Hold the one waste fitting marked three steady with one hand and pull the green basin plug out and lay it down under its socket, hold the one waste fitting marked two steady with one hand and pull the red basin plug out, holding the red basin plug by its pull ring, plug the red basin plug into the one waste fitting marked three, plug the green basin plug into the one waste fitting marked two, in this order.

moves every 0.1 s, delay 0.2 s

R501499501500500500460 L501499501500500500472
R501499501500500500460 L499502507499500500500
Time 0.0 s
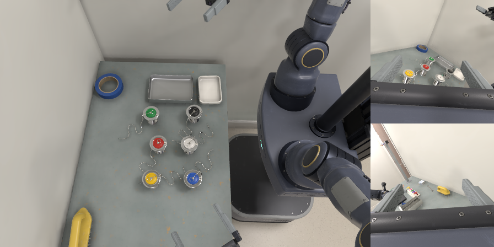C564 R502622389439507421425527561110e613597436 L506671274450507586582471549110e580611254

R501500500500500500460 L496506518497499500500
L491511532494499500500
L487516544492499499500
R498507500503500499460 L484519551491499499500
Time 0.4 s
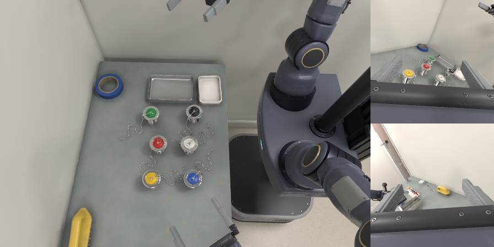C564 R502622388439507421425527561105e613597436 L505673279450509586581472551105e580610255

R493520497508500497464 L484520553490498499500
R486537494514499494500 L484521553490498499500
R481552491519498491500 L484521554490498499500
R478559490522498490500 L483520552490498499500
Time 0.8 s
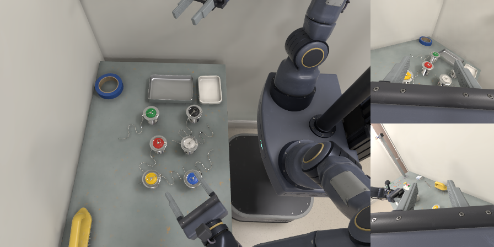C564 R499628387439515422426524563048e611597436 L497682300448521583580478556082e577608259

R478561491523497490500 L484520552490499499500
R479560491523497490500 L484520552490499499500
R479561491524497489500 L484520553490498499500
R479561491524496488500 L483520553490498500500
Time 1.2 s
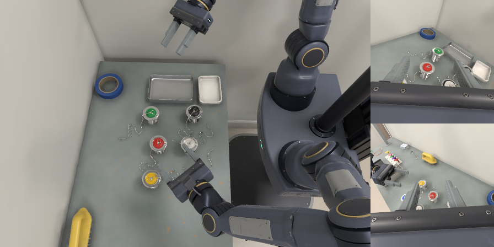C564 R490653383447548430426514566047e595596435 L490691323447533578579485559082e569610261

R479561492523495488500 L484520553490498500500
R479560493522495488500 L484520552490499499500
R480560493522494488500 L484520553490499499500
R480558493521494489500 L483523550491499499500
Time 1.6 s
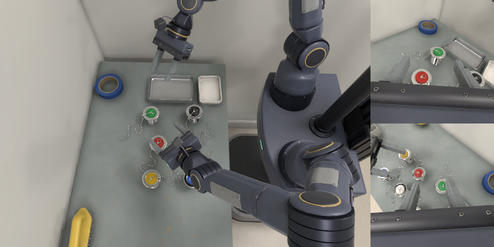C564 R480679379462576448423505564047e573598429 L483700345446545572578493563082e555615265

R482557492519495489500 L483527545492499499500
R486548492513497492500 L484528533495499500500
R491538492508498496500 L486525524
R495522495503499499500 L491516512499499501500
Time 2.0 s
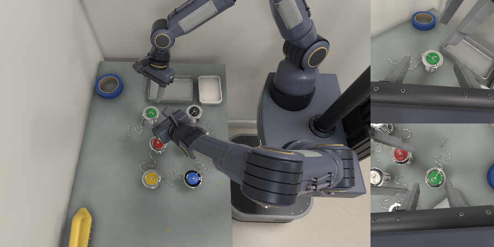C564 R471704376480593470419501558047e551607411 L476711365447554565577499563082e539617285

R499509498 L497506505
hold
hold
hold
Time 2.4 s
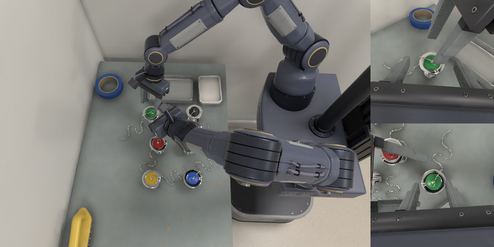C564 R469713374482595474418500557047e543613405 L472717370446555564577500564082e533621296

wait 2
R501498499 L501498500
hold
R501499500
hold
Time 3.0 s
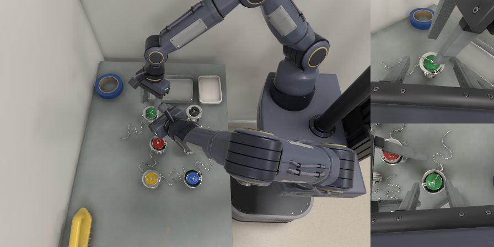C564 R469712374482595474418500557047e543613405 L472716370446554564577500564082e533621296

hold
R500506499 L497506504
R499513498501501500500 L494512509500501500500
R498517497 L493516511
R497518496500501500500 L493515511500501500500
R498518497 L494513510
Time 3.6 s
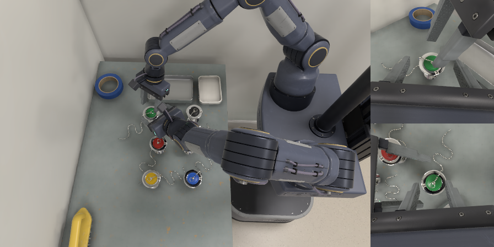C564 R469715374482595475418500558047e542614404 L471719372446555564577500564082e531623297

R499515497 L495510508
R500508498 L497506504
R500502499
hold
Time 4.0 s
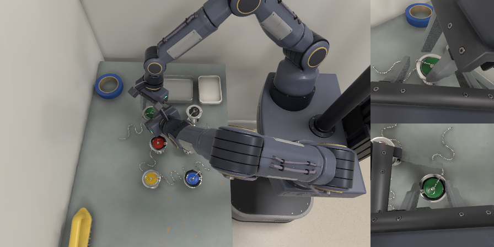C564 R468723372482595475419500558047e538618402 L468725376447555565578500563082e527629301

hold
R501502500 L501499500500500500460
R501505500 L501499500500500500460
R501506500 L501499500500500500460
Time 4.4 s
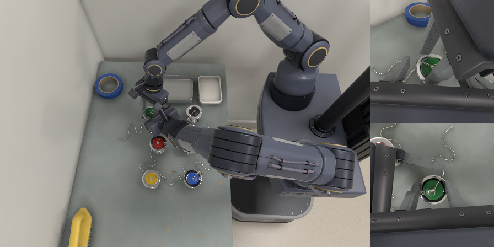C564 R467724372482595475419500558047e538619402 L468726376447555565578500563082e526629302

R501504501
R501502501
R501502501 L501499500500500500460
L501499500500500500490
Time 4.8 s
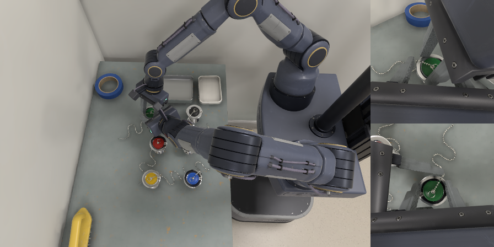C564 R467726372482595475419500558047e537620402 L468726376447555565578500563062e526629302

L501499500500500500490
L501499500500500500490
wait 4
R501502500500501500460
R501502500500501500460
R501502500500500500460
hold
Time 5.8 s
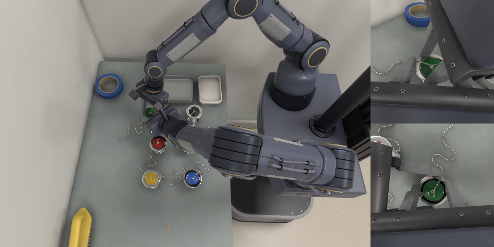C564 R467726372482595475419500559047e537620402 L468726376447555565578500563061e526629302

hold
R502502500501500500490
R502501500500500500490
R502499500500500500490
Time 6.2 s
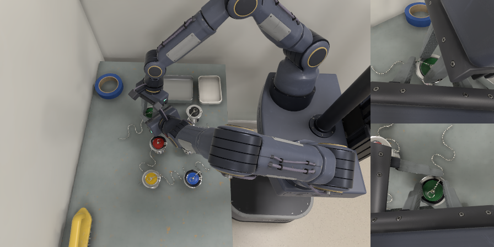C564 R467726372482595475419500559039e537620402 L468726376447555565578500563061e526629302

R502496500
R502493500
R502489500
R501488500
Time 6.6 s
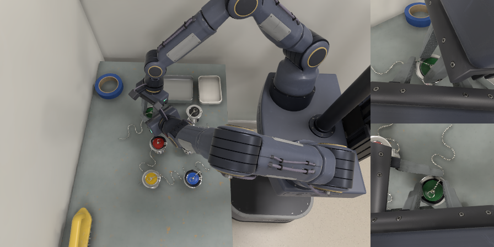C564 R467725372481595475419500559039e537620402 L468725376447555565578500563061e527629302

R501488500
R501487500
R501490500
R500495500
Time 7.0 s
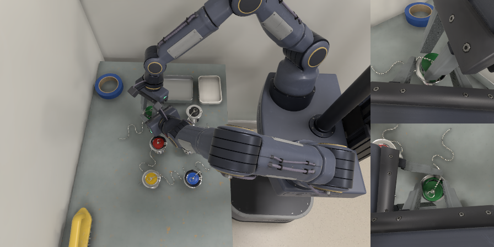C564 R468720372482595475419500559039e539617402 L468726376447555565578500563061e526629302

hold
hold
hold
L501499500500500500521
hold
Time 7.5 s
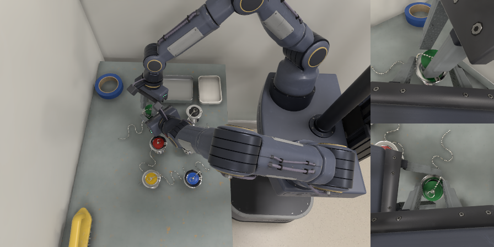C564 R467719372482595475419500559039e540616402 L468726376447555565578500563061e526629302

hold
hold
hold
hold
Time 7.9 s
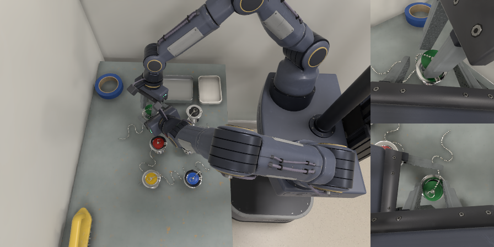C564 R467719372482595475419500559039e540616402 L468725376447555565578500563082e526629302

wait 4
R501499497500496500500 L504494496
R502499492501490500500 L509485489
R503499484501482500500 L514480476500498500500
R503499477501473500500 L518482459500495499500e521478474
R506499476500467500500 L520488447499492499500e524478471
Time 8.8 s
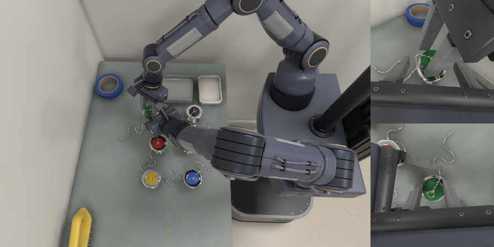C564 R467719371483595474415500553039e539617402 L469723374447555565578500563082e528627300

R512500479499466500500 L520493440498490499500e525480472
R520499486499468500500 L518496446499490499500
R529499495499470500500 L514498457499492499500
R530507501499475500500 L509499473499495499500
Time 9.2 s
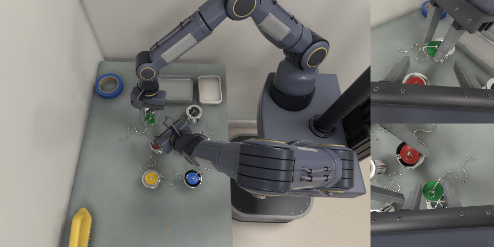C564 R470719361496595470401500512039e535622403 L477717353441556558571500571082e539617289

R523519502500483499500 L504499488
R513529502500491499500
R506534501500496500500
R502532500
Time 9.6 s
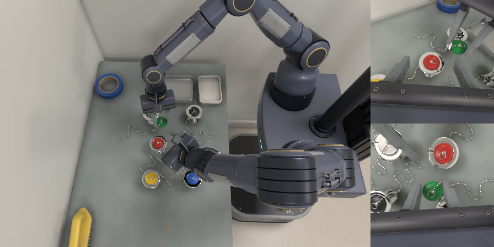C564 R481722360507595470403500476038e535622406 L481717340438558553565500576082e544614283

R501524500
R500515500
R501510501
R501506500
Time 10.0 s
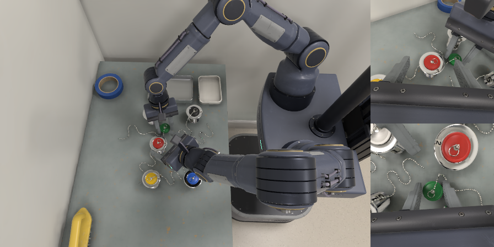C564 R482735360509595470404500472039e530628405 L481717340438558553565500576082e544614284

hold
R501501500
hold
hold
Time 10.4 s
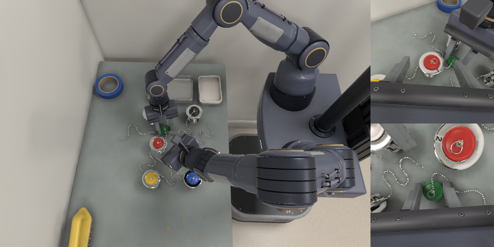C564 R482738361508595470404500472039e529630405 L481717341438558553565500576082e544614284

R501501500500500500510
R501501500500500500509
hold
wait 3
R501493501
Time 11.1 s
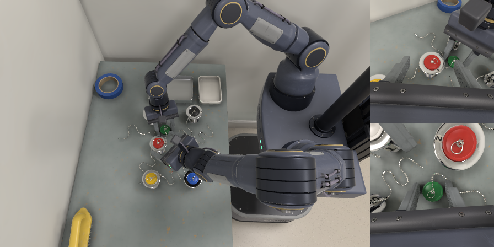C564 R482739360509595470404500472048e529630405 L481717340438558553565500576082e544614284

R501483501
R500471500
R501462500
R500456498500504500500
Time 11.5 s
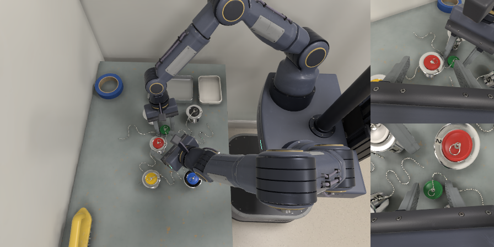C564 R482734361508595470404500472048e530628405 L481717341438558553565500576082e544614284

R499452494501510500500
R497455487502518500500
R496463482503526500500
R495478479503531500500
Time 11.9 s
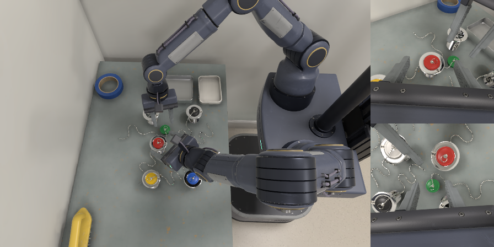C564 R482716359505595470402500482048e538619405 L481717341438558553565500576082e544614284

R495496478501532500500
R496508481500529500500
R497512486500522500500e500503483
R498509492500514501500e499504490
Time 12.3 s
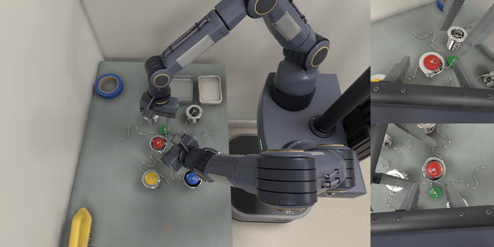C564 R479709350493596473404500526048e544613396 L481717340438558553565500576082e544614284

R500504497e499502495
hold
hold
hold
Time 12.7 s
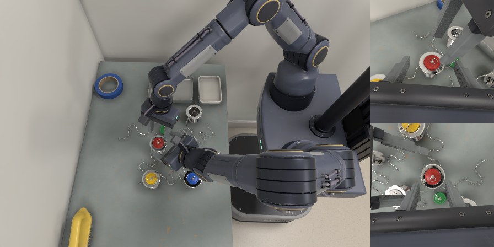C564 R478712347488596475409500542048e545614390 L481717340438558553565500576082e544614284

hold
hold
L502499501
hold
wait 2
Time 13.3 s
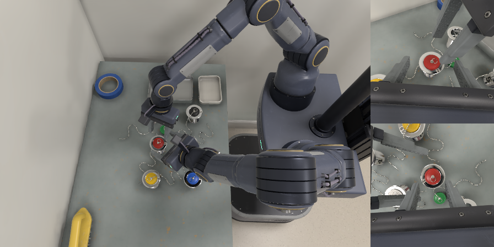C564 R478712347488596475409500542048e545614391 L481717341438558553565500576082e544614284

R501500501500500500474 L497507504500499501500
R501501501 L493514507500497501500
R499510499500499500500 L492518508500497500500
R499519496499498500500 L492516508500498500500
R498524494499497500500 L492514507500498500500
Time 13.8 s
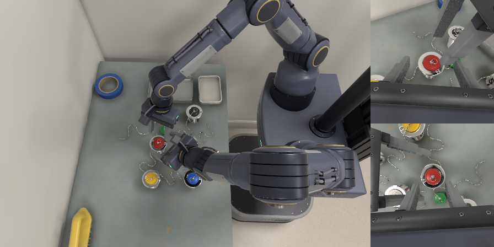C564 R478713347488596475409500542048e545614391 L479720342436557552563500578082e540616287

R498522495500497500500 L494511507
R499514497 L497506504
hold
hold
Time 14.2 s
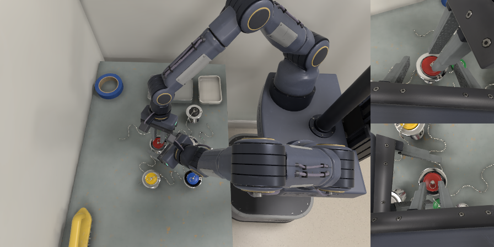C564 R477722345490596474408500539022e540619389 L476726345435557550561500579082e534621292

hold
R501502500 L500499500500500500460
R501505500 L500499500500500500460
R501505500 L501499501500500500460
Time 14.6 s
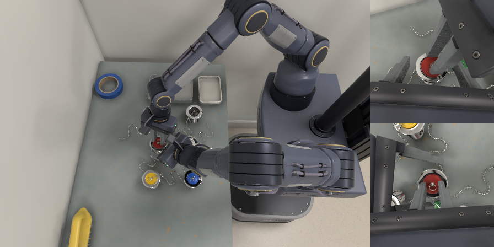C564 R477723344489596475408500539022e540620388 L476727345435557550561500579082e534621292

R501504501 L501499501500500500460
R501502501 L501499501500500500460
R502502501 L501499500500500500490
L501499500500500500490
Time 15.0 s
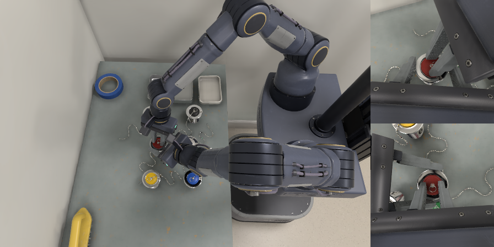C564 R477725344489596474408500539022e539621388 L476727345435557550561500579061e534621292

L500499500500500500490
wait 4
R501501501500500500497
R501499501
hold
hold
hold
R501499500500500500497
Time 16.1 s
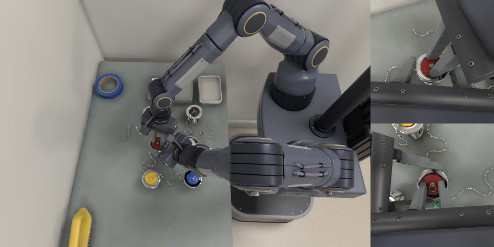C564 R477725344489596474408500539021e539621388 L475727345435557550561500579061e534621292

hold
R501499500500500500497
hold
R502500500500500500497
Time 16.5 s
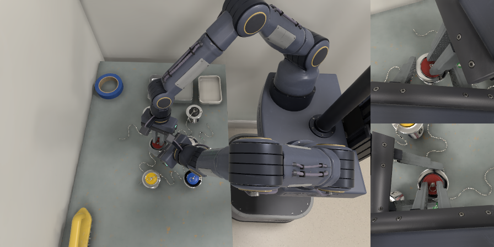C564 R477725344489596474408500539016e539621388 L475727345435557550561500579061e534621292

R502499500
R502497500
R501495499
R500495497
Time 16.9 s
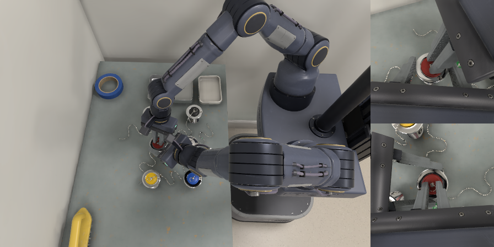C564 R477725344489596474408500539013e539621388 L475727345435558550561500579061e534621292

R499496496
R499497495
R499499494 L501499501
R499505494
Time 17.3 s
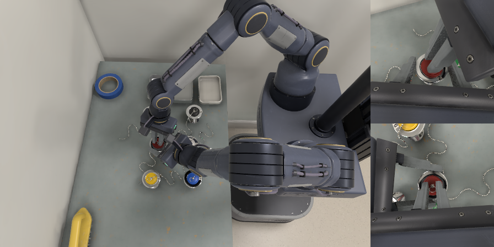C564 R477723343489596475408500539013e539620387 L475727345435558550561500579061e534621292

R500509496
R502506500500500500508
R502500503
R503498504
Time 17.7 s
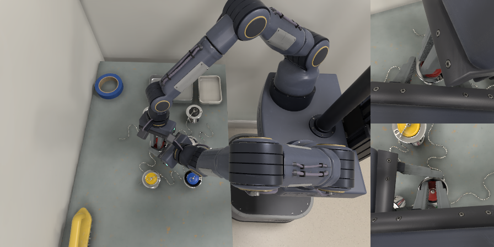C564 R476724341489596474408500539014e539622386 L476727345435558550561500579061e534621292

R503498505
R503499505
R503500505
R502503503
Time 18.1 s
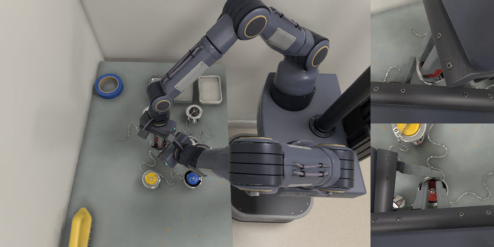C564 R476724341489596474408499539014e539621386 L476727345436557550561500579061e534621292

R502505502
hold
R501503501
hold
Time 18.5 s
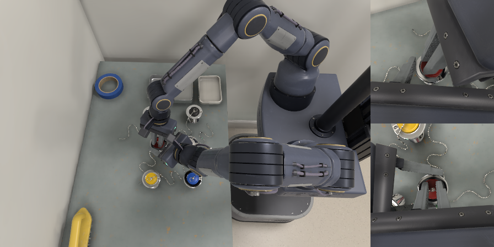C564 R476725342489596474408500539014e539621387 L476727345435558550561500579061e534621292

hold
hold
R501501501500500499490
hold
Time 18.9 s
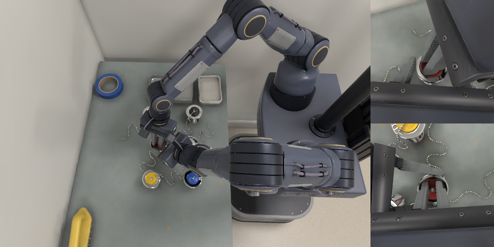C564 R476725342489596474408500539013e539621386 L476727345435558550561500579061e534621292

R502500501500500500500
R502499501
L500501500
L500502500
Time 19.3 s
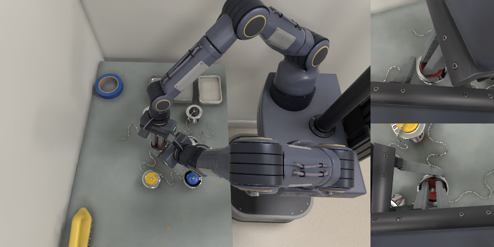C564 R476725342489596474408500539013e539622386 L476727345435557550561500579061e534621292

L499504500
L499505500
R502498501 L499506500
R502497501
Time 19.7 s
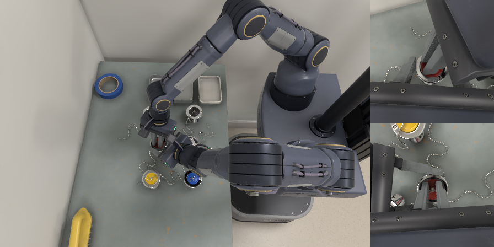C564 R476725342489596474408500539013e538622386 L476727345435557551561500579061e534621292

R502495501
R501493501
R501493500
R501491500
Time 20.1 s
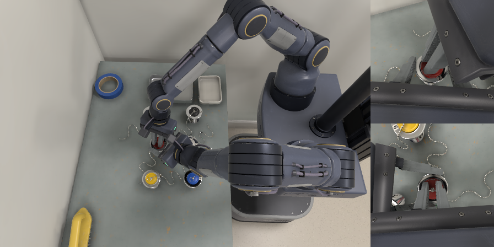C564 R476724342489596474408499539013e539621386 L476727345435556551561500579061e533622292

R501491501
R502492502 L500506500
R502492502
R502492502
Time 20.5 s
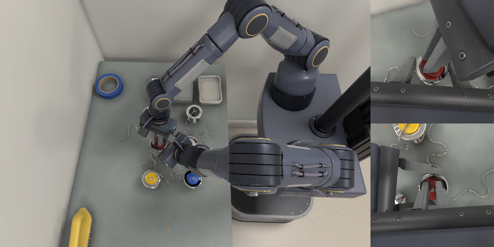C564 R476722342489596474408500539013e539621387 L475727346435556551561500579061e533622292

R501493503
R501494503
R502494503
R502494502
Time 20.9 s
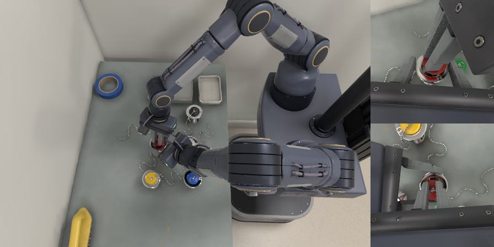C564 R477720343489596474408500539013e540619387 L475727346435556551561500579060e533622292

R502494502
R501494502
R501495503
R502494503
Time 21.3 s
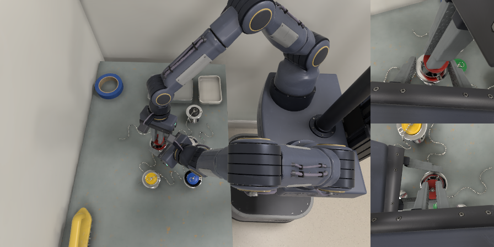C564 R477718343489596474408500539013e541618388 L475727346435556551561500579060e533622292

R502495503
R501495502
R501495502
R502494502
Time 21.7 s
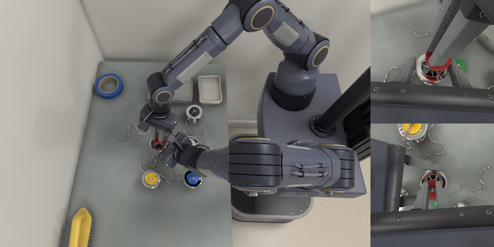C564 R477717344489596474408500539013e542617389 L475727346435556551561500579060e533622292

R502494502
R502493503
R502493503
R502493503
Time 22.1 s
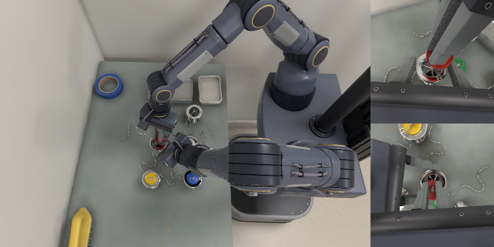C564 R477716344489596474408500539013e542616389 L475727346435556551562500579060e533622292

R502492503
R502493502
R502496501
R501499501
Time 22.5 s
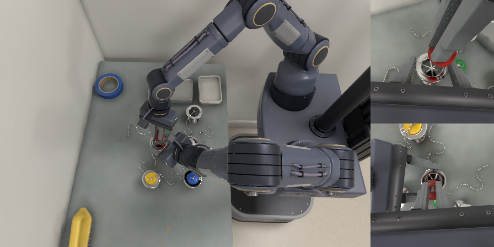C564 R477714345489596474408500539013e543616390 L476727346435556551562500579060e533622292

R501500500 L500502497
R501500500 L501500497
R501499500 L501499498
hold
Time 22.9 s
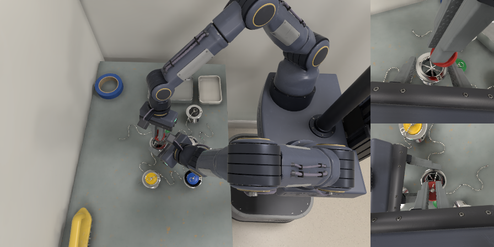C564 R477715345489596474408500539013e543616389 L475727346435557551561500579060e533622292

R501499501
hold
hold
hold
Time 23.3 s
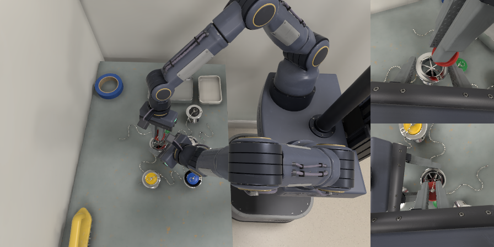C564 R477715345489596474408500539013e543616389 L475727345435557550561500579060e534621292

hold
hold
hold
L501499500500500500510
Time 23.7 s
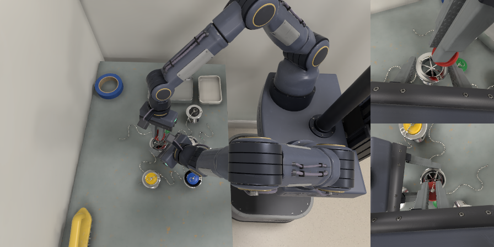C564 R477715345489596474408500539013e543616389 L475727345435557550561500579060e534621292

hold
hold
hold
hold
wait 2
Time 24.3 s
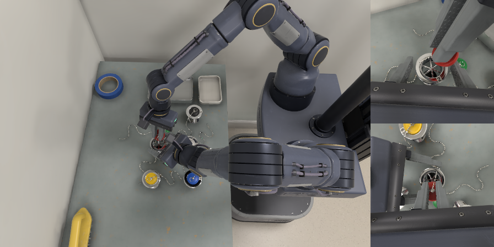C564 R477715345489596474408500539013e543616389 L475727345435557550561500579070e534621292

L501499501
L501497501
L502492499500500501500
L504487498502500503500
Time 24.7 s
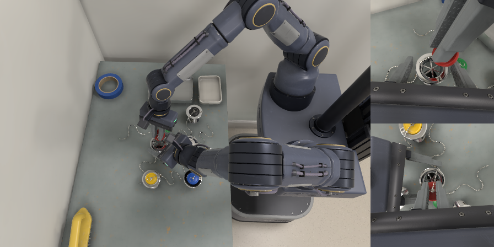C564 R477715345489596474408500539013e543616389 L475727345435557550561500579070e534621292

L505488498502500503500
hold
L501498500
hold
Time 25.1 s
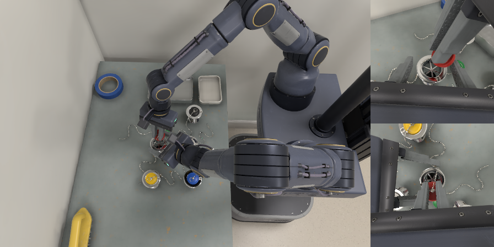C564 R477715345489596474408500539013e543616389 L477723344434555551561500579070e536619291

L501499500500500500476
hold
hold
hold
hold
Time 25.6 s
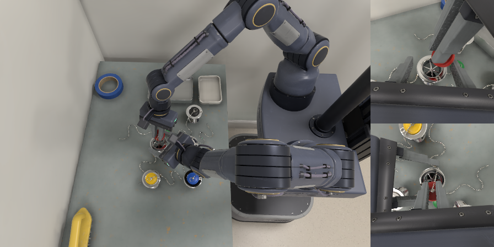C564 R477715345489596474408500539013e543616389 L477723344434555551561500579064e536619290

L500499500
L500500500
R502500501 L500501500
L500503500
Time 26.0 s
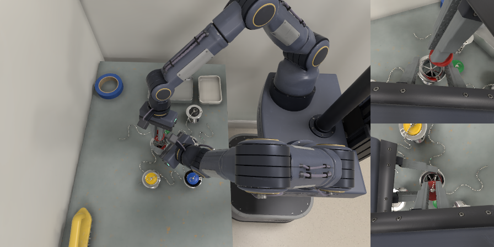C564 R477715345489596474408500539013e543616389 L477723344434555551561500579047e536619290

L501505500
L501507500
L501508500
L502511500
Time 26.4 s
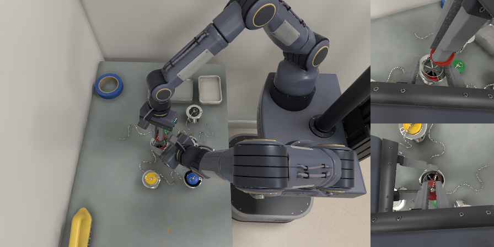C564 R477715345489596474408500539013e543616389 L477724344434555551561500579046e535620291

L503513500
L503514499
L504515499
hold
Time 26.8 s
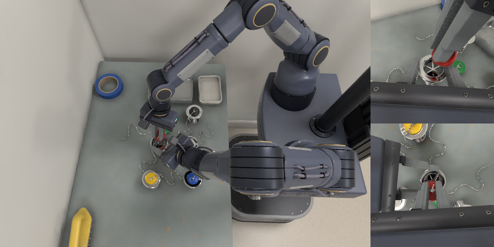C564 R478715345489596474408500539013e543616389 L476725345432552552561500579046e534622290

hold
R501495502
R502491503
hold
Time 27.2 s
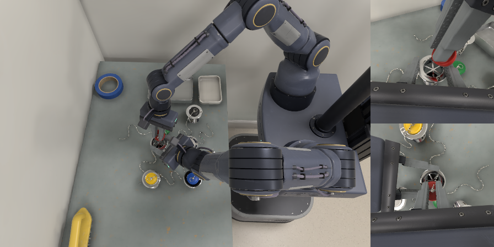C564 R477715345489596474408500539013e543616389 L476725345432551553561500579046e533622290

hold
R501495502
hold
hold
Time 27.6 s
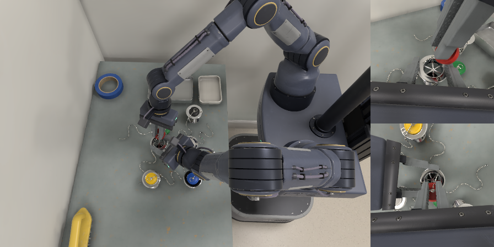C564 R478714345489596474408500539013e543615390 L476725345432551553561500579046e533622290

hold
hold
R501495499
R500495496
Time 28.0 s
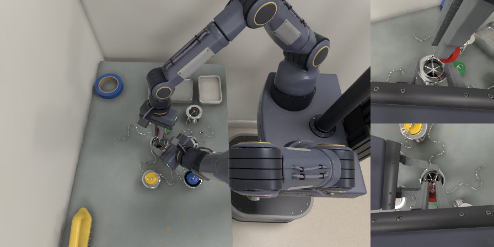C564 R477714345489596474408500539013e543615390 L476725345432551553561500579046e533622290

R499495495
R499495496
R499495498
R501496500
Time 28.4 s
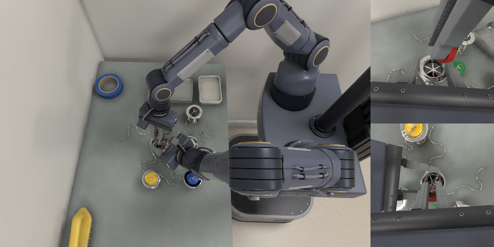C564 R477713344489596474408500539013e543616389 L476725345432551553561500579046e533622290

R503498505
R505498510
R506500513
R506500512
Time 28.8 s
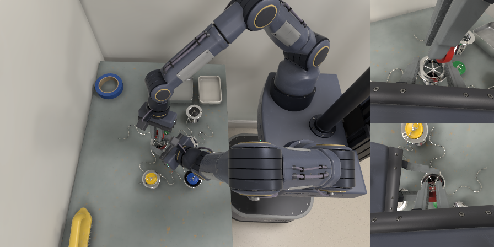C564 R477713343489596474408500539013e543616389 L476725345432551553561500579046e533622290

R504498508
hold
R501495501
R500494498
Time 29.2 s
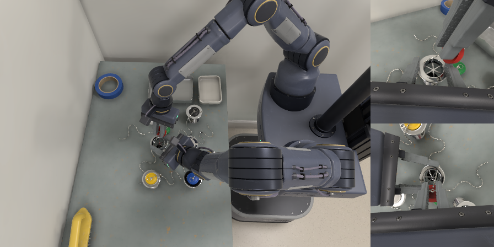C564 R478714347489596474408500539013e544615391 L476725345432551553561500579046e533622290

R500494497
R500494497
hold
R500495500
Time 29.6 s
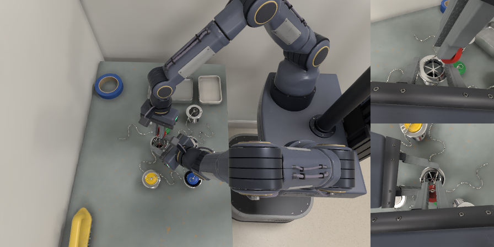C564 R478714346489596474408500539013e544615390 L476725345432551553561500579046e533622290

hold
hold
hold
hold
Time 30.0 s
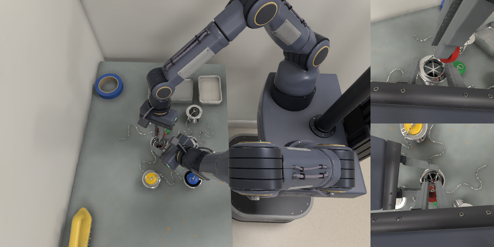C564 R478713345489596474408500539013e544615390 L476725345432551553561500579046e533622290

hold
R502494503
R502492503 Le495506500
hold
R502494502
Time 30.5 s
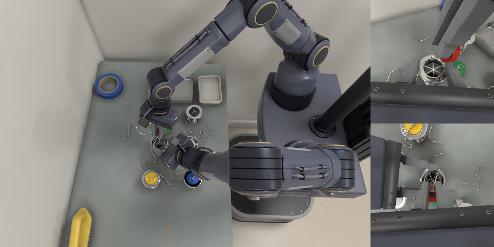C564 R478713345489596474408500539013e544615390 L476725345432551553561500579046e533622290

hold
hold
R500494499
R499493497
R499493495
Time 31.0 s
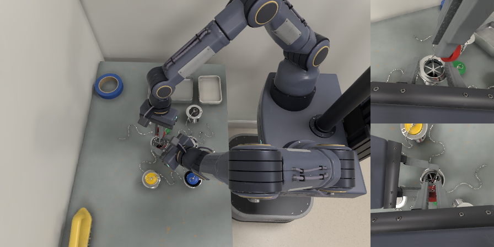C564 R478713345489596474408500539012e544615390 L476724345432551553561501579046e533622289

R499493496
R500494497
R501495500
R503496506
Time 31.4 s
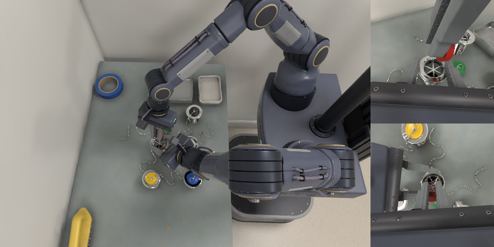C564 R477712343489596474408500539012e544615388 L476725345432551553561501579046e533622289

R505497512
R507499514
R507499513
R505498509
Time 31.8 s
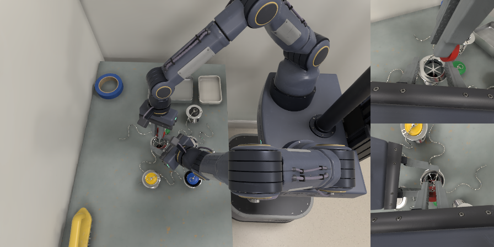C564 R478713345489596474408500539012e544615389 L476725345432551553561500579046e533622289

R502498504
R499498498
R498497496
R498496494
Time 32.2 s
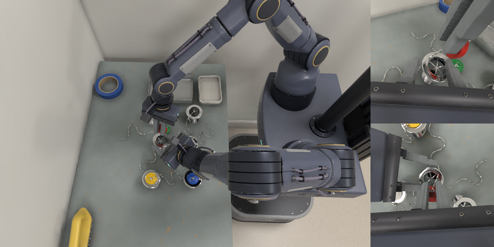C564 R479713348489596474408500539012e545614392 L477726345433552554562498579047e533623289

R498497495
R499498497
R500498499
hold
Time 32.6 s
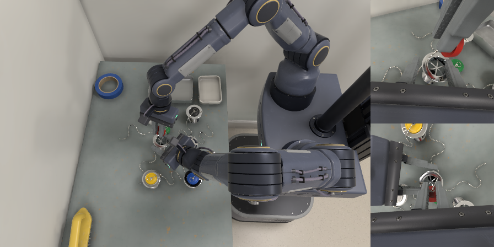C564 R478712346489596474408500539012e544614390 L477726345434552554562498579047e533623288

hold
R501495502
R502491503
R502492502
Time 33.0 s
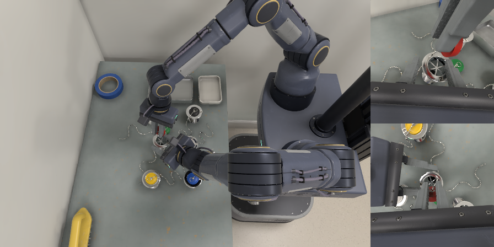C564 R478711346489596474408500539012e544614390 L477726345434552554562498579047e533623288

hold
hold
hold
hold
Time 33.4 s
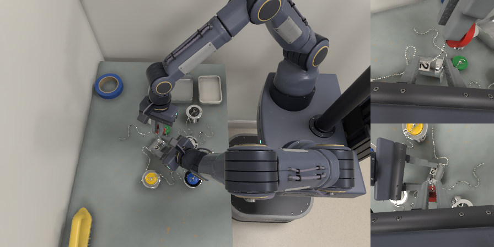C564 R478709346489596474408500539012e546613391 L477729344434554552561500579046e532624290

hold
R501499501
R501496502
R502492503
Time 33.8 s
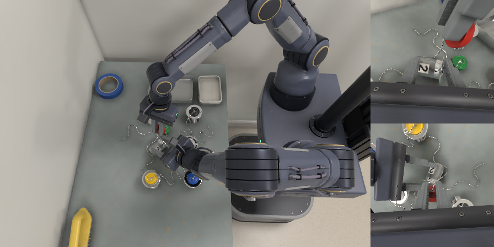C564 R478709346489596474408500539012e546613391 L477728344434555551561500579046e532623290

hold
hold
hold
hold
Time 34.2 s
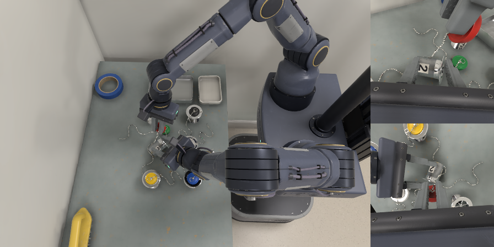C564 R478707347489596474408500539012e547612392 L477728344434555551561500579046e532623290

R501495502
R502492503
R502493502
hold
hold
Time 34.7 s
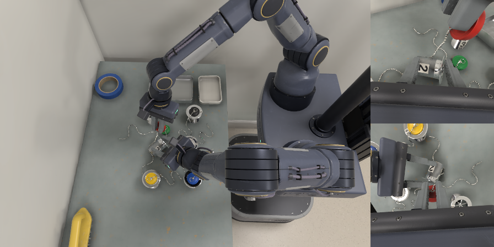C564 R479705348489596474408500539012e547611392 L477728344434555551561500579046e532623290

hold
R501495502
R502492503
R502493502
hold
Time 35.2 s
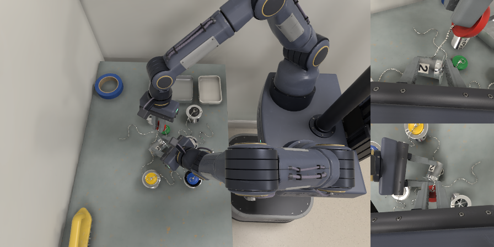C564 R479704348489596474408500539012e548611392 L477728344434555551561500579046e532623290

hold
hold
R501495502
R501492503
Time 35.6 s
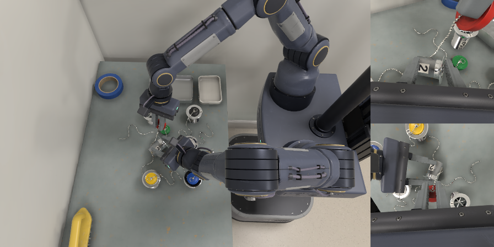C564 R479703348489596474408500539012e548610393 L477728344434555551561500579046e532623290

R502493502
hold
hold
hold
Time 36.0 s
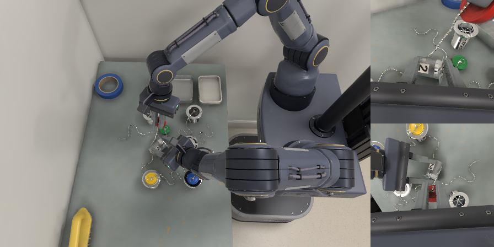C564 R479700349489596474408500539012e549609394 L477728344434555551561500579046e532623290

R501496501
R501493502
R501494502
R501497501
hold
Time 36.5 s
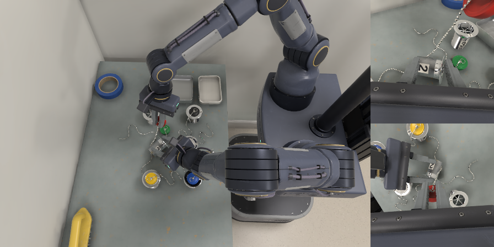C564 R479699349489596474408500539012e550609394 L477728344434555551561500579046e532623290

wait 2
R502495502
R502491503
R502488504
R502488503
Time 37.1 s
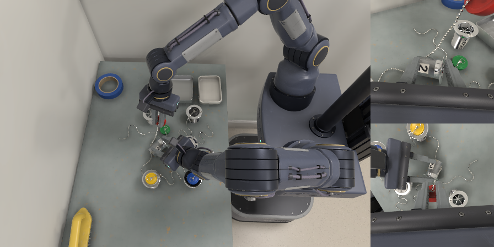C564 R479698350489596474408500539012e550608394 L477729344434555551561500579046e532623290

R502488503
R502488504
R502487504
R502488503
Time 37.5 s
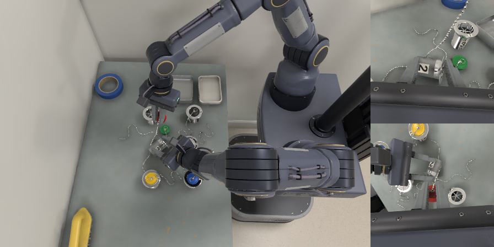C564 R480693351489596474408500539012e552607395 L477728344434555551561500579046e532623290

R502493502
R501497501
hold
hold
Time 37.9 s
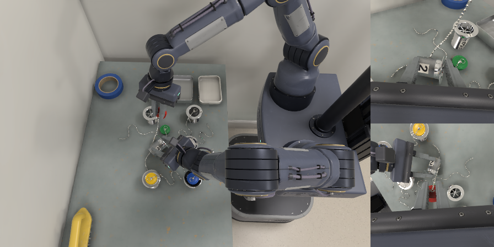C564 R480689352489596474408500539012e554605397 L477728344434555551561500579046e532623290

hold
L501499500500500500535
hold
hold
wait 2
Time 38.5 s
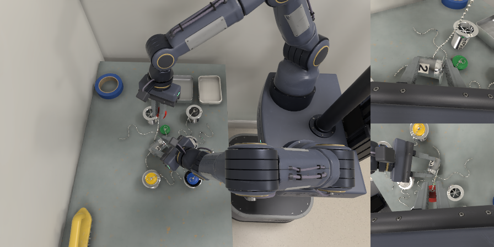C564 R480689352489596474408500539012e554605397 L477728344434555551561500579053e532623290

hold
R499499501 L500498501
R490499504499500501500 L501489501
R480498507497500501500 L502479501499501500500
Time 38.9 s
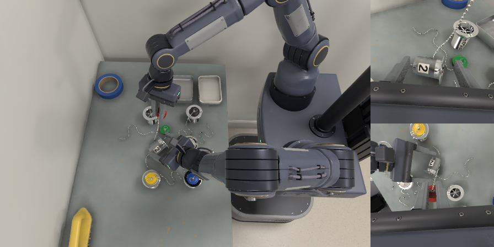C564 R480689352489596474408500539012e554605397 L477728344434555551561500579081e532623290

R472498509495500502500 L502473501493506500500
R467498510494500503500 L502475502486511499500
R466501512494500503500 L503483501480517498500
R467505513494500503500 L505491500476522497500
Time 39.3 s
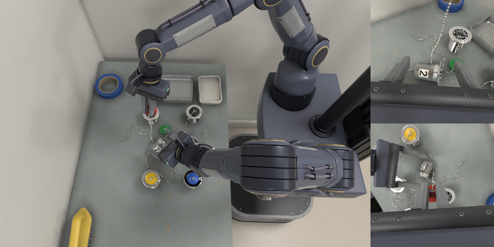C564 R470689355488595470408500539012e549609398 L477720344437558551566505575081e538617289

R478513510495500502500 L504496497478522497500
R488521509497500502500 L502496496481521498500e497525452
R497528507497500502500 L502495496483521498500e493529460
R504534507e492509512 L505495500483525496500e489530471
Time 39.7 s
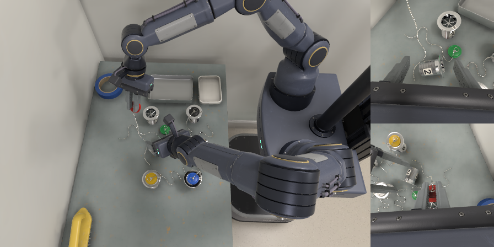C564 R458693360485592463408500538012e541616401 L478716344454576546585522548081e544615280

R509537509498500501500e493507512 L505493499483529495500e486528482
R513535511e495505512 L506493499485531493500e484525493
R514528514 L506494498487532493500
R516522518 L506494498488533492500
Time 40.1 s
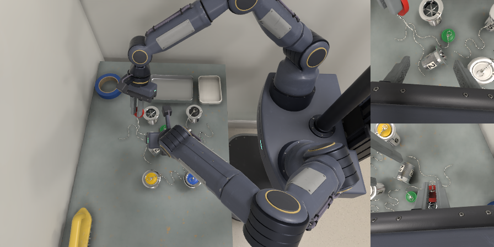C564 R460708363483590460408500538012e537619406 L479714343475589539597524506081e541626267

R516515519 L505493498490534492500
R515511519 L505492499492534491500
R512508515 L505493498495531491500
R507503508 L505494498497524492500
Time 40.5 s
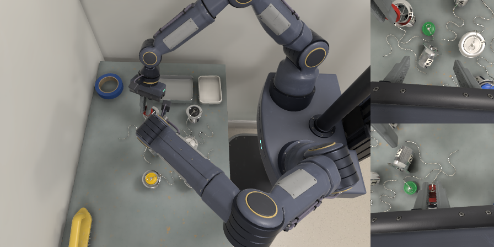C564 R466717370483590460408500538012e538619411 L481711342503595530590510457081e533635269

L504495498499516495500
L502497499499508497500
hold
L501500500500500500500
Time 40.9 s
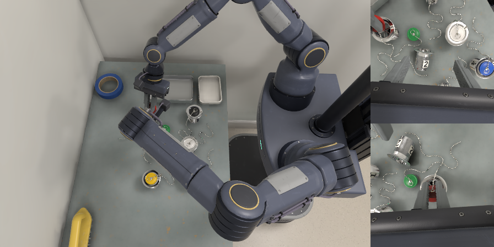C564 R468718373483590460408500538012e539618414 L482709341521595523572501431081e527641274

hold
hold
R490497501499500500500
R477495501498500501500
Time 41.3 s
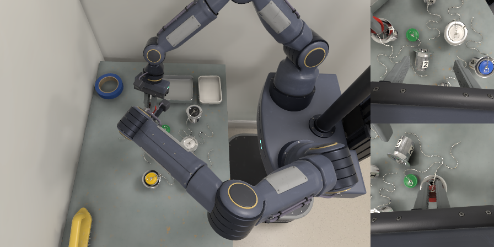C564 R468718373483590460408500538012e539618414 L482709341522595522572500431081e526641275

R468498500498500501500
R465505499498500501500
R472519500498500501500
R483531501
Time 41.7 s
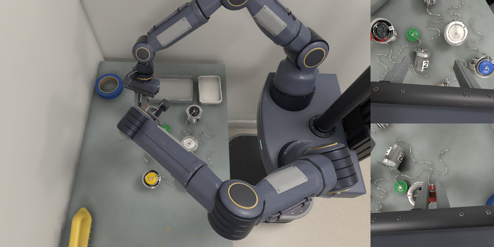C564 R458717373483589458408500538012e535623414 L482709341522595522572500431081e527641275

R490534501
R494530501
R498519501
R501510502
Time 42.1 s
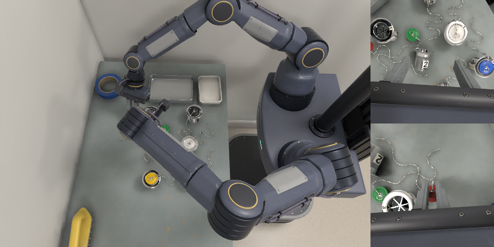C564 R450730373482588456408500538012e526635413 L482709341522595522572500431081e527641275

R502505502
R502503502
R502502503
R503501505
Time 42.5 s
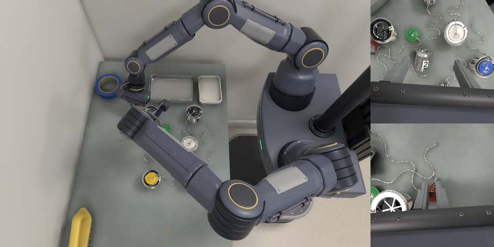C564 R450735374482588456408500538012e525639413 L482709341522595522572500431081e527641275

R503502506
R504502507
R503503507502500499500
R503504506504500498500
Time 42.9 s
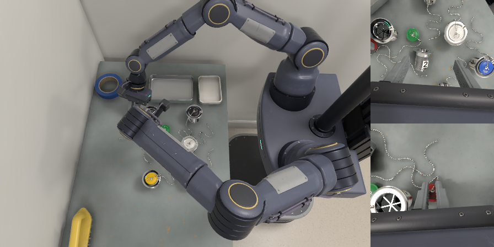C564 R451735375482588456408500538012e525639414 L482709341522595522572500431081e527641275

R503503504505500498500
R503502504504500499500
R502501502503500500500
L501499501
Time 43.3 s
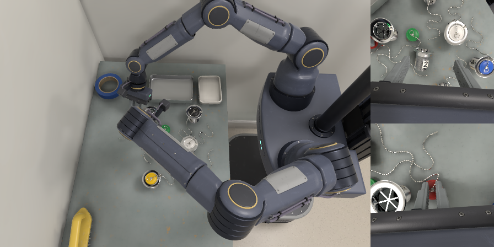C564 R452737378484591461408500538012e525639413 L482709341522595522572500431081e527641275

hold
hold
R501488500
R501475499
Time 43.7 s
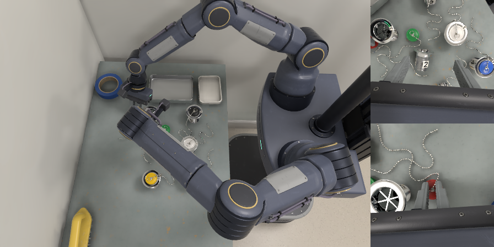C564 R452737378484591463408499538012e525638412 L482709341522595522572500431081e526641275

R500463498500500500500
R503460496
R510465491
R520475486
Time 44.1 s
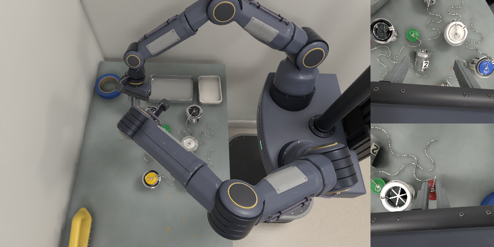C564 R452726377484591463408499539012e527633411 L482709341522595522572500431081e526641275

R527488487
R530497491
R528502497
R523503501
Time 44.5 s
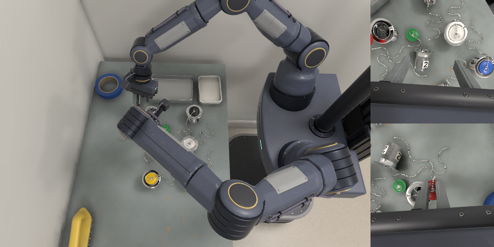C564 R460717372484591463408499538012e534623410 L482709341522595522572500431081e526641275

R513502502
R505500501
hold
hold
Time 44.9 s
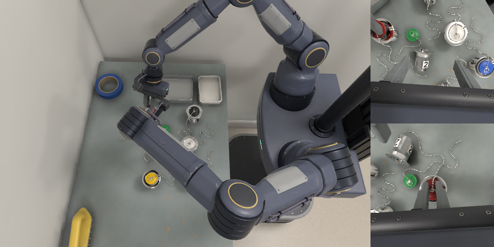C564 R468719372484591463408499539012e538618411 L482709341522595522572500431081e526641275

hold
hold
R501503500
R500507500
R501508500
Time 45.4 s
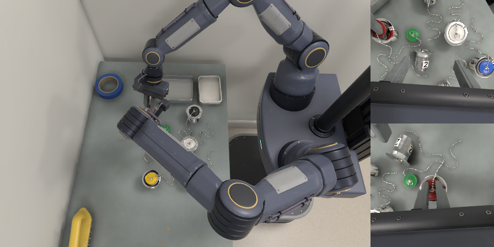C564 R468719372484591463408500538012e538618411 L482709341522595522572500431081e526641275

R501507500
R501507500
R501507501
R501506501
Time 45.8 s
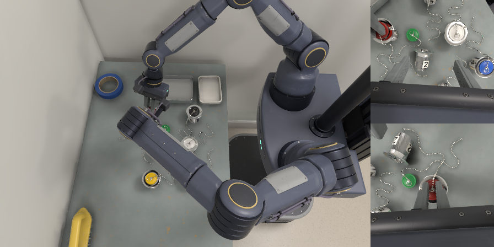C564 R468722372484591463408500538012e537620411 L482709341522595522572500431081e526641275

R502504501
R501502500
R501502500
hold
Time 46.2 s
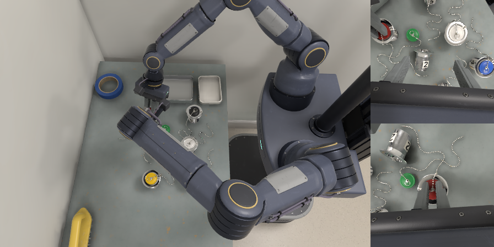C564 R468724373484591463408500539012e536621411 L482709341522595522572500431081e526641275

R501502500500500500500
R501503500
R502507501
R502512501
R502516501
R502518501
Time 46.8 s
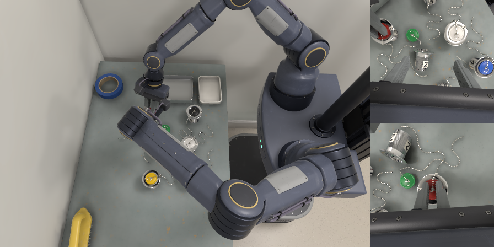C564 R468725373484591462408499539013e536621412 L483709341522595522572500431081e526641275

hold
R502517501
R502510501
R502502500
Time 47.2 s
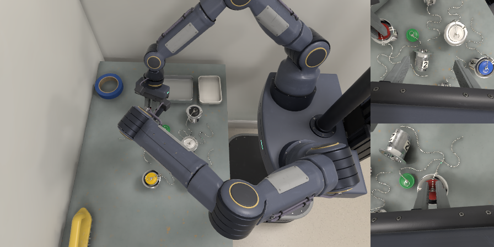C564 R468725373483591461408499539013e535622412 L483709341521595522572500431081e526642275

R502500500
hold
hold
hold
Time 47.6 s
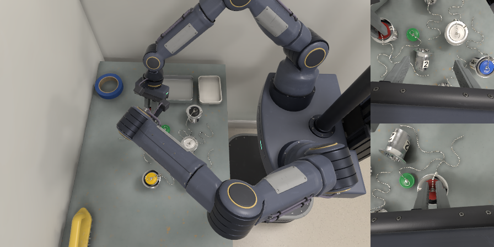C564 R468725373484591462408500539013e536621411 L482709341522595522572500431081e526642275

R502500500500500499535
hold
hold
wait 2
L501500500
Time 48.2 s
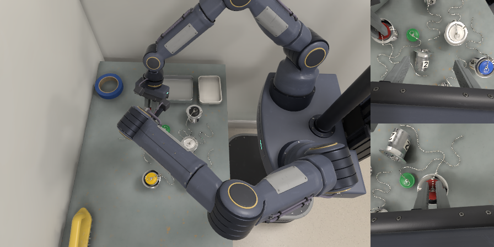C564 R468725373484591463408500539013e536621411 L482709341522595522572500431081e526641275

hold
hold
hold
hold
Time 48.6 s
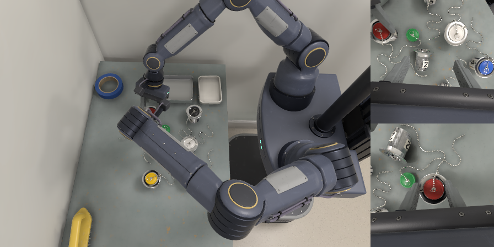C564 R468725373485592463408500539048e536621411 L482709341522595522572500431081e527641275

R501497500 L501500501499500501500
R501490500 L500506504494502507500
R501483503500498501500 L500514508489503513500
R501479512499492501500 L500523514482505520500
R502481521498487501500 L499527516477506524500
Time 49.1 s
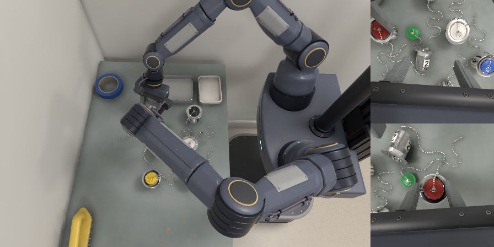C564 R468722373485591463408500538048e536620411 L482711342516597517571501429081e527640276

R502485523497486501500 L499522515479505523500
R502490519497487500500 L499515511485504517500
R501495510499492500500 L500508505492502510500
R501499503
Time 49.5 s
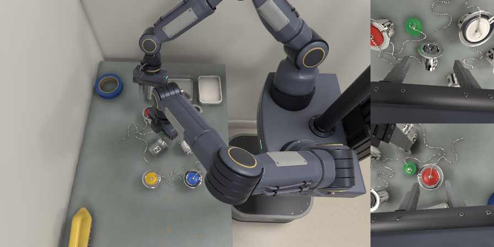C564 R469715381490590458402500521048e539619418 L482721348485598488565500424081e525634290

hold
hold
R501499500 L501511501
L502521501499499500500
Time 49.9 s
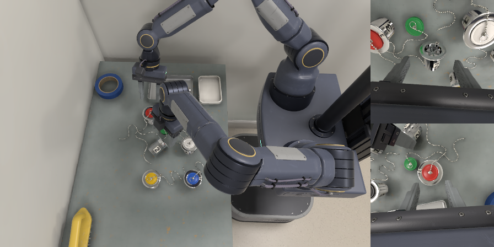C564 R469715382492590457401500517048e538620421 L481723349480597484564501424081e525633295

L502525501
L501522501
L501518500
L501513500
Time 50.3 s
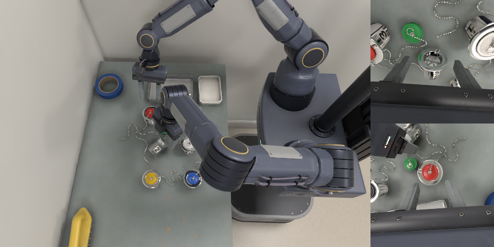C564 R469715383492590457402500517048e538620421 L482731349480596482565500424081e523636297

L501507499
hold
L501499500
hold
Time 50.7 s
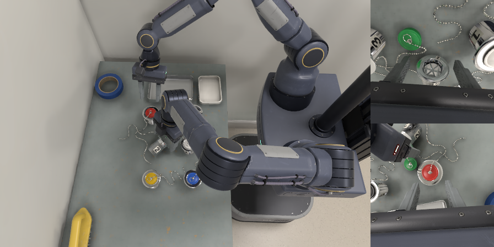C564 R469715382492590457402500517048e538620421 L482736349480596482565500424081e521639298

L501499500501500500460
L501499500500500500460
L501499500500500500460
L501499500500500500460
L501500499500500500460
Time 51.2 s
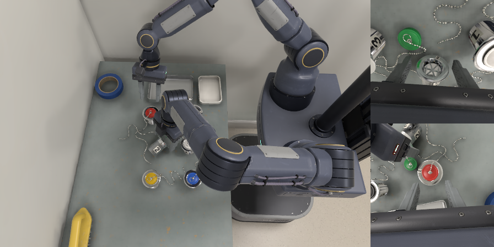C564 R469715382492590457402500517048e538620421 L482736349480596483565500424069e521639298

L501500499500500500490
L501499500500500500490
L501497500501500499490
L500494500502500498500
L500490499504499496500
L500488499506499493500
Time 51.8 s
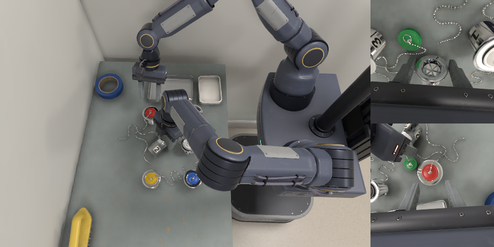C564 R469715382492590457402500517048e538620421 L482736350481597483565500424061e521639297

L500488499508499490500
L501490499511499488500
L501491499512499486500
L500491499513499486500
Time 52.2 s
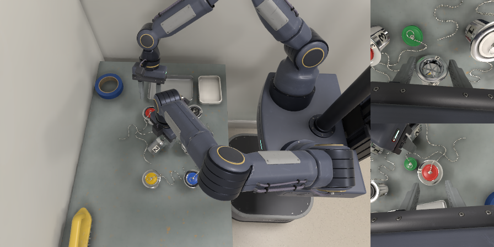C564 R469715382492590457402500517048e538620421 L482731349491599492566500425061e522640292

L500491499513499486500
L500492499513499485500
L500493499513500485500
L500494499513500486500
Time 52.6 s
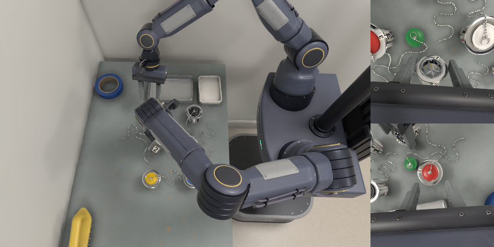C564 R469715382492590457402500517048e538620421 L481728349512599510567500426061e521647284

L500494499513499486500
L500494499514499485500
L500496499514499486500
L500497499513499486500
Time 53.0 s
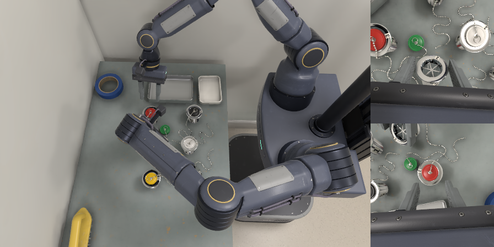C564 R469715382492590457402500517048e538620421 L481725348532590529568500426061e519656280

L500497499512499487500
L500498499511499488500
L501498499508499492500
L501499500
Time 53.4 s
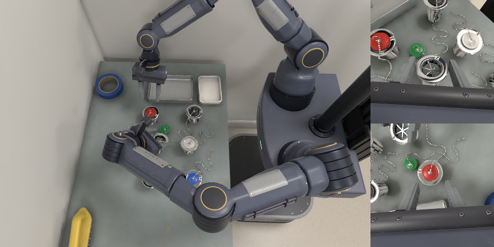C564 R469715382492590457402500517048e538620421 L481724348549574546569500427061e517667280

hold
hold
L501501500503500496500
L501503499506500493500
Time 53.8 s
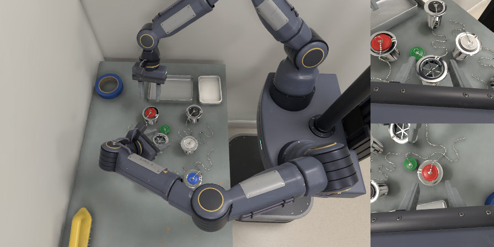C564 R469715382492590457402500517048e538620421 L480724348554567552569500428061e517672280

L500504500506500494500e499521507
Re498503504 L500504500504499496500e499518505
L500504498
L499504497
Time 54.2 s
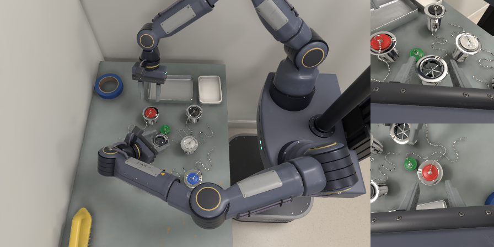C564 R469715382492590457402500517048e538619421 L480725348558560556569500428061e516677282

L498505496
L498505497
hold
L501504500
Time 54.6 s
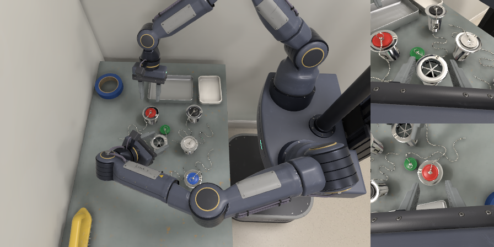C564 R469715382492590457402500517048e538620422 L479726346559557558570500428061e516680283

hold
hold
L502502501499500500521
L502501501
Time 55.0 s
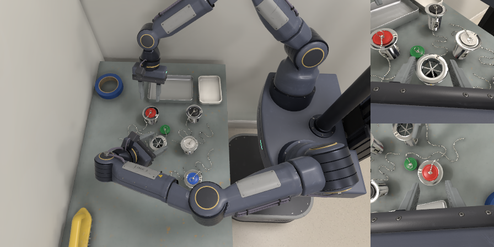C564 R469715382492590457402500517048e538620422 L478726346559557558570501428061e516680284

hold
hold
L501499500
L500497499
L497490495
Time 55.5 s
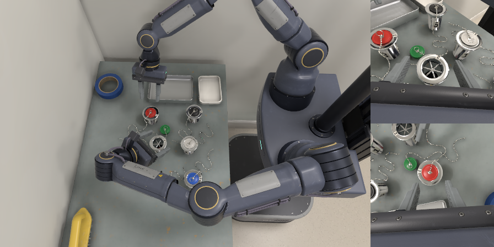C564 R469715382492590457402500517048e538620422 L479726346559557557570500428082e516680284

L493482490499500501500
L491475482495495502500
R502499499500499500500 L492471474490490504500
R506499493502494501500 L497474467486484505500
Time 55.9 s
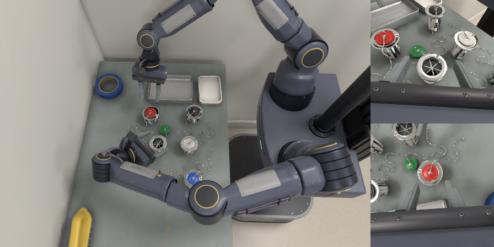C564 R469715382492590457402500517048e538620422 L477723344559558557570500428082e516678284

R511500485504487501500 L501478464484479506500
R518500475506479501500 L502479461485476507500
R522500469508474501500 L501478462486475507500
R523503467507473500500 L501478463489474507500
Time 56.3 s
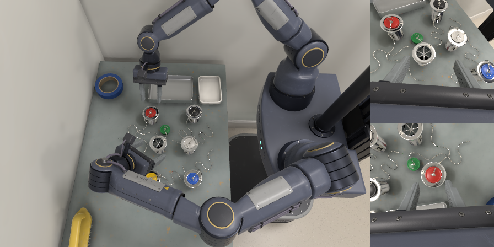C564 R471715379496591459400499508048e538620420 L475712331542572556584493446082e523664268

R522507468506474500500 L501478464491474508500
R517511476503484500500 L501483472494480506500
R512514483501493500500 L501487481496485504500
R505511492 L501493491498492502500
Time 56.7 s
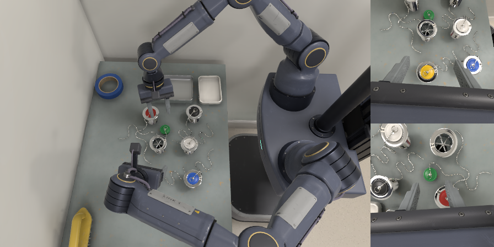C564 R480716366509595469405499470048e537620410 L475703315512584552598497483082e539647252

hold
hold
L501499501
R501500501
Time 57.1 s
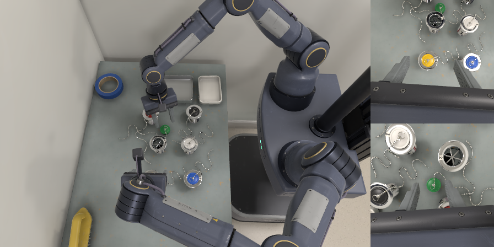C564 R483721361511595471407500464048e535622407 L475700310502587550600500497082e545641249

R501509501
R501519501
R501527501
R500529500
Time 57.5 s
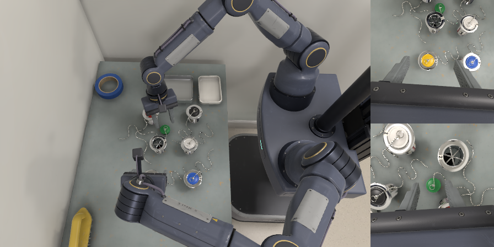C564 R483723361511595471407500464048e535622407 L475700310502586550600500496082e545641249

R501525500
R501518501
R501512501
R501509501
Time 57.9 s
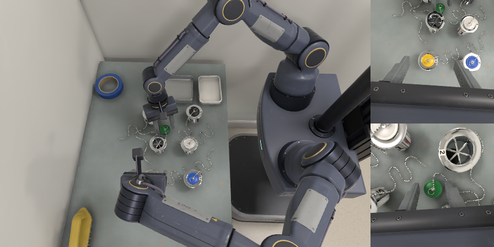C564 R482735361511595471407500464048e530628406 L475700310502586550600500496082e545641249

hold
R500501501
hold
hold
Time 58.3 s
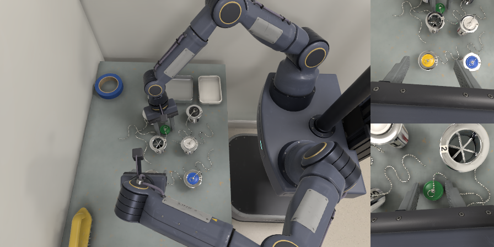C564 R482738361511595471407500464048e529631406 L475700310502586550600500496082e545641249

R501499500500500500460
R501499500500500500460
R501499501500500500460
hold
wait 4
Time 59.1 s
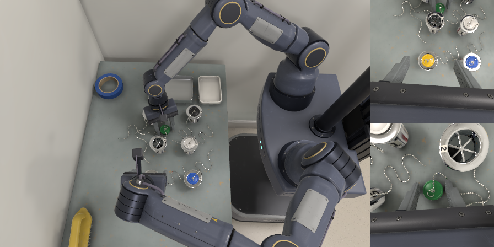C564 R482738361511595471407500464048e529631406 L475700310502586550600500496082e545641249

R501499500500500500490
R501499500500500500490
R501497501500500500490
R501487501
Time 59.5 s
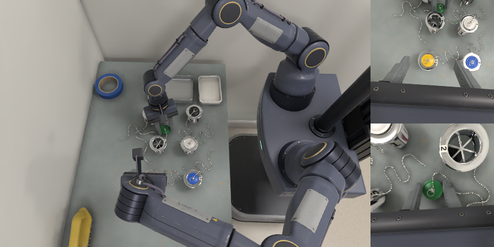C564 R482738361511595471407500464039e529631405 L475700310502586550600500496082e545641249

R501474501
R501462500
R500458500500502500500
R493466497501511500500
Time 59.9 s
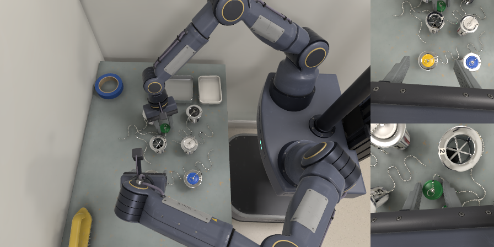C564 R482733361511595471407500464038e531628406 L475700310502586550600500496082e545641249

R485476495502523500500
R480488492501531500500
R477494491500536501500
R477499489499538501500
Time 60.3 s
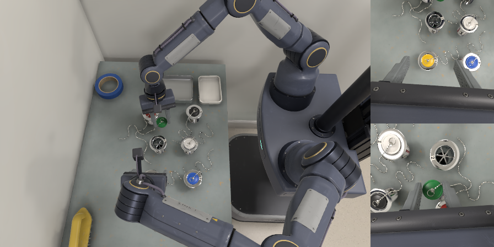C564 R479719360506596471402500480038e536621404 L475700310502586550600500496082e545641249

R478499486499538501500
R481500479499537501500
R488501473499534501500
R503503475500525500500
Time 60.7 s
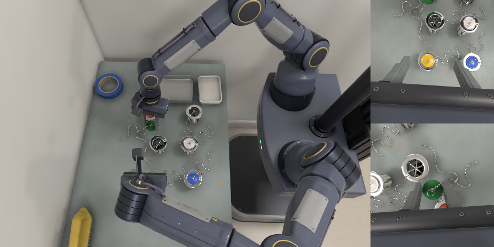C564 R469718355490595472406500534038e538620395 L475700310502587550600500496082e545641249

R517503483500515500500
R523502490500507501500
R522502494500503501500
R515501497500501500500
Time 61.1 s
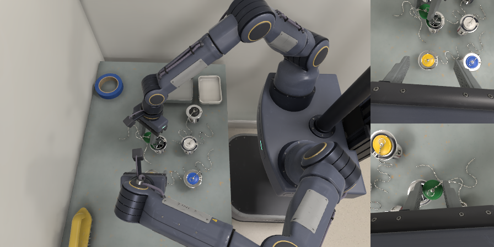C564 R469719344480595477425500566039e542619382 L475700309502586550600500496082e545641249

hold
hold
hold
R501499500
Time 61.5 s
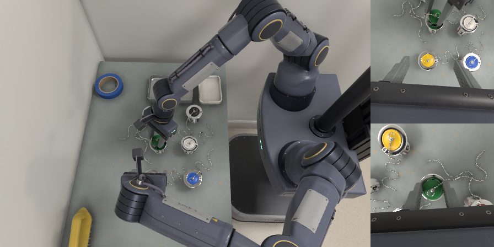C564 R475719343479595477427500568039e546616380 L475700310502586550600500496082e545641249

hold
hold
hold
hold
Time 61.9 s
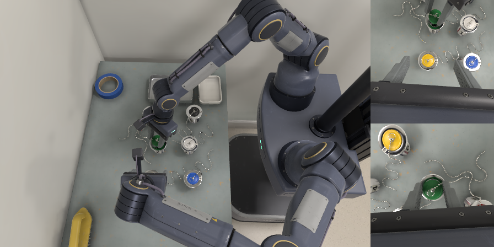C564 R475719342479595477427500568039e546617380 L475700310502586550600500496082e545641249

R502503501
R503507501
R502509501e494505503
R501508501e494505503
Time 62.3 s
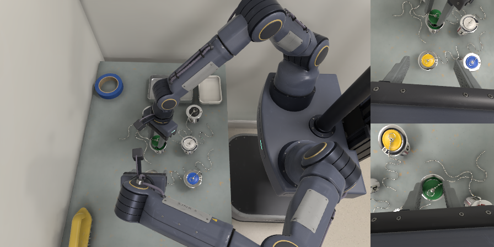C564 R475720342479595477427500568039e546617380 L475700310502586550600500496082e545641249

R501508501
R502507501
R502506501
R501504501
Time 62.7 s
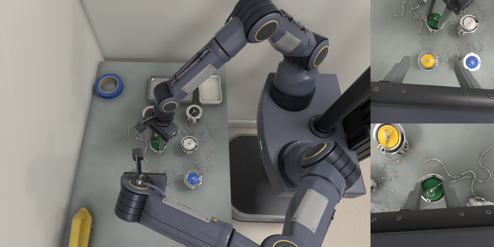C564 R475724343479595477427500568039e544618381 L475700310502586550600500496082e545641249

hold
hold
R502507501
R502512501
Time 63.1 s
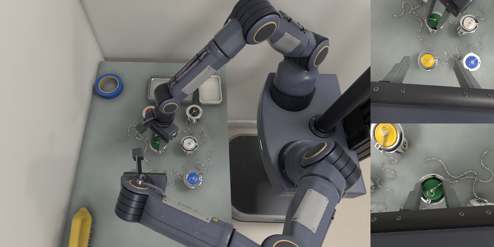C564 R475725343479595477427500568039e543619381 L475700310502586550600500496082e545641249

R502515501
R502518501
R502519501
R502517501
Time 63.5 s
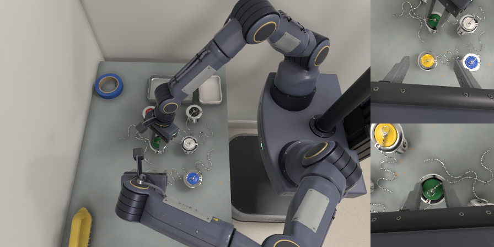C564 R475726343478595477427500568038e543619381 L475700310502587550600500496082e545641249

R502510501
R502503501
R502501501
hold
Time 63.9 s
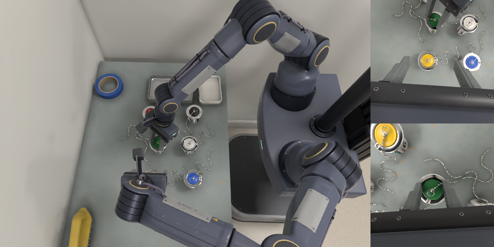C564 R475726343478595477427500568038e543619381 L475700310502586550600500496082e545642249

hold
R502501500
R502501500500500500519
hold
hold
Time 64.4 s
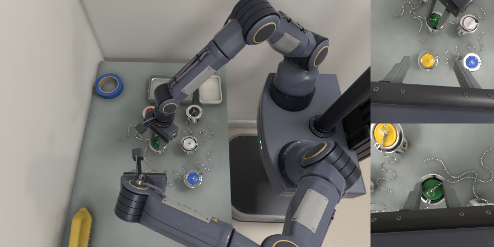C564 R475726343479595477427500568038e543619380 L475700310502586550600500496082e545641249

hold
hold
R501501501
R501499501
R502488502
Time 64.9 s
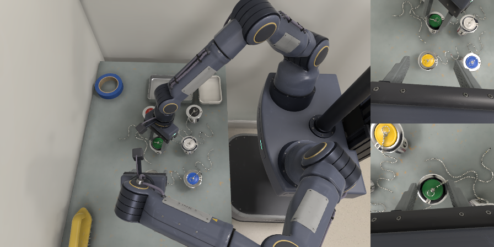C564 R476726343479595477427500568057e543619380 L475700310502586550600500496082e545641249

R505474505500500501500
R512462513500501505500
R521458521500501508500
R528458527499501512500
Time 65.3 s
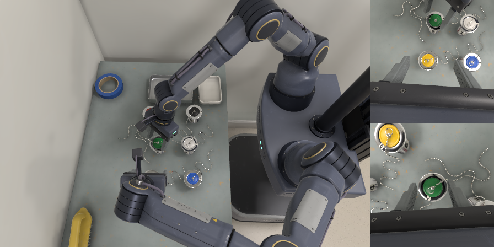C564 R476721343478595477427500568057e546616382 L475700310502586550600500496082e545641249

R531460531499501514500
R528468528500502512500
R520478520500501509500
R510489511
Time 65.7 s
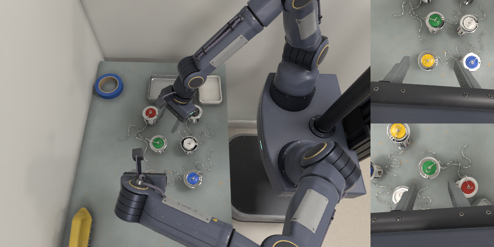C564 R487703354463590477429488569057e565600391 L475700310502586550600500496082e545641249

R504496505
hold
hold
R494508494499500498470
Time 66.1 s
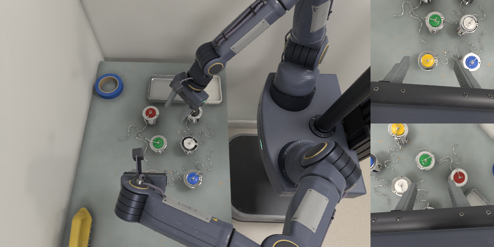C564 R492697359455586477431483570057e574596396 L475700310502586550600500496082e545641249

R487518486497499496500
R479528479496499495500
R474533474495498494500
R474537473494498493500
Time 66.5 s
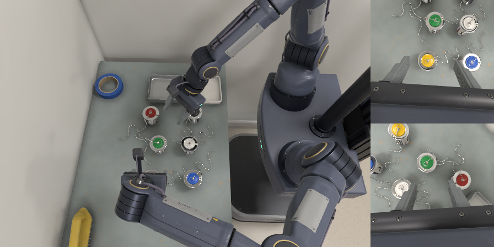C564 R489701356458588475430486570051e568598394 L475700310502587550600500496082e545641249

R477536476494498494500
R484530483
R490524489498499499500
R496515495
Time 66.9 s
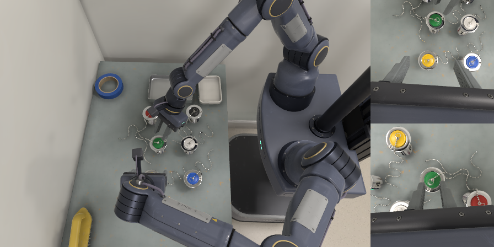C564 R478716345468589468427498569027e549611390 L475700310502587550600500496082e545641249

R500508500
R501504501500500500500
R501503501
hold
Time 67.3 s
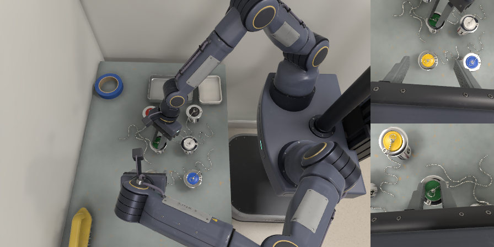C564 R475724342469589467427500568027e543616388 L475700310502586550600500496082e545641249

hold
R501507501
R501512501
R502517502
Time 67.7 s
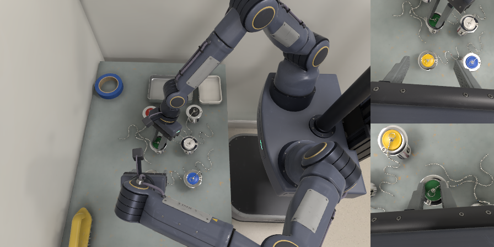C564 R476725342469589467427500568027e543617388 L475700310502586550600500496082e545641249

R502520502
R502521502
R502519502
R501512501e495506498
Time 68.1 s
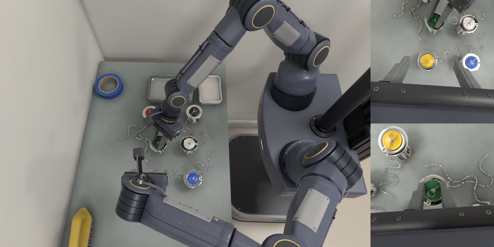C564 R476725342468588465427500568027e542617389 L475700310502587550600500496082e545642249

R501504501
R501502501
hold
hold
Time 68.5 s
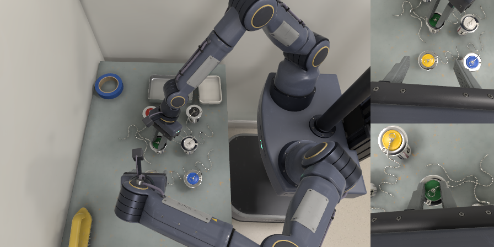C564 R476725342469589466427500568027e542617389 L475700310502586550600500496082e545642249

hold
R502490502500500500540
R505476505500500501540
R513463513502501503540
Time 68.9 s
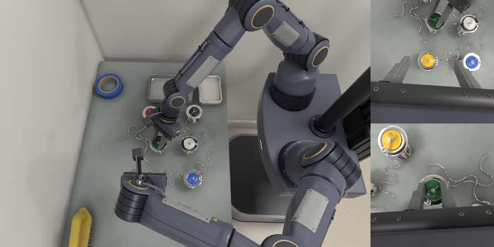C564 R476725342469589467427500568027e542617389 L475700310502586550600500496082e545641249

R523459522504501505540
R529458529505502507533
R532461533506503508500
R529469528505502506500
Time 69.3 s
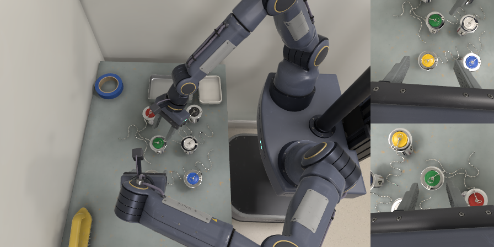C564 R482709349464588470428494569059e553607392 L475700310502586550600500496082e545641249

R522478521504501505500
R511489513
R504496505
hold
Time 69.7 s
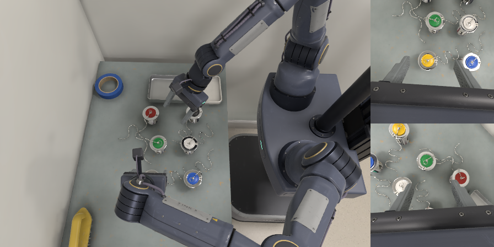C564 R492698359455586476430483570070e572596396 L475700310502586550600500496082e545641249

hold
hold
R501499501500501500500
hold
hold
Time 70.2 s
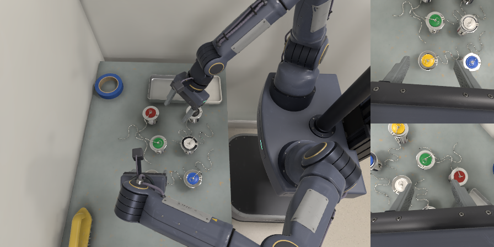C564 R493697359456587477430483570070e574596396 L475700310502586550600500496082e545641249

hold
hold
hold
hold
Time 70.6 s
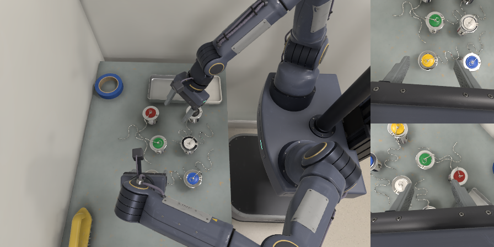C564 R493697360455587477431483570070e574596396 L475700310502586550600500496082e545641249

hold
hold
hold
hold
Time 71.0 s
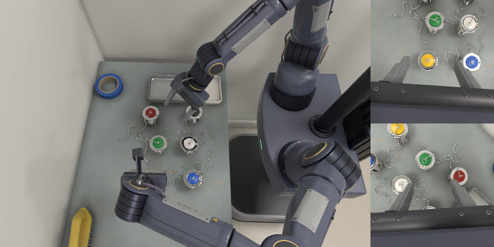C564 R493697360455587477431483570070e574596396 L475700310502586550600500496082e545641249

hold
hold
hold
hold
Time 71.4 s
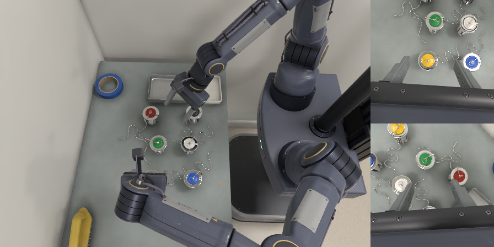C564 R493697360455587477431483570070e574596396 L475700310502586550600500496082e545641249

done
